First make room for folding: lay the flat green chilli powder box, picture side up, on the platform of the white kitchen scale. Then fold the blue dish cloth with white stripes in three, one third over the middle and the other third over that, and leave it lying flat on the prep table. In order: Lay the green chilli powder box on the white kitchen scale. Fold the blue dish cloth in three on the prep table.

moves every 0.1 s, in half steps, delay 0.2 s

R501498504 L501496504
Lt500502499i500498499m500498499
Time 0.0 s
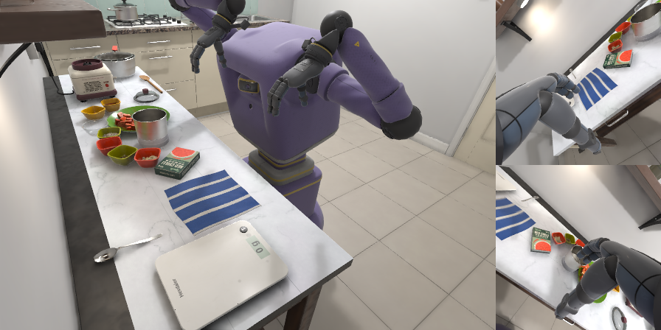C535 R476563476500600500416500445083t517489604i526592607m507592607e443519546 L531569412500600501584500554082t517511604i526408607m507408607e604575410

Lt500508497i500492496m500492496
L501498502t499513492i500485491m500485491
Lt499516489i500484488m500484489
Lt499513489i500486489m500490492
Li500492493m500492493
hold
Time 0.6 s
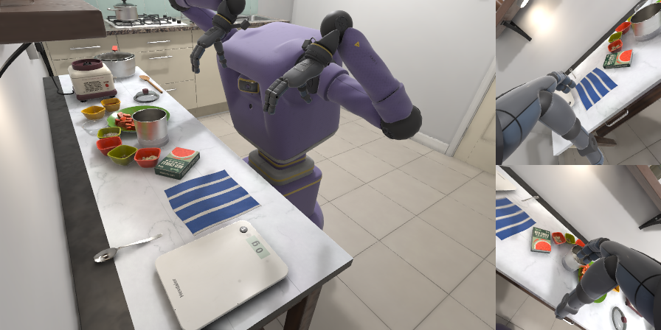C535 R476563476500600501416500445083t517489604i526592607m507592607e443519546 L531569411500600501584500554082t516526596i526393597m507393597e604575410

Lt501502498
Lt501500500i500501501m500501501
L493500505500502500500t501494506i500512509m500512509
L484504508500506500500t501489508
L466512511500512500500t500490508i500511508m500511508
L444520515500520500500i500505503m500505503
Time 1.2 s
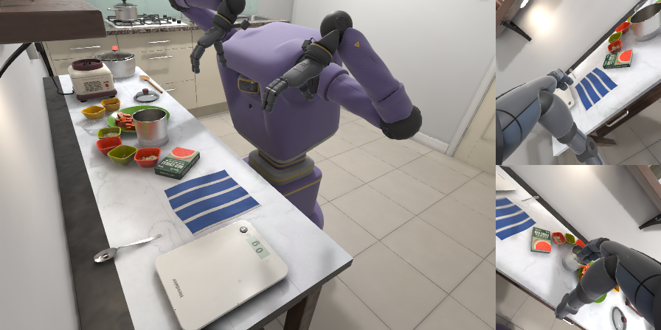C535 R476563476500600501416500445083t517489604i526592607m507592607e443519546 L531569412500600501584499554082t517529592i526390595m507390595e604575410

L424530521500526500500t500496503i500503502m500503502
L411536524500532500500t500502498i500503501
L402540525499534503500t500497500i500510503m500505502
L401540526501536502500t500501499i500499500m500499500
L399540526501536502500t500497501i500502500m500500501
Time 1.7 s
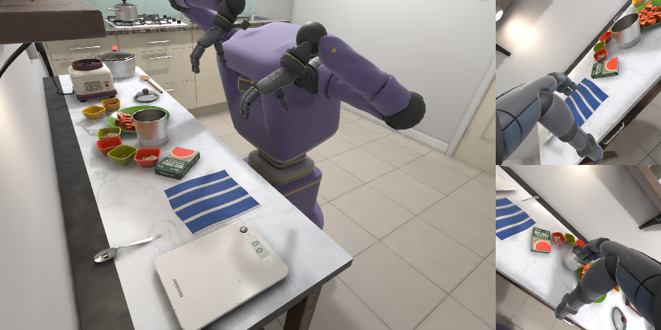C535 R476563476500600501416500445083t517489604i526592607m507592607e443519546 L512578416501600501594499533082t517520599i526402603m507402603e599560406

L399540526501534502500t500491504i500506502m500502501
L399542526501534502500t500500501i500499500m500499500e401428487
L399542526501536502500i500497499m500497499e391446489
L399540526499536503500e381464492
L399538526499536503500t500502499
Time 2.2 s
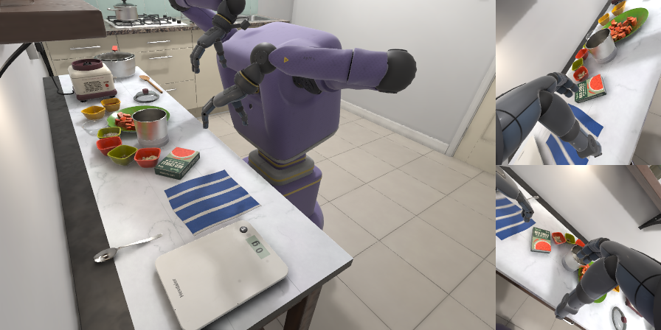C535 R476563476500600501416500445083t517489604i526592607m507592607e443519546 L485590422501600501600499502082t517515602i526404604m507404604e577539403

L405536526501532502500
L417532524501528502500
L436522518501522502500
L460512513501514502500
L479504508499508503500
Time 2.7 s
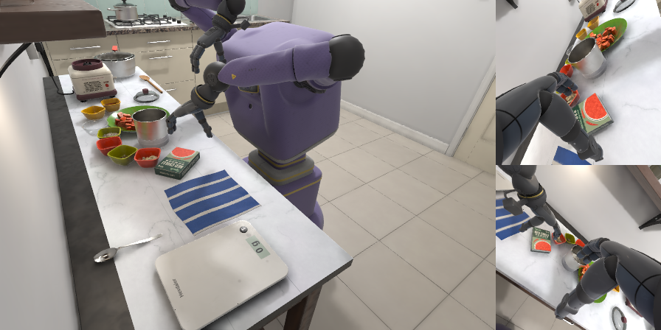C535 R476563476500600501416500445083t517489604i526592607m507592607e443519546 L462599427501600500597499475082t517518601i526401603m507401603e553537403

L493500505
hold
hold
hold
hold
L503494503
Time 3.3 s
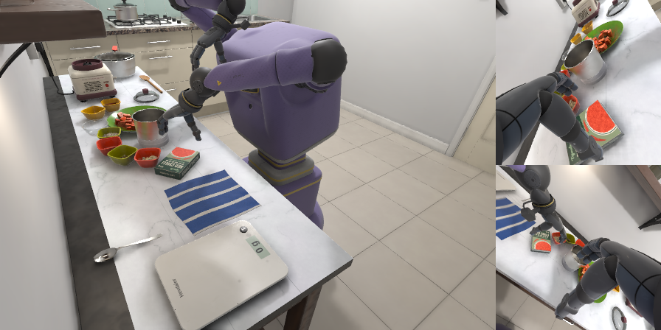C535 R476563476500600501416500445083t517489604i526592607m507592607e443519546 L456602429500600500595500468082t517518601i526401603m507401603e547539404

hold
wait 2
L501506502
L503518503
L505538502
L504554500500498500500
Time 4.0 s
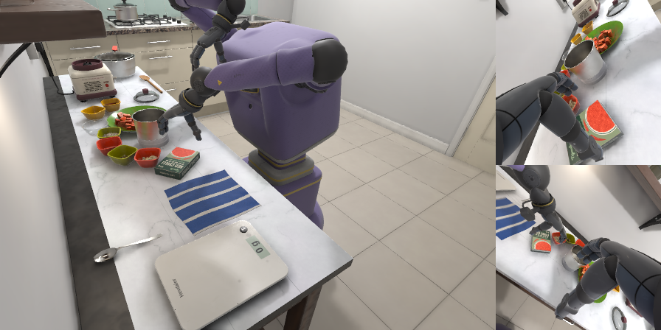C535 R476563476500600500416500445083t517489604i526592607m507592607e443519546 L456602429500600500595500468082t517518601i526401603m507401603e547539404

L504556500
L503548503
L501534504
L501522504
L501510502
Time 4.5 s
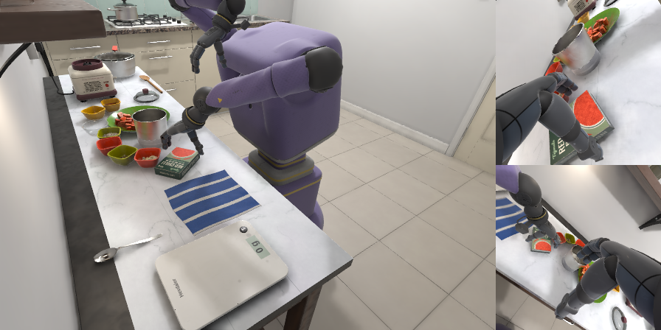C535 R476563476500600501416500445083t517489604i526592607m507592607e443519546 L457615428500600500595500468082t517518601i526401603m507401603e545543403

hold
hold
Lt500496502i500506503m500506503
Lt500487505i500512504m500512504
Li500512503m500512503
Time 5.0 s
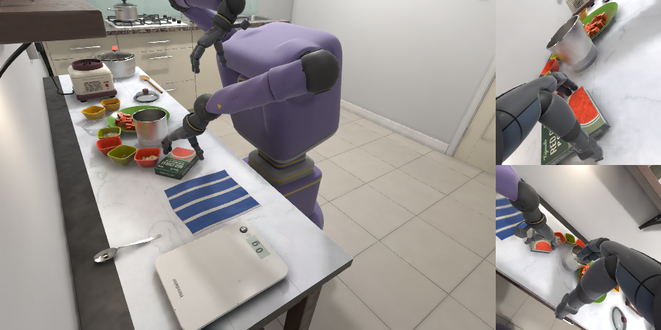C535 R476563476500600501416500445083t517489604i526592607m507592607e443519546 L457619428500600500595500468082t517518601i526401603m507401603e544544403

Lt500490503i500510501m500510501
Lt500493501
Lt500502499i500502501m500501501
Lt500497501i500505501m500502501
Lt500492502i500508501m500504501
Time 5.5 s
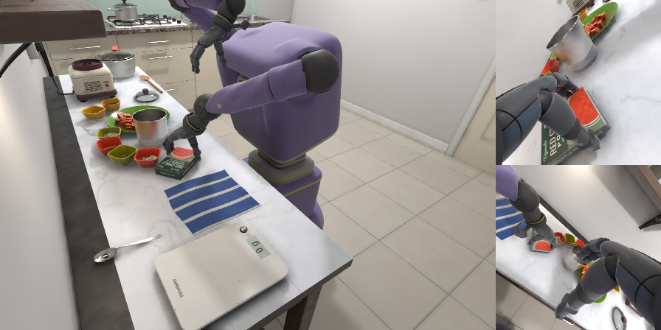C535 R476563476500600501416500445083t517489604i526592607m507592607e443519546 L457619428500600500595500468078t517508605i526413606m507413606e544544403

Lt500490503
Lt500485504i500512500m500508500
hold
Li500512500
Lt500486503
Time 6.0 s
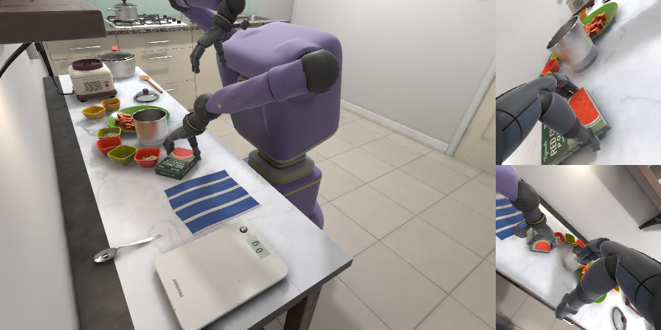C535 R476563476500600500416500445083t517489604i526592607m507592607e443519546 L457618428500600500595500468077t517508605i526415607m507415607e544544403

hold
hold
hold
L501488504
L501476504
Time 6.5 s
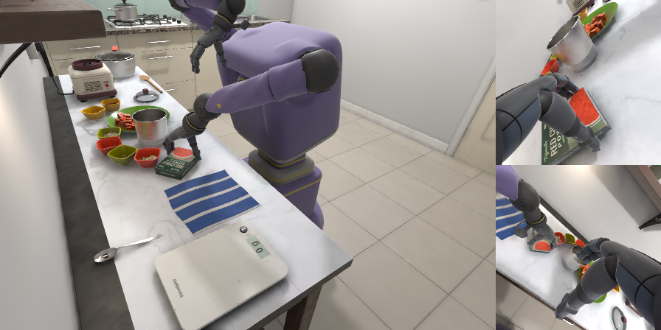C535 R476563476500600501416500445083t517489604i526592607m507592607e443519546 L457618428500600500595500468077t517509605i526416606m507416606e544544403

L501452502
L502432499
L509424484500498500500
L513428463500492500500
L521452438500482500500
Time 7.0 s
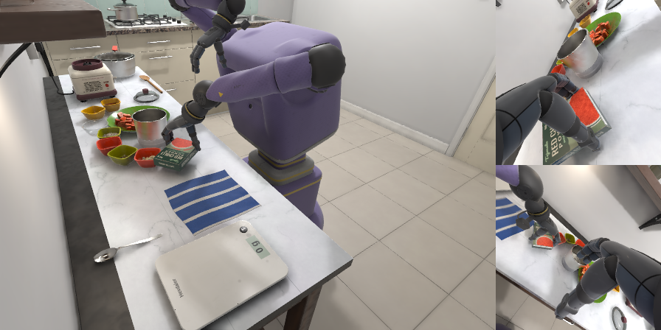C535 R476563476500600500416500445083t517489604i526592607m507592607e443519546 L457608428500600500595500468077t517508605i526416606m507416606e546541403

L526478419500474500500
L530494407500470500500
L533498403500470500500
L533496402498472501500
L533496402498472501500
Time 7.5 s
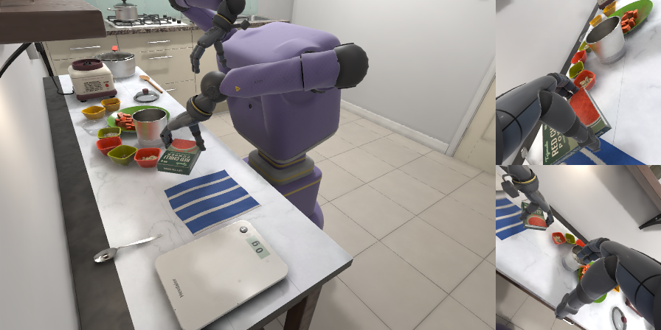C535 R476563476500600501416500445083t517489604i526592607m507592607e443519546 L464600407500600501599500489077t517508605i526416606m507416606e558540402

L533496402500472500500
L533496402500472500500e515520494
L533496402499472498500
L531498404497470499500
L531496404498470501500
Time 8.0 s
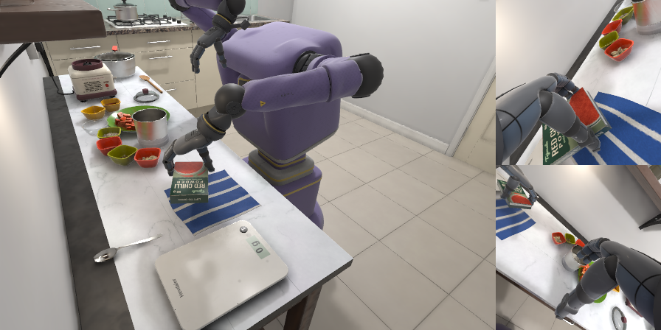C535 R476563476500600500416500445083t517489604i526592607m507592607e443519546 L473600380500600501599500515077t517508605i526416606m507416606e567544400

L533496402500472500500
L533496402500472500500t501486503m500506500
L530496407498472501500
L525498422498472501500
L519502439498474501500
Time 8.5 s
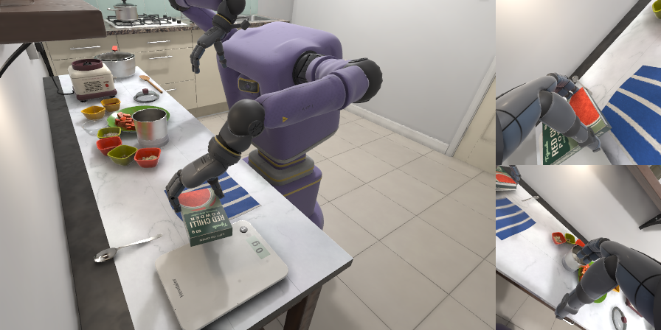C535 R476563476500600501416500445083t517489604i526592607m507592607e443519546 L482600353500600501591500541077t517508605i526416606m507416606e566547400

L514516454500484500500
L512530465
L509542479
L503542492498500501500
L500532500
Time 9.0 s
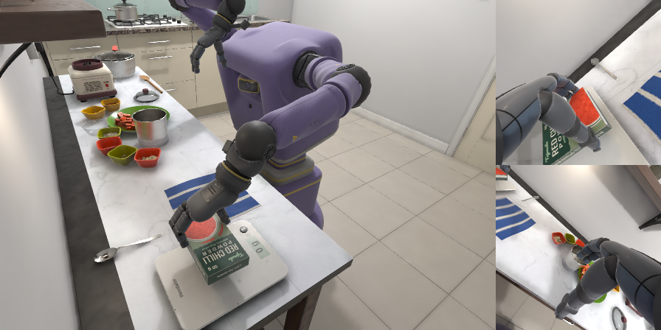C535 R476563476500600501416500445083t517489604i526592607m507592607e443519546 L487607337500600501584499554077t517508605i526416606m507416606e561551399

L501520504
L501512504
L501508504
hold
L500498504
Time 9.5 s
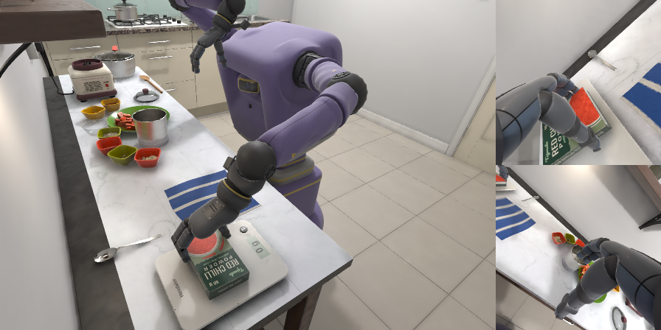C535 R476563476500600500416500445083t517489604i526592607m507592607e443519546 L487614337500600500584500554077t517508605i526416606m507416606e560554398

hold
hold
hold
hold
hold
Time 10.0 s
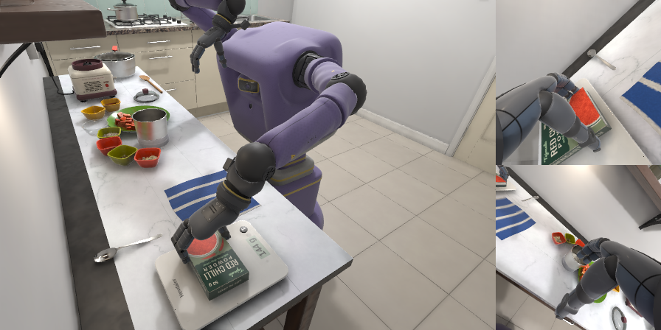C535 R476563476500600500416500445083t517489604i526592607m507592607e443519546 L487614337500600500584500554077t517509605i526416606m507416606e560554398

Lt500490502i500508500m500504500
Lt500497501i500503500m500501500
Lt500501500i500499500m500499500
Lt500503499i500497500m500497500
Lt500504498i500495500m500495500
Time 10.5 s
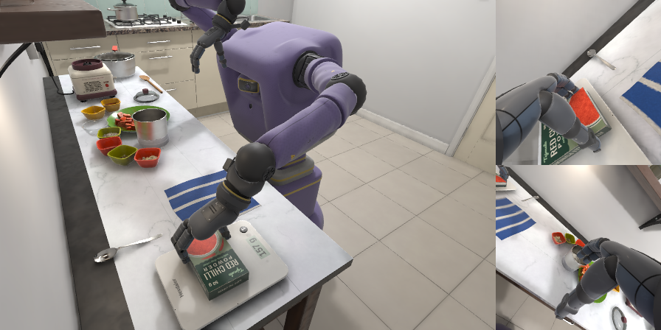C535 R476563476500600501416500445083t517489604i526592607m507592607e443519546 L487614337500600500584500554080t517510604i526415606m507415606e559554398

Lt500509495i500488497m500488497
Lt500506497i500491498m500491498
Lt500501499
Lt501498501
hold
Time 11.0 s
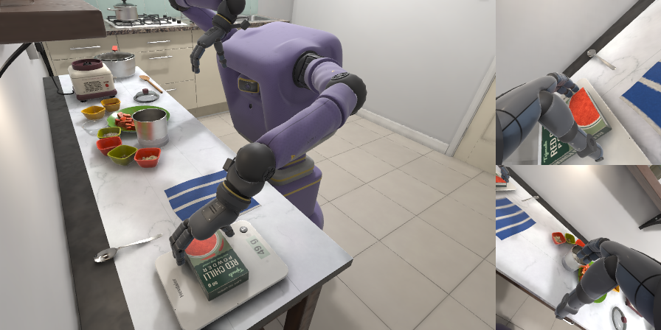C535 R476563476500600501416500445083t517489604i526592607m507592607e443519546 L487614337500600500584500554082t517518601i526404604m507404604e560554398

hold
hold
R499498503t500505501i500494500m500494500 L502494506t499500500
R495504504500498500500t500511501i500488500m500488500 L497488510
R490512506500496500500t500511501i500488500m500488500 L494480517
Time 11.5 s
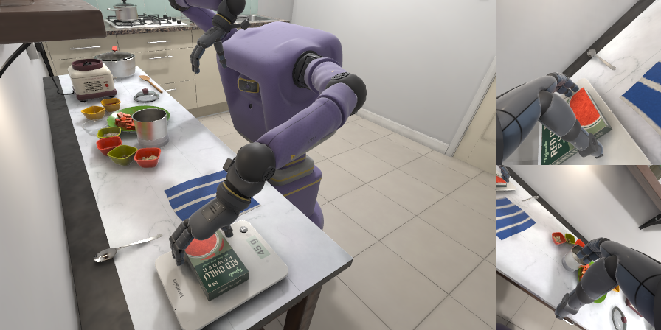C535 R476563476500600501416500445083t517489604i526592607m507592607e443519546 L487614337500600500584500554082t518515602i526404604m507404604e560554398

R478526509500492500500t500513500i500488500m500488500 L483468534
R466542511500488500500t500512500i500488500m500488500 L475458551t500496502i500506502m500506502
R456556513498484501500t500512500i500488500m500488500 L466466573499500498500t500488503i500512502m500512502
R449562513498482501500t500512500i500488500m500488500 L470480593t500487503i500512502m500512502
R453558512500484500500t500507500i500497500m500499500 L489492603502498495500i500512501m500512501
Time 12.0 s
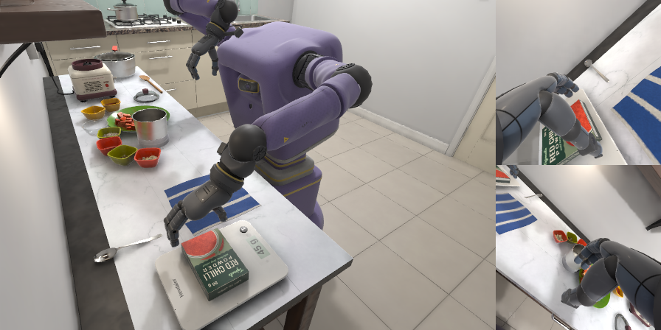C535 R470571478500600501420500439050t517507606i526573607m507573607e438523548 L482608345500600500584500554082t517514603i526407605m507407605e561550399

R461548511500486500500t500502500i500496500m500496500 L511498605505498492500t500496501i500512500m500512500e526478507
R476532509500490500500t500502500 L520502608507498491500i500512500m500512500
R486518508t500507499i500492498m500495499 L523504609507500491500t500498500i500511500m500511500
R493506505500498500500t500502500i500498500m500498500 L522502607506500489500t500489500i500512500m500512500
Rt500507499i500494499m500497500 L522504605506500489500t499489500i500505500m500505500
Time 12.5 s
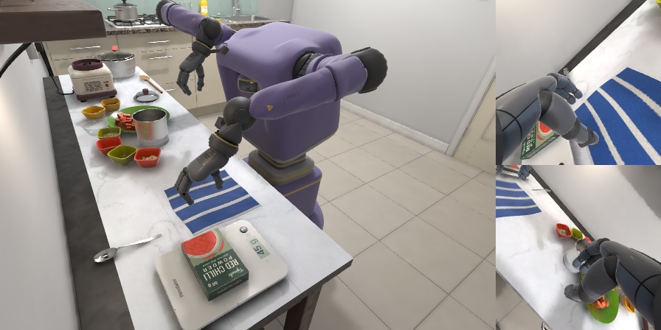C535 R460584480500600500429500430033t517516606i526564607m507564607e428534556 L481607372505600503584494554060t517502606i526426607m507426607e568542401

R501498502t500498500i500501500m500501500 L517508594505500492500t499489500i500505500m500505500
L514514580506500493500t500490500i500503500m500503500
R501498502 L511524567t500501500i500502500m500501500
L506530555t500497499i500505499m500504499
L503528540t500496500i500501500m500501500
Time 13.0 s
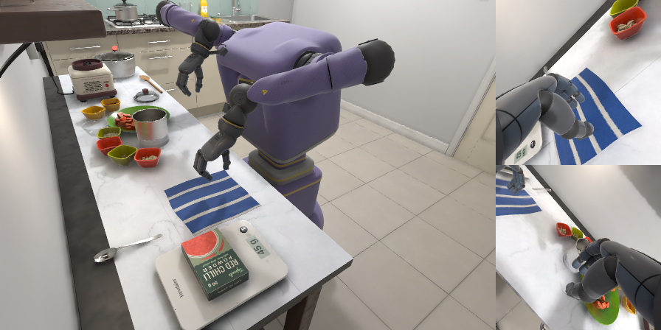C535 R459584480500600500429500429029t517518605i526562606m507562606e427535556 L486610397513599508583485554036t517488606i526436607m507436607e572538403

L501518525
L501508513t500499500i500501500
Lt500495499i500504499m500502499
Lt500498500i500499500m500499500
Li500499500m500499500
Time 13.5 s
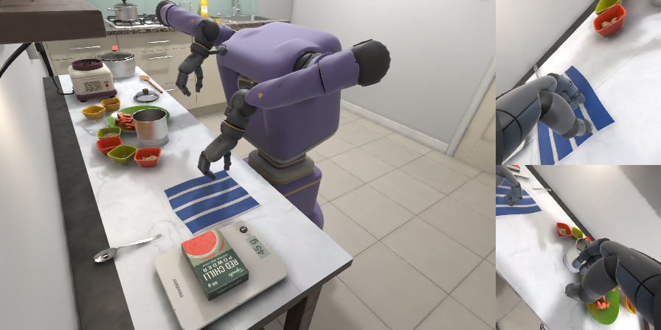C535 R459584480500600500429500430030t517517605i526563606m507563606e427535556 L486616404513599509583485554032t517485606i526438607m507438607e569538403

hold
hold
R501496504
hold
R501496504
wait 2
L501500502
L501508504
L501512504
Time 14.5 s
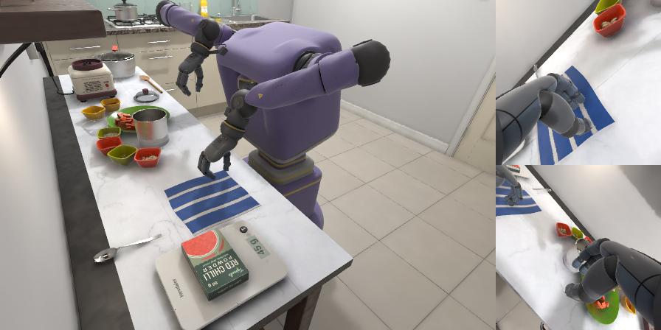C535 R459584480500600500429500430030t517517605i526563606m507563606e427535557 L486616404513599509583484554030t517483606i526437606m507437606e569538403

hold
L503502501
hold
L503500507
L501500514
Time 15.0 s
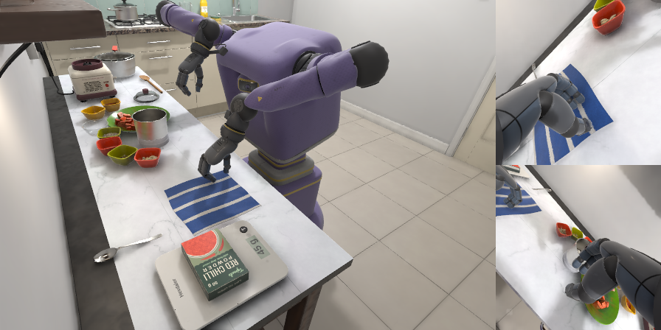C535 R459584480500600500429500430030t517517605i526563606m507563606e427535557 L487618404513599509583484554030t517483606i526437606m507437606e569539402

L499502526
L499502541
L498500555
L497500565
L498502572499500498500
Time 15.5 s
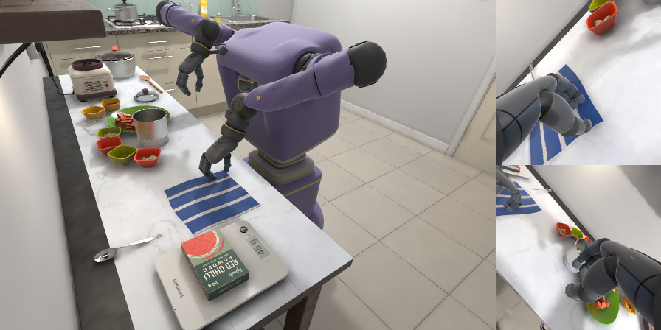C535 R459584480500600500429500430030t517517605i526563606m507563606e427535557 L486619409513599509583484554030t517483606i526437606m507437606e567539402

L498502574
L498502574
L498500574500502500500
L501498568i500499501
L500498560
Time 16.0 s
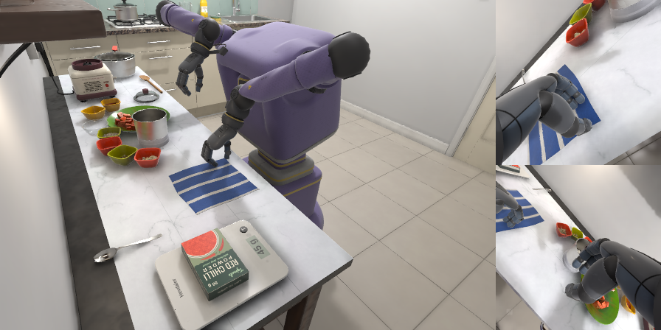C535 R459584480500600500429500430030t517517605i526563606m507563606e427535557 L485620427513599508583485554029t517483606i526438606m507438606e557535404

L499498548
L500498532
L500498517i500499500
hold
L501498504
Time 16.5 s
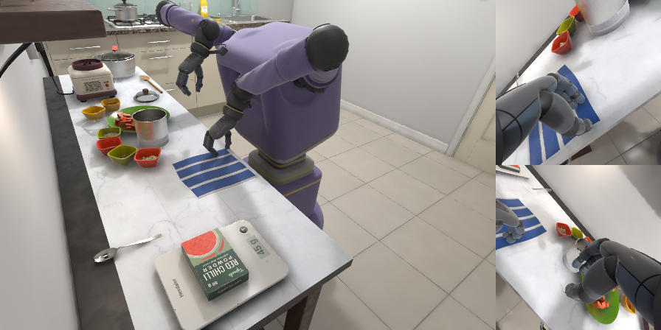C535 R459584480500600500429500430030t517517605i526563606m507563606e427535557 L484619442513599508583485553030t517483606i526437607m507437607e546532407

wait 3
L501500502
L501502502
hold
L502502506i500499501
L504502509
L504502516
L504500522
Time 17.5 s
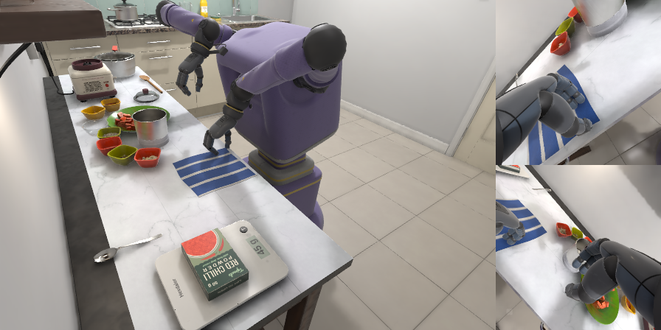C535 R459584480500600500429500430030t517517605i526563606m507563606e427535557 L484619442513599508583485553030t517483606i526437606m507437606e546532407

L503500525
L503500520i500498501
L502500512
L502500506
hold
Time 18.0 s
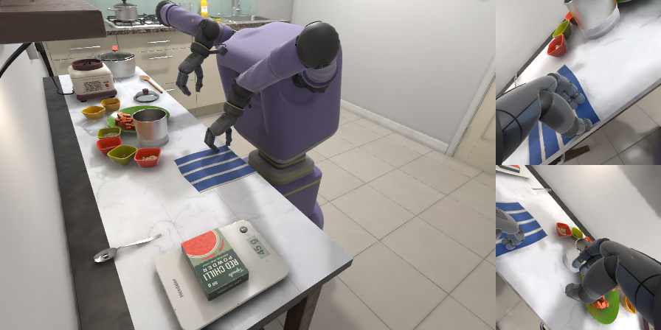C535 R459584480500600500429500430030t517517605i526563606m507563606e427535557 L485619447513599508583485553030t517483606i526437607m507437607e542531408

hold
R502500493 L501490504e502500499
R503506480 L502478499e515504494
R506516459e512508465 L497466480498502501500i500499500e537512484
R509524441e519512450 L491462454497506503500i500501500e554510483
R512530420 L484474427497510508500
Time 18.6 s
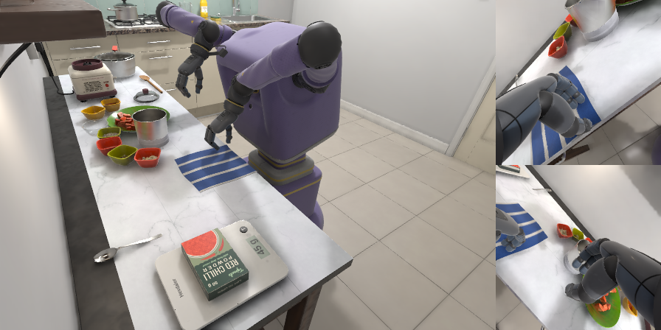C535 R459586475500600500429500430030t517517605i526563606m507563606e428535552 L484616445513599508584485553031t517483606i526436607m507436607e546532407

R512536410 L479488407497514510500
R510540404498502501500 L477496397495516510500
R510540404e537564424 L477496397495516510500
R507542407e536584428 L477494402495514510500
R499548410e542580437 L476496406495514508500
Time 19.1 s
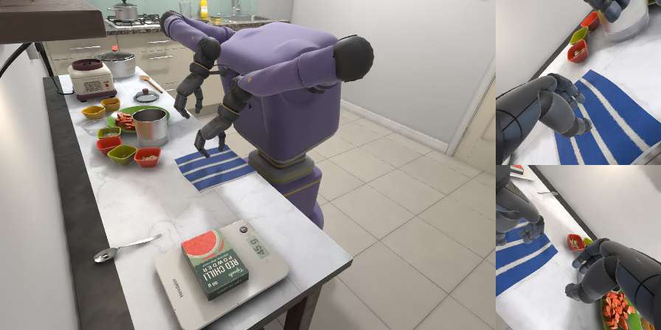C535 R462595453500600500428500430030t517517605i526563606m507563606e435541537 L480613423506600504590492544030t517483606i526437607m507437607e560536403

R491552416e547576445 L480508422494512507500
R484554427e547566454 L488518440496508506500
R479554446 L493522464
R477548464 L495518481
R481534479e519540488 L498506494
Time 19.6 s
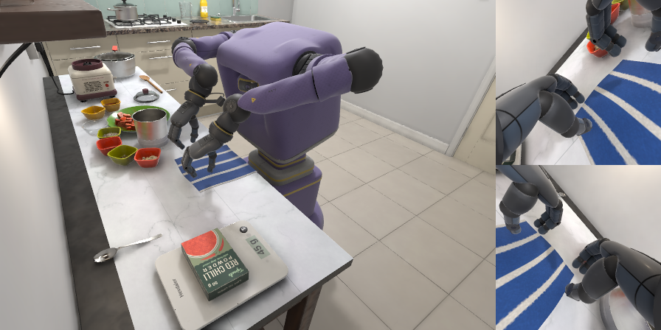C535 R459611429500600501428501430030t517517605i526563606m507563606e449563519 L475616401500600500594499534030t517483606i526437607m507437607e565543401

R486522492e510536494 L501500502
R494510500
R499502503
hold
hold
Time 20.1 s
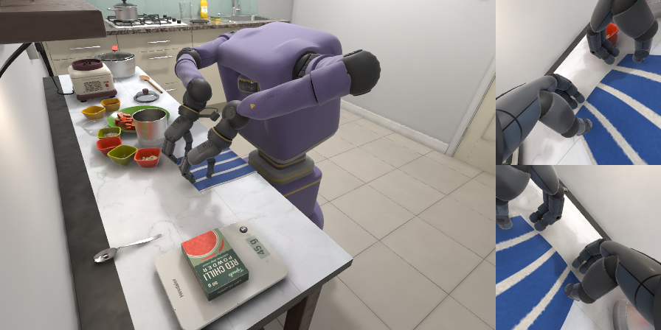C535 R456617426500600500428500430030t517517605i526563606m507563606e451569517 L474618400500600500594500535030t517483606i526437607m507437607e565543401

hold
hold
L500496504
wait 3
R501500504 L499500503
R504506505 L496504500
R504510505 L495508498
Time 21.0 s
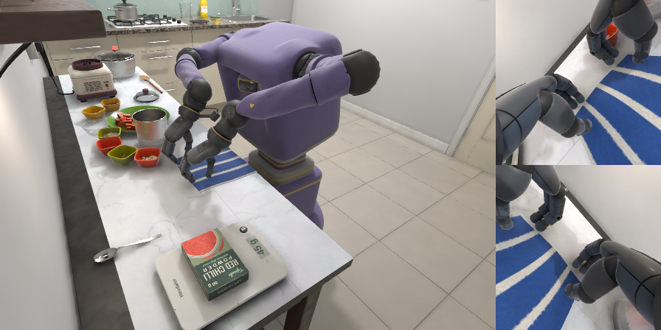C535 R456617426500600500428500430030t517517605i526563606m507563606e451569517 L474618400500600500594500535030t517483606i526437607m507437607e564543401

R502510506 L496508500
R502508506 L498508501
R501506504 L499504503
R501504504 L501502502
L501502502
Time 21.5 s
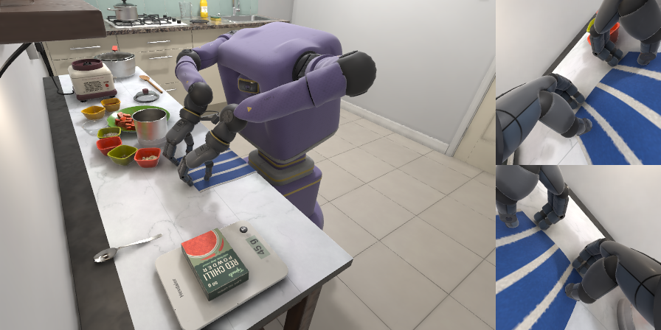C535 R457619427500600500428500430030t517517605i526563606m507563606e451571517 L473620399500600500594500534030t517483606i526437607m507437607e562543400

Rt500499501 L501504502
L501506502
Rt500504500i500496500m500496500 Lt500494500i500505500m500505500
R501504502
Rt500504500i500496500m500496500 L503504501i500505500m500505500
R501502502t500504500i500496500m500496500 L503504501t501494500i500505500m500505500
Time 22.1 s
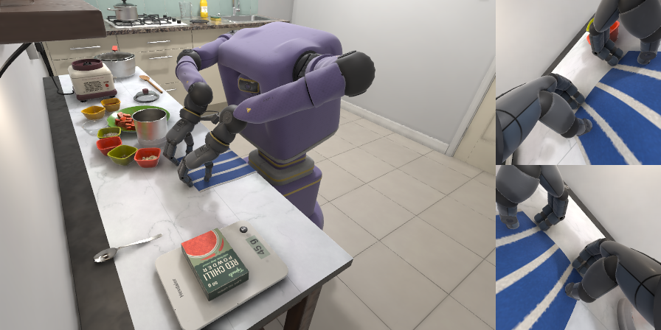C535 R457619427500600500428500430028t517518606i526562606m507562606e451571517 L473621399500600500594500534030t516483606i526438607m507438607e562544400

Ri500496500m500496500 Lt501494500i500505500m500505500
Rt500504500i500496500m500496500 L503502501t500494500i500505500m500505500
Rt501505500i500496500m500496500 Lt500493500i500505500m500505500
Ri500496500m500496500 Lt500493499i500505500m500505500
Rt501505500i500496500m500496500 Lt500492499i500505500m500505500
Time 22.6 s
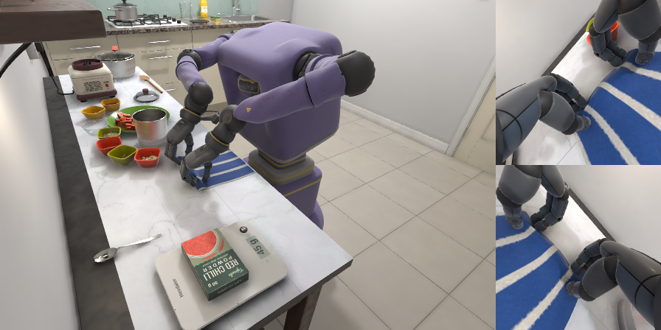C535 R457619427500600500428500430019t516521606i526556606m507556606e451571517 L473621399501600500594500534015t516478606i526446607m507446607e562544400

R499502503t500505500i500496500m500496500 Lt501493499i500505500m500505500
Rt500505500i500496500m500496500 Lt501494500i500505500m500505500
Rt500505500i500496500m500496500 Lt500495500i500505500m500505500
Rt500505500i500496500m500496500 Lt500495500i500505500m500505500
Rt500506500i500496500m500496500 Lt500493500i500505500m500505500
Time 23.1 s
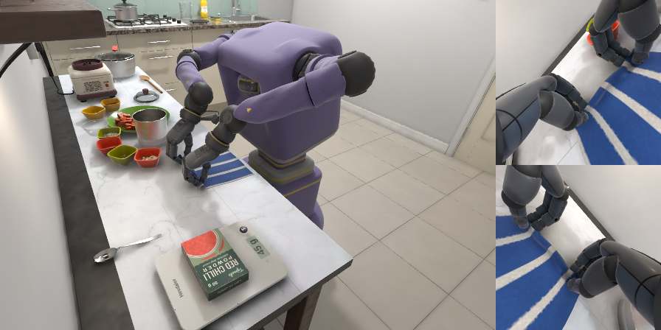C535 R457619426500600500428500430007t516527606i526550606m507550606e451571517 L473621399500600500594500534000t517470606i526454607m507454607e562544400

Ri500496500m500496500 Lt500494499i500502499m500502499
Rt500506499i500496500m500496500 Lt501489497i500507497m500505498
Rt500502499i500495500m500495500 Lt501483493i500511494m500508496
Rt501506498i500497499m500498499 Lt502480492i500514493m500509496
R500502504t501513496i500494497m500496498
Rt502519494i500491495m500495497 L503504503
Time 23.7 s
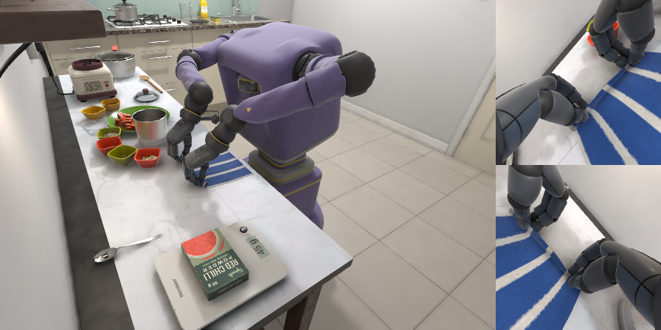C535 R457619426500600500428500430000t517530606i526544607m507544607e451571517 L473620399500600500594500534000t517468607i526457607m507457608e562544400

Rt502519493i500490494m500494497
hold
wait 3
R504492505 L507494506
R509482507 L510484509
R514474509 L515476511
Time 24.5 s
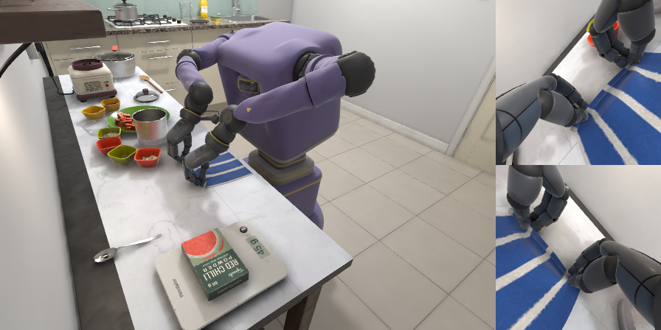C535 R457619427500600500428500430000t517532606i526544607m507544607e451571517 L473620399500600500594500534000t517468607i526457607m507457607e562544400

R518472514 L520474514
R522476517 L524478518
R527482520 L527484520
R529492521 L529490521
R529498521 L531498520
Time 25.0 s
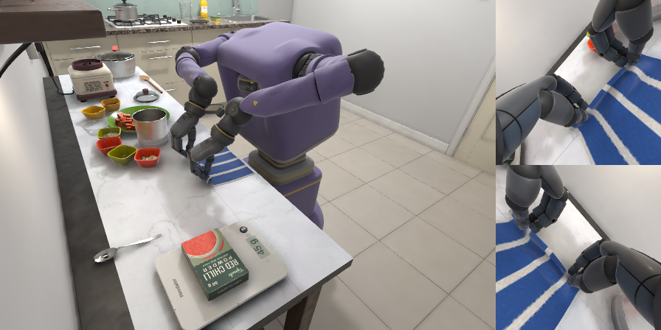C535 R462614429500600500428500430000t517532606i526544607m507544607e449568518 L477616403500600500594500535000t517468607i526457607m507457607e569543401

R525506520 L527504520
R522510517 L521508515
R516510513 L515510511
R510506509m500494497 L512508508i500512493
R507502506t501510496i500496497m500500499 L507504506t501488496i500505496m500501498
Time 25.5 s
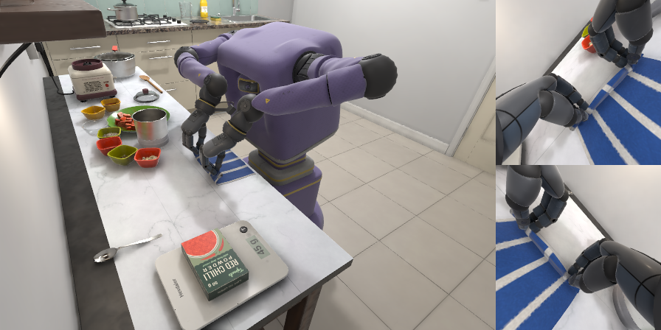C535 R468615433500600500428500430000t517532606i526544607m507544607e449569519 L483616407500600500594500535000t517468607i526457607m507457607e575545401

Rt500496499i500509499m500510500 Lt500504499i500489500m500489500
Rt500486500i500516500m500517500 Lt500512499i500485499m500479501
Rt500483500i500518500m500515500 Lt500517499i500481499m500482499
Rt500488500i500511500m500511500 Lt500513500i500488499
Lt500506500i500495499
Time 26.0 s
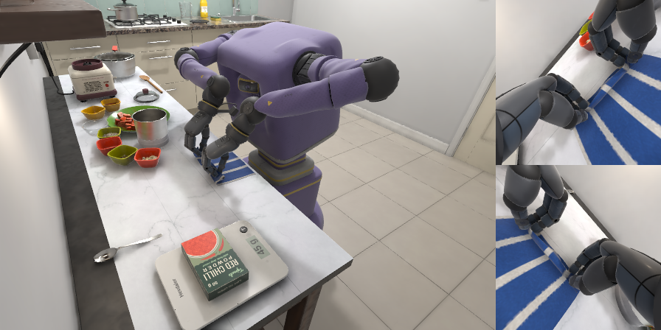C535 R469616434500600500428500430008t517529605i526552607m507552607e449570519 L485618407500600500594500535006t517470606i526448607m507448607e576546401

Li500499500m500499500
hold
hold
L503496503
R504498505 L504496505
R507498506 L507498506
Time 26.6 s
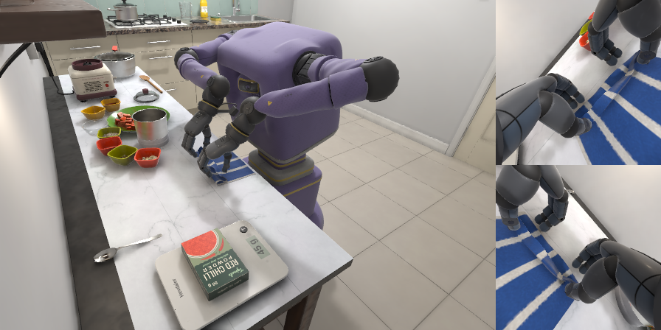C535 R469616434500600500428500430031t517517605i526563607m507563607e449570519 L485618407500600500594500535030t517483606i526437607m507437607e576546401

R507498508e500494500 L509498507
R510498509 L510496509
R507496508 L510496509
R507496506
L503498503
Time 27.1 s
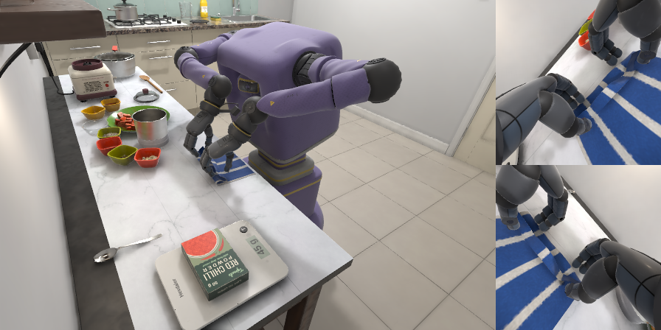C535 R471616435500600500428500430031t517517605i526563607m507563607e449569519 L487618408500600500594500535030t517483606i526437607m507437607e578547401

hold
L501496504
hold
hold
hold
hold
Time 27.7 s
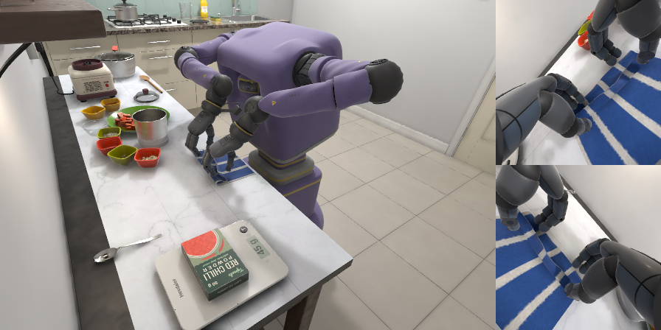C535 R472616436500600500428500430031t517517605i526563607m507563607e449569519 L487618409500600500594500535030t517483606i526437607m507437607e579547401

R507500508508500493500 L504498505503500490500
R513502512516500485500 L507500506507500480500
R517502515512500487500 L509500507505500485500
R518500514 L511498511
R518494512500500500500 L513494510499500498500
R515490511 L513490510
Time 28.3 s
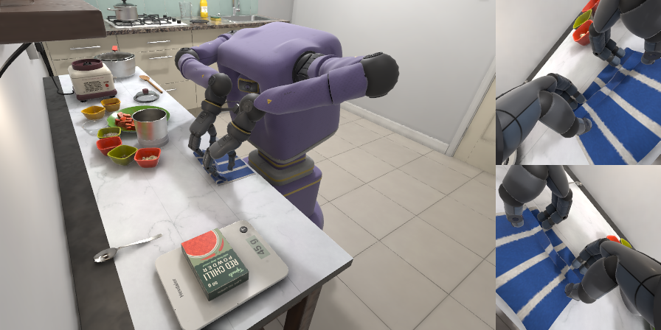C535 R475617438508599507429511431031t517517605i526563607m507563607e449570518 L489618410509599503593490534030t517483606i526437607m507437607e575544401

R513488510 L514488509
R513490512 L515488511
R516492513 L518492512
R518496514 L518496514
R518502514 L518502514
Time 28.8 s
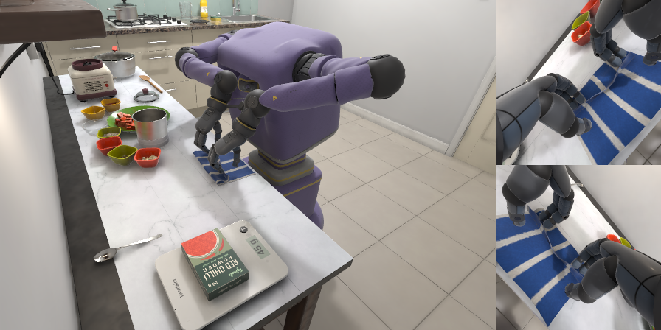C535 R479615440508599507429510431031t517517605i526563607m507563607e449569518 L492616412510599503593490534030t517483606i526437607m507437607e579545402

R518508512 L518508514
R515512511 L515510511
R513512510 L512510508
hold
L504500505
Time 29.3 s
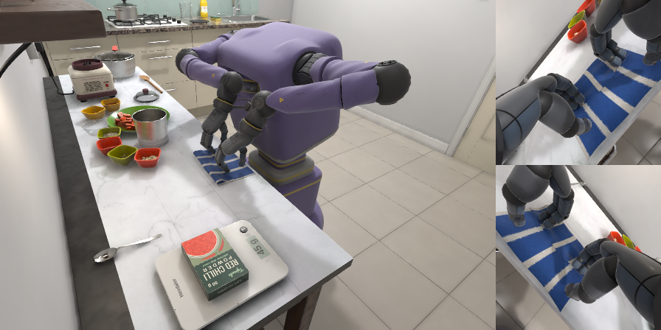C535 R483617443508599507429510431031t517517605i526563607m507563607e450570518 L497618415510599503593490534030t517483606i526437607m507437607e583548402

hold
hold
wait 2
R498486505 L501488502501506497500e496502500
R495472510 L499478503500516496500e500494500
R488452524e479472512 L496466506502532493500
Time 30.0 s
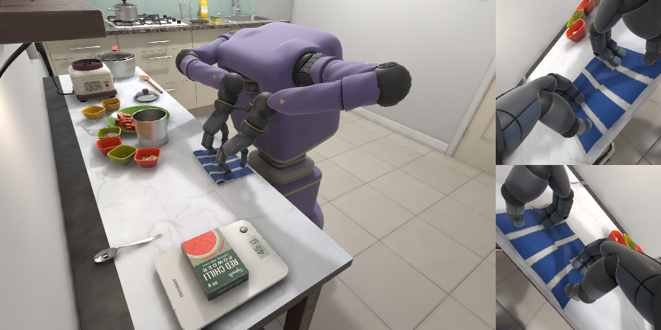C535 R484618443508599507429511431031t517517605i526563607m507563607e450571518 L497619415510599503593489534030t517483606i526437607m507437607e584549402

R478438538498500501500e464460525 L494460507502548493500
R465434552497500503500e453444540 L494468507500562496500
R459442565497500503500e447446551 L497480508499570498500
R457446570495500504500e446448560 L495488508500574500500
R457448570495500504500e450448564 L495492508500576500500
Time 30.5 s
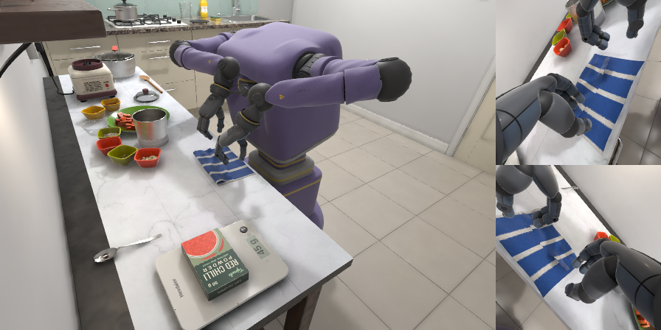C535 R479606450506600506429509430031t517517605i526563607m507563607e443562524 L496612416516599500599484501030t517483606i526437607m507437607e583546403

R455446571497500503500e454452569 L495492508500578500500
R455448573497500503500e458466570 L495494510500578500500
R457450570498498505500e461476571 L494496511501580502500
R459454565498498505500e467480569 L492496512501580502500
R469464548497500503500 L492498512500580500500
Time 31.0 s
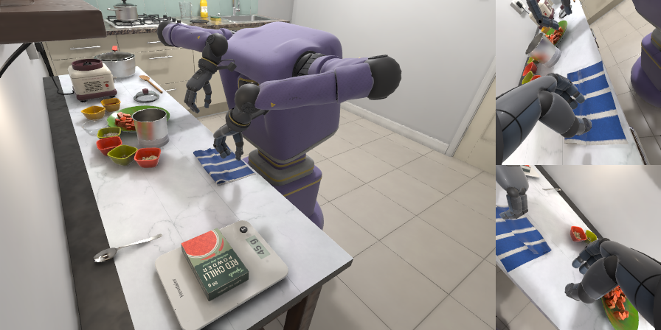C535 R466592469503600502429503430031t517517605i526563607m507563607e429549542 L495610417513599490576484437030t517483606i526437607m507437607e576545401

R480476531 L490500513500580500500
R491486516 L489500511500580500500
L489502511500578500500
R501498504 L489504511498578501500
L489506511499578503500
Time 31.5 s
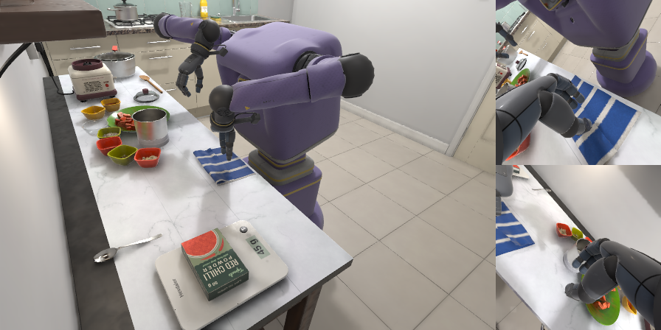C535 R459584480500600500429500430031t517517605i526563607m507563607e424545554 L492611419503599485514485402030t517483606i526437607m507437607e560544400

L489512511500570500500
L489520511500558500500
L490520508500542500500
L496518506500526500500
L499510503500512500500
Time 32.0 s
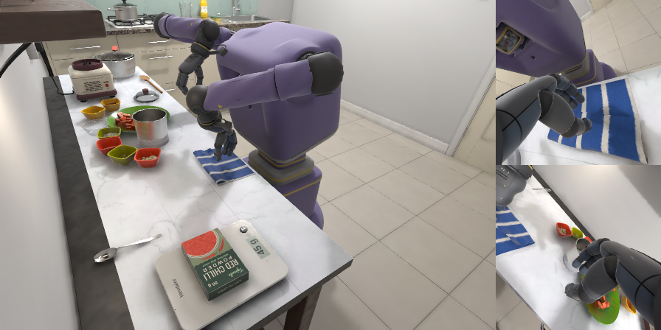C535 R459584480500600500429500430031t517517605i526563607m507563607e424545554 L488614422492599487451485414030t517483606i526437607m507437607e545545402

hold
hold
L501496504498500501500
hold
L501500502
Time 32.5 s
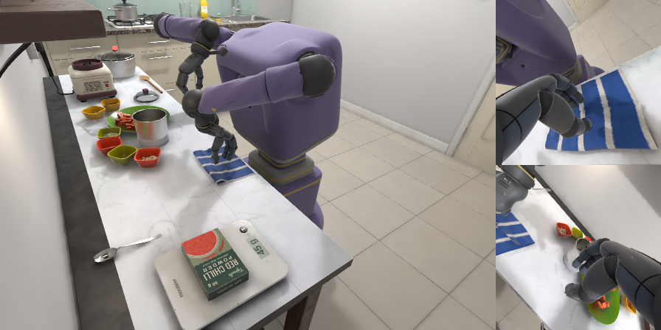C535 R459584480500600500429500430031t517517605i526563607m507563607e424545554 L487617422491599488440485421030t517483606i526437607m507437607e542546403

L500508500
L501514502
L501510502
L501504502
L501502502
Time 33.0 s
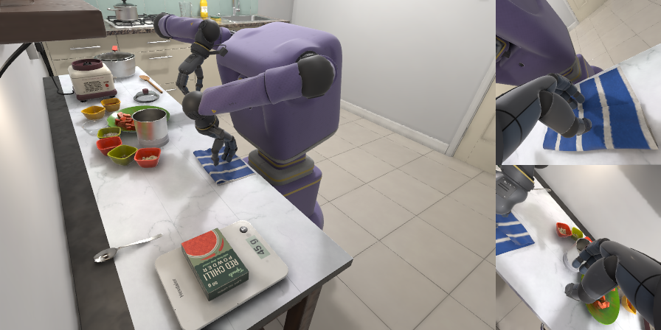C535 R459584480500600500429500430031t517517605i526563607m507563607e424545554 L487619422491599487440484421030t517483606i526437607m507437607e541547403

L501502502500498500500
L500504500500492500500
L502502499500482500500
L502502499500472500500
L500502500498464501500
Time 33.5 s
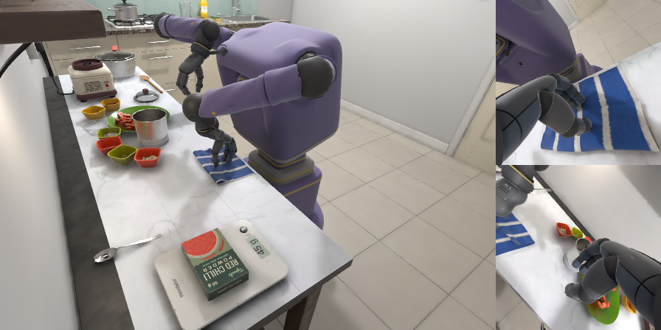C535 R459584480500600500429500430031t517517605i526563607m507563607e424545554 L487620422491599487442485420029t517483606i526437606m507437606e541547403

L500502500498462501500
L500502500500462500500
L500500500500462500500
L500500500498462501500i500498501m500498501
L498502501498462501500
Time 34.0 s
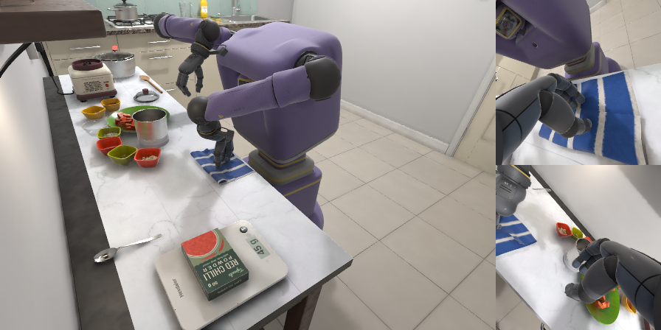C535 R459584480500600500429500430031t517517605i526563607m507563607e424545554 L487620422496599486469485406029t517483606i526438606m507438606e545547401

L498502501498462501500
L497502499500462500500
L497502499500462500500
L498502501498462501500
L496502501498462501500
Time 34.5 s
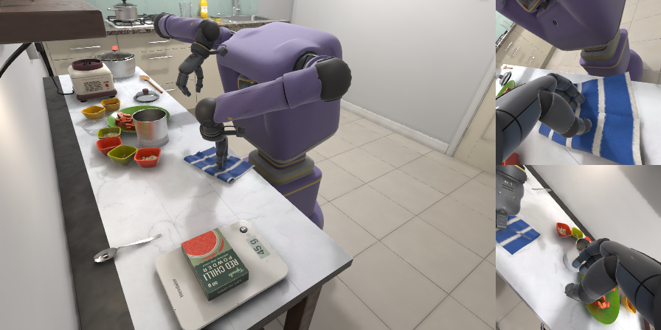C535 R459584480500600500429500430031t517517605i526563607m507563607e424545554 L486620421500599485502485401029t517483606i526437607m507437607e551547400

L496502501499462498500
L496502500499462498500
L496502500498462501500
L498502501498462501500i500498501m500498501
L498502501499462498500
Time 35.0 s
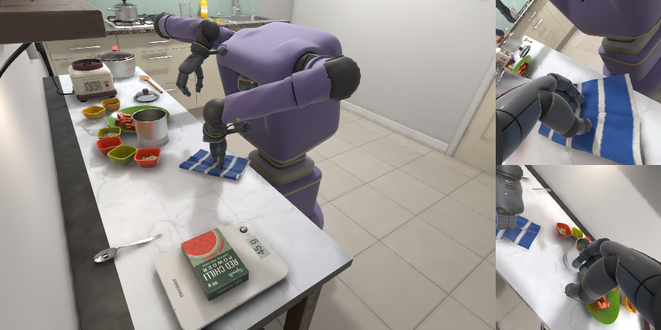C535 R459584480500600500429500430031t517517605i526563607m507563607e424545554 L485620421506599486535485408029t517483606i526437607m507437607e555546400

L496502501499462498500
L496504501497462499500
L496504501498462501500i500498500m500498500
L496504501500462500500
L496504501499462498500
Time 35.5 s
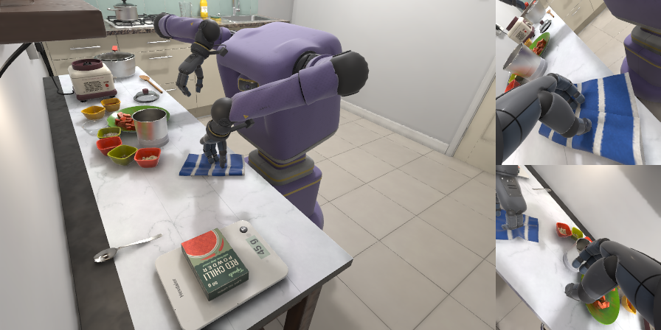C535 R459584480500600500429500430031t517517605i526563607m507563607e424545554 L484620421510599488567484427030t517483606i526437607m507437607e559542401

L496502501499462498500
L496502501499462498500
L496504501499462498500
L497504503499462498500
L497504503499462498500
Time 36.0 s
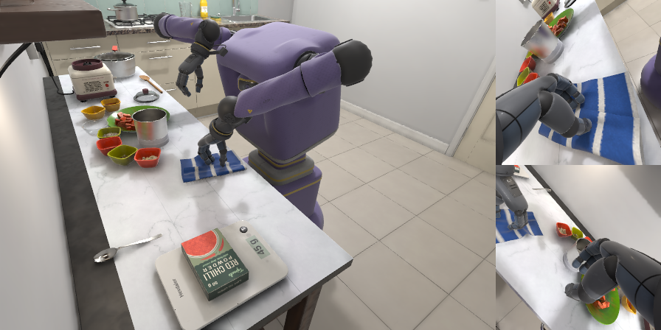C535 R459584480500600500429500430031t517517605i526563607m507563607e424545554 L482620422513599493586485451030t517483606i526437606m507437606e559538403

L497504503499462498500
L499504503499462498500
L501504502499460498500i500497501m500497501
L501502504499460498500
L501504504499462498500
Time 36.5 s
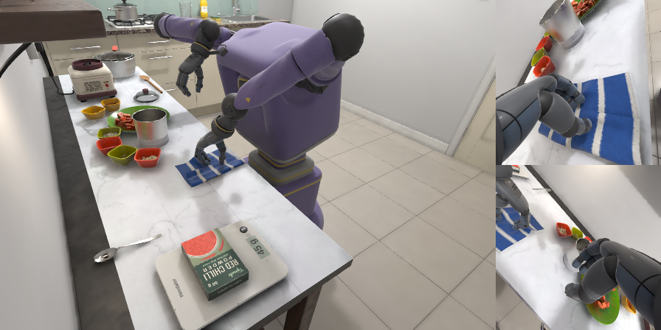C535 R459584480500600500429500430031t517517605i526563607m507563607e424545554 L481620422515599497597485483029t517483606i526437606m507437606e553525409

L500504504499462498500i500497501m500497501
L499504503500462500500
L499504503499462498500i500498501
L499504503499462498500m500498501
L496504501499462498500
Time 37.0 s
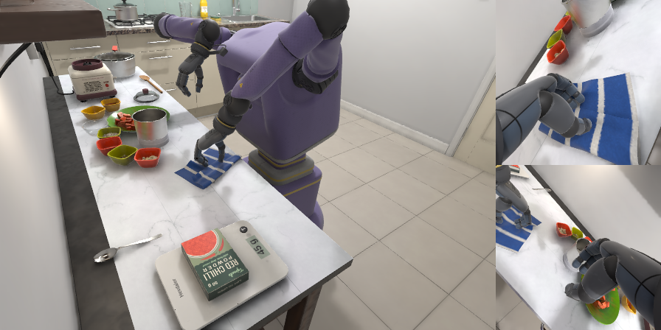C535 R459584480500600500429500430031t517517605i526563607m507563607e424545554 L480619423515599502597485517030t517483606i526437606m507437606e547518415

L496504501502462499500
L496504501502462499500i500498501
L496504501499462498500
L496504501499462498500
L496504500499462498500m500497501
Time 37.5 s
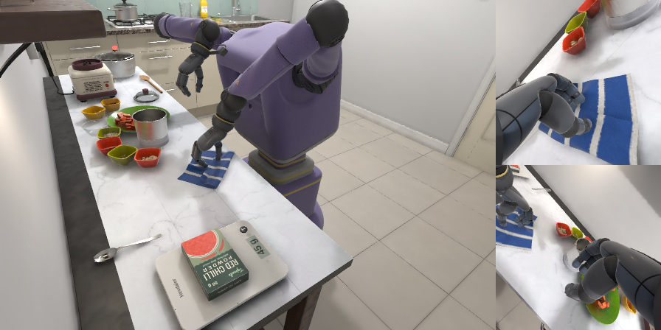C535 R459584480500600500429500430031t517517605i526563607m507563607e424545554 L478619423513599508586485549030t517483606i526437607m507437607e546521413

L496504500500462500500i500497501
L496504500502462499500
L496504500502462499500
L496504500499462498500
L497504499499462498500
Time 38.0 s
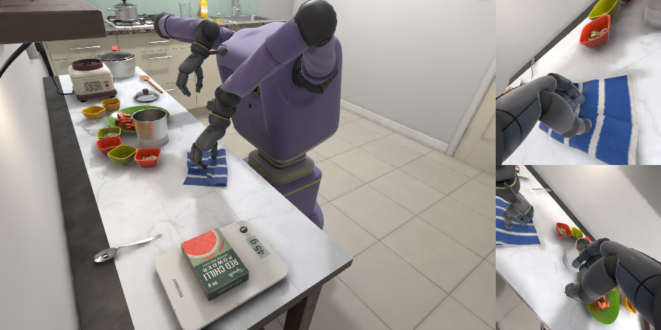C535 R459584480500600500429500430031t517517605i526563607m507563607e424545554 L476619423510599511565485575029t517483606i526437607m507437607e540522415

L497504499502464499500
L497504499502470499500
L500504500502480499500
L500504500502490499500
L503504501
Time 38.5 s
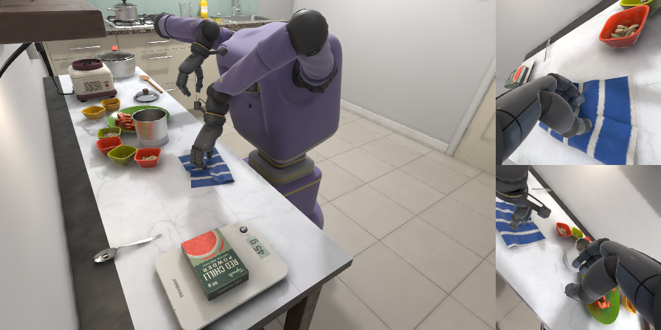C535 R459584480500600500429500430031t517517605i526563607m507563607e424545554 L474619423506599514538485591030t517483606i526437607m507437607e536527413

hold
hold
R502502493 L503494501e505514490
R503506480 L504482500500500500500e514514486
R507514458500502500500 L503470490498508501500i500499500m500499500e528512483
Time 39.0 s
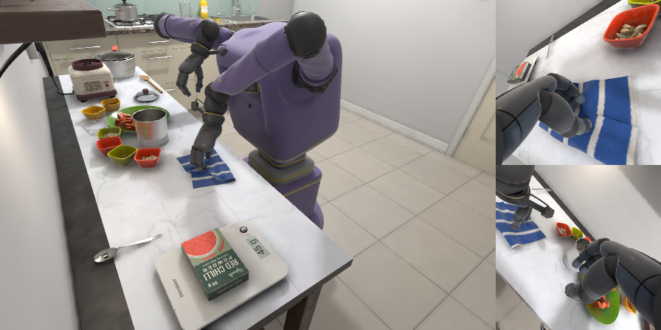C535 R459584480500600500429500430031t517517605i526563607m507563607e424545554 L474619423505599514534485593030t517483606i526437607m507437607e536527413

R514522441 L500464483499518503500i500501499m500501499e542520475
R515530421500502500500 L500474477498532505500i500502499m500502499e550530470
R515536411500504500500 L502486471494546507500e554528473
R515538406498504501500 L500496468492552507500
R514538404498504501500 L499496464492554507500
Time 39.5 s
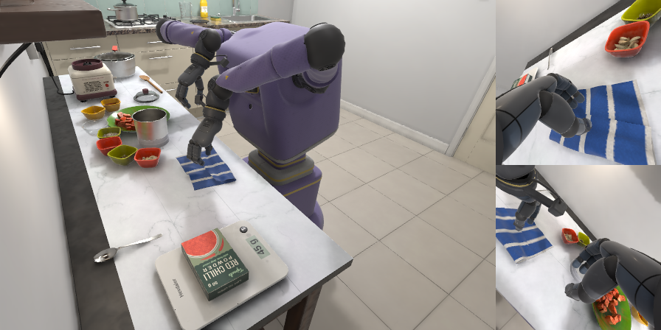C535 R461591464501600501428501431031t517517605i526563607m507563607e429548543 L474613418505599512550487586031t517483606i526436607m507436607e545532407

R509542406 L499496464494554507500
R501548409498502501500 L501496463494552507500
R490552418 L500498468494552507500
R483554427 L501500474494548507500
R477554447e539552468 L498508473494536507500
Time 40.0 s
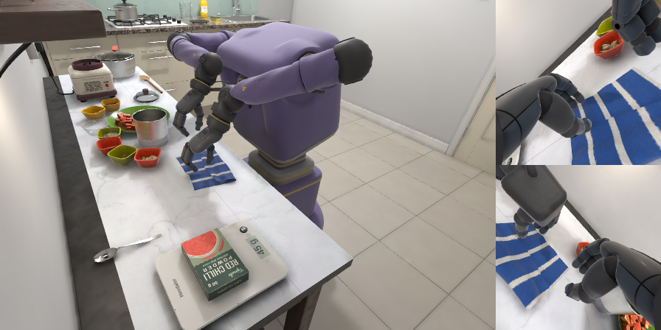C535 R463603439500600501426501433031t517517605i526563607m507563607e442556524 L474613407503600503585496552030t517483606i526437607m507437607e560538403

R475548464e528548478 L499516470497522503500
R480536482 L500520477
R486524492 L501518485
L502508493
R499500503
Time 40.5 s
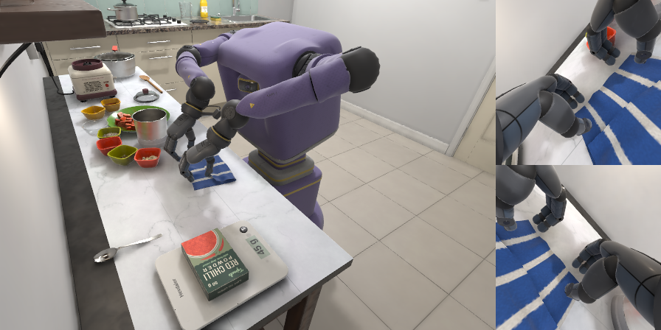C535 R457616427500600500426500433031t517517605i526563607m507563607e452568517 L473618399500600500595500531030t517483606i526437606m507437606e564542401

hold
hold
R501500504 L500500504
R507506506 L495504504
R507510508 L493506505
R505510507 L495506504
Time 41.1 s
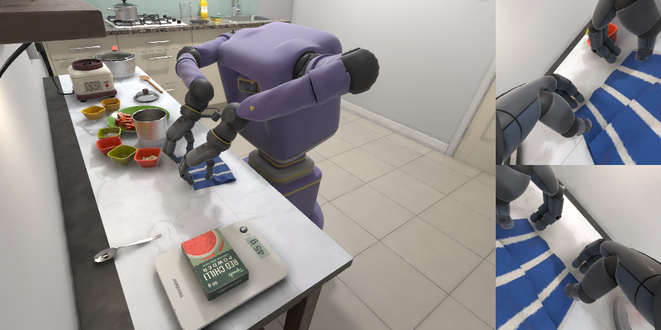C535 R457617427500600500426500433031t517517605i526563607m507563607e452568517 L474619399500600500595500531030t517483606i526437606m507437606e564542401

R504506505 L499506503
R503504503 L501504504
R501504504 L501504504
hold
Rt500504500i500495500m500495500 L501504502t501495500i500505500m500505500
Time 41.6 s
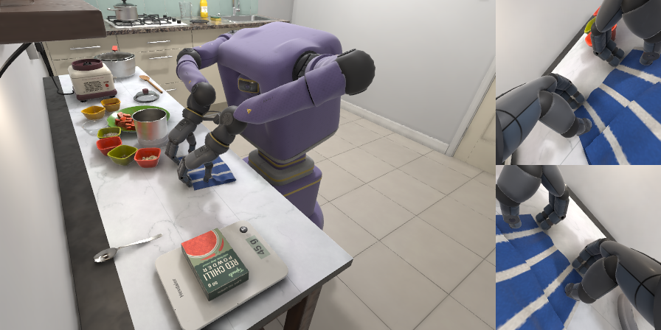C535 R458619427500600500426500433031t517517605i526563607m507563607e451570517 L472621399500600500595500531030t517483606i526437606m507437606e562543401

hold
Ri500495500m500495500 Li500505500m500505500
Rt500504500i500495500m500495500 Lt500495500i500505500m500505500
Ri500495500m500495500 L503502501t500495500i500505500m500505500
Rt500498500i500495500m500495500 Lt500495500i500505500m500505500
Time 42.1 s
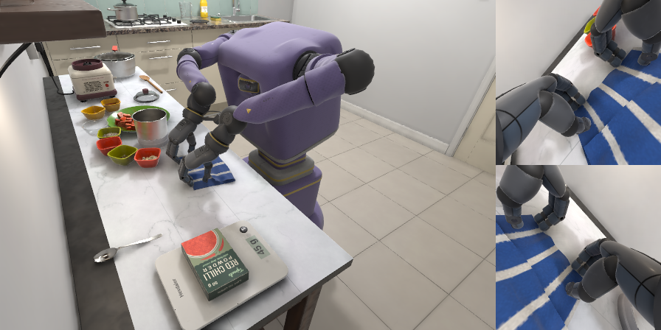C535 R458619427500600499426500433024t517520605i526559607m507559607e451570517 L472621399500600500595500531023t516480606i526441606m507441606e561543401

R501502502i500495500m500495500 Lt500495500i500505500m500505500
Ri500495500m500495500 Lt500494500i500505500m500505500
R501502504i500495500m500495500 Lt500494500i500505500m500505500
Ri500495500m500495500 Lt501493500i500505500m500505500
Ri500495500m500495500 Lt501493499i500505500m500505500
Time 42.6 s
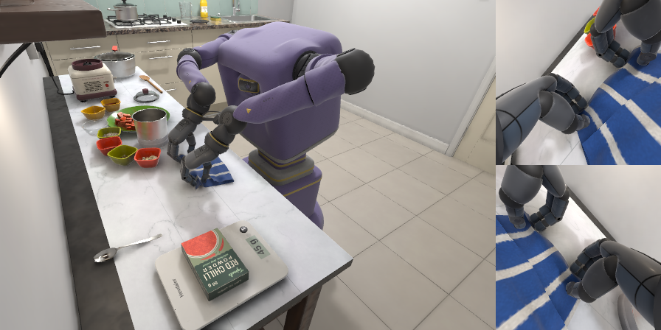C535 R458619427500600499426500433017t517520605i526552606m507552606e452570517 L472621399500600500595500531011t516476606i526449607m507449607e561543401

Ri500495500m500495500 L501502502t501493499i500505500m500505500
Ri500495500m500495500 Lt500493500i500505500m500505500
Ri500495500m500495500 Li500505500m500505500
Rt500503500i500499500m500501500 Lt500496499i500503499m500502499
Rt500509499i500497498m500499499 Lt501489496i500508496m500506497
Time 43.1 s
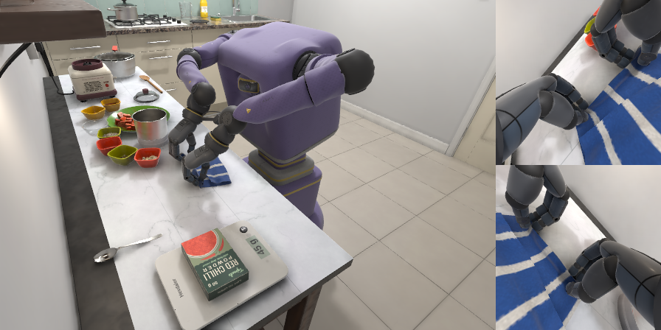C535 R458619427500600499426500433009t517520605i526544606m507544606e451570517 L472621399500600500595500531000t517469606i526455607m507455607e561543401

R501504504t501515497i500493496m500497498 Lt502483493i500512494m500508496
Rt501517496i500491495m500495498 Lt502481493i500513494
Ri500492496
hold
Ri500492496m500496499 Lm500508496
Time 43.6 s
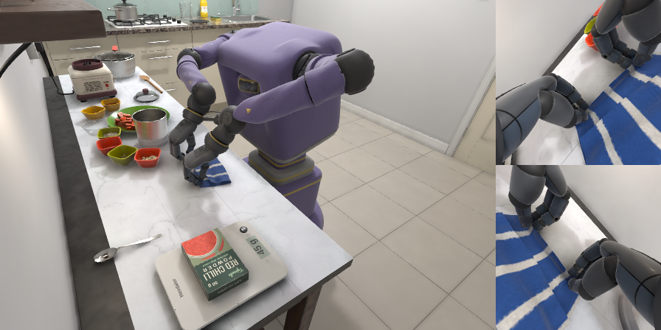C535 R458620427500600500426500433000t517528604i526540605m507540605e452570517 L472621399500600500595500531000t517469606i526457607m507457607e561543401

Rt501512497i500491496
hold
R501496504i500491495m500495498 L506496504
R505488507t501513496i500490495 L509488507
R509482507 L513478510
R513476510 L515474511
R518476512t501514496 L520476514
R521480515 L524480517
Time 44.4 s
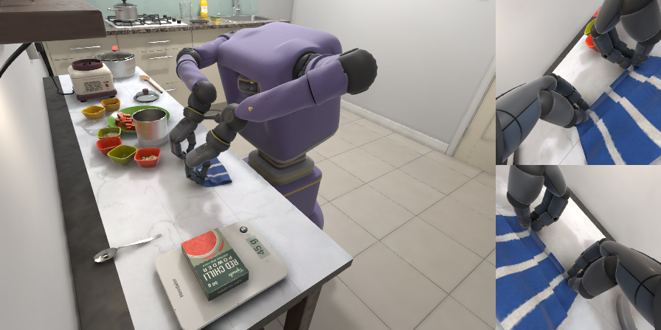C535 R459618428500600500426500433000t517528605i526540606m507540606e451569517 L473619400500600500595500531000t517469606i526457607m507457607e564542401

R524486517 L528486517
R525492516 L529492519
R525498516 L529498519
R523502515 L525504516
R518504514 L520506512
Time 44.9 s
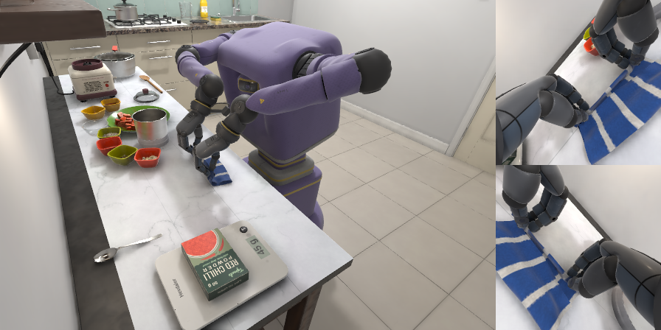C535 R465614431500600500426500433000t517528605i526540606m507540606e450567518 L480615404500600500595500531000t517469606i526457607m507457607e571542401

R513504510 L513506510
R507502508t501512496i500493496m500497498 L509504507t502484494i500509495m500505497
R504500505t500503499i500505499m500507500 Lt501496498i500497498m500495499
Rt500493500i500514500m500517501 Lt500509499i500486499m500486499
Rt500489501i500517500m500521501 Lt500514499i500482499m500481500
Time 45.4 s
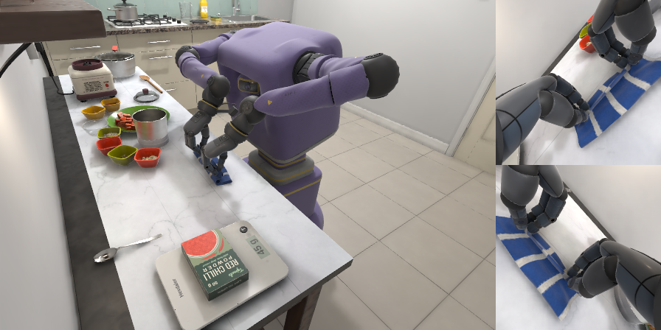C535 R469615433500600500426500433000t517528605i526540606m507540606e450568518 L484617406500600500595500531000t517469606i526457607m507457607e576545401

Ri500518500m500516500 Lt500515500i500483500m500486500
Ri500510500m500510500 Lt500509500i500491500m500491500
Li500497500m500497500
L501498504t500501500
hold
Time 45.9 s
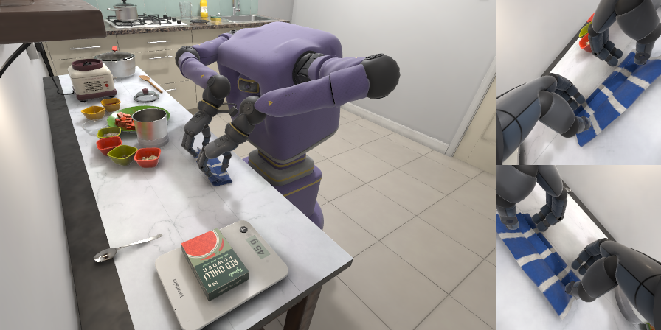C535 R469616433500600500426500433028t517518606i526561607m507561607e450568518 L484617406500600500595500531028t517482605i526438607m507438607e576545401

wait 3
R501498504 L501496504
R504498505 L504496505
R507498508 L509496507
R510496509 L512498508
R510496509 L510498509
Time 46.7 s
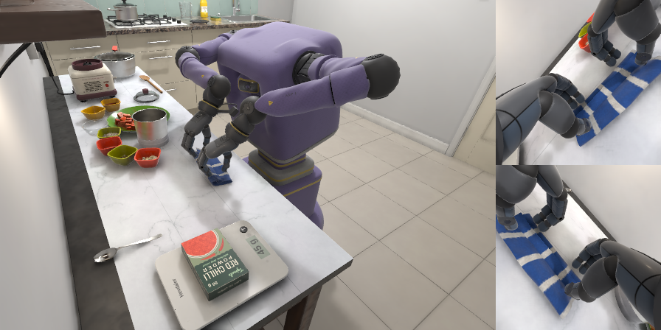C535 R470616434500600500426500433030t517517606i526563607m507563607e450568518 L485617407500600500595500531030t517483605i526437607m507437607e576545401

R507498508 L507496506
R504498505 L506496504
R503498503
hold
hold
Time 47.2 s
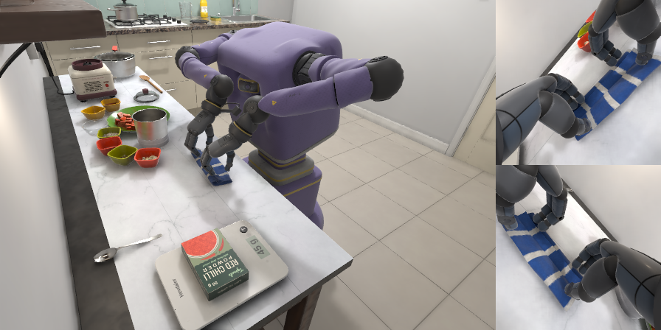C535 R471616435500600500426500433030t517517606i526563607m507563607e450568518 L487617408500600500595500531030t517483605i526437607m507437607e579546401

hold
R496496500508500493500 L493496498502502489500
R492496497515500483500e510498492 L487496494507502478500
R492502497519500478500 L485500495507500474500
R496504500518500480500 L490506497508500476500
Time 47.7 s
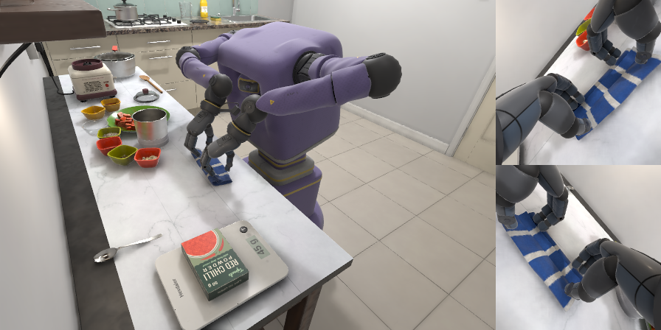C535 R471616434506600505426508433030t517517606i526563607m507563607e451568517 L486617407508600503595492530030t517483605i526437607m507437607e573542402

R501504504511500489500 L497502503505500485500
R507498506503500497500 L505498507
R512492508 L510492509
R513488512 L512488508
R516486513 L514488509
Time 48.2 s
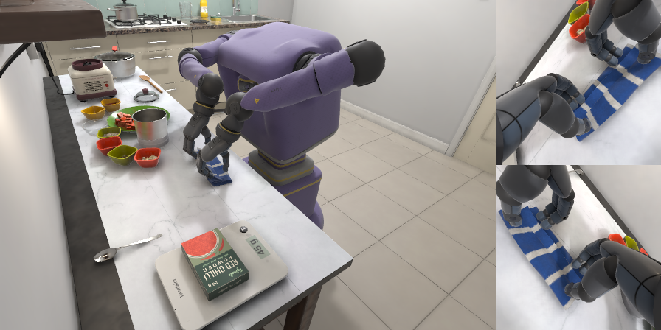C535 R472616435516598514427521435030t517517606i526563607m507563607e453569516 L486617407519598506593480530030t517483605i526437607m507437607e567538402

R518488514 L517488511
R523492515498500501500 L520490514
R523496515497500503500 L522494513499500503500
R524500517497500503500 L523500515497500503500
R521506515497500503500 L522506513498500505500
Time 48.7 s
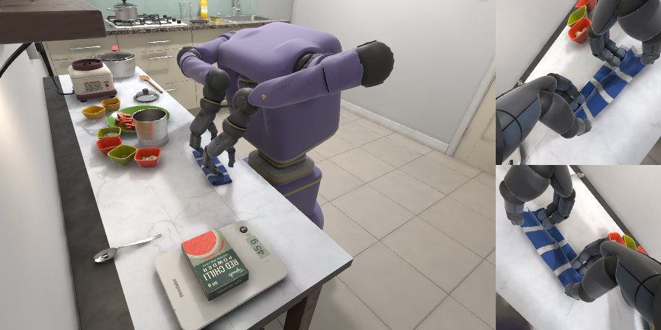C535 R477614437515598513427520434030t517517606i526563607m507563607e452568517 L489615409519598506593480530030t517483605i526437607m507437607e571539403

R518508512 L517508511
R514508509 L513508510
R507504508
hold
hold
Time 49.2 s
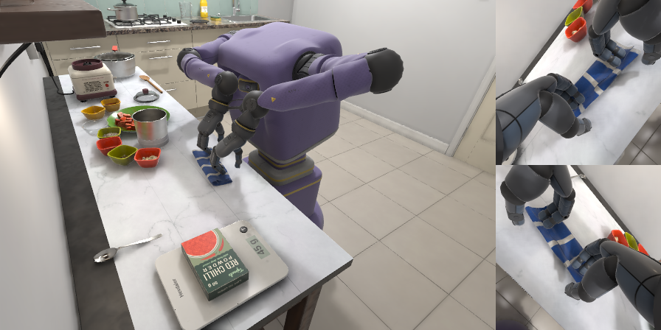C535 R481617440513599511427517434030t517517606i526563607m507563607e452569517 L494618412516599505594483530030t517483605i526437607m507437607e577542402

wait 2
R496498512e493494505 L506498493
R490498523 L512498482e514514499
R484496532 L518496474e523520500
R481492535 L521490471e529520502
R483466528 L516466475e526508505
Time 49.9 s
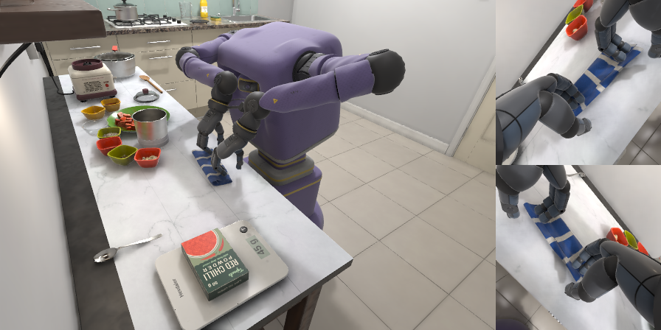C535 R480617442513598512427517434030t517517606i526563607m507563607e449569518 L495618410516599505594483530030t517483605i526437607m507437607e579543402

R485442521t500496500i500505500m500505500 L511442479t500506500i500494500m500494500e524504506
R476422526494500507500t500485500i500515500m500515500 L509422467497500508500t500515500i500485500m500485500
R460414535488500513500e465430537 L507414452494500517500
R456418536487500516500e464428544 L506418450493500520500
R461430532488500513500e472446539 L507428457494500517500
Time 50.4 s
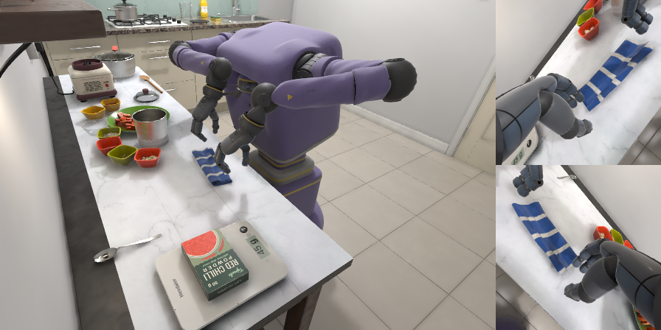C535 R475607449511599510426515434040t517513606i526568607m507568607e442563524 L498608401514599505594485530041t517488606i526431607m507431607e588548404

R475452523491500510500e481466529 L505450468496500512500
R484468515e490474519 L504468481497500508500
R493484509499500503500e497486508 L504484494
Re499496503
R501498502
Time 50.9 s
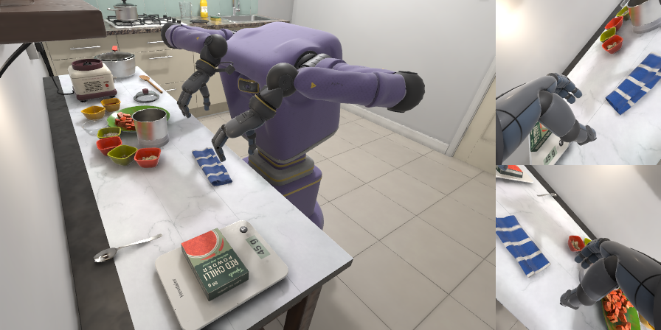C535 R465591456500600500426501433060t517502606i526578607m507578607e435549533 L499592390500600500595500530059t517498605i526422607m507422607e596555405

hold
L501498502
hold
hold
hold
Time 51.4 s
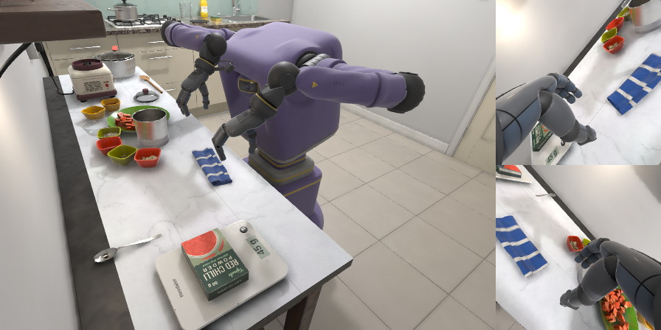C535 R465591456500600500426500433060t517502606i526578607m507578607e436548533 L499592390500600500595500530060t517498605i526422607m507422607e595555405

hold
hold
hold
hold
hold
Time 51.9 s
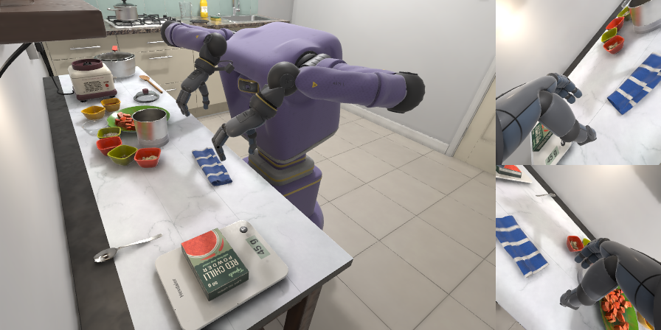C535 R465591456500600500426500433060t517502606i526578607m507578607e436548533 L499592390500600500595500530060t517498605i526422607m507422607e595555405

hold
hold
hold
hold
hold
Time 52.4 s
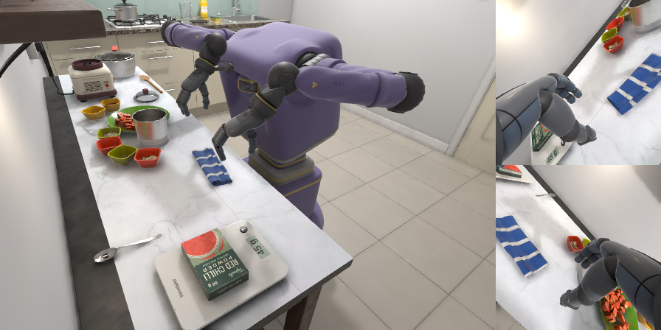C535 R465591456500600500426500433060t517502606i526578607m507578607e436548533 L499592390500600500595500530060t517498605i526422607m507422607e595555405

done
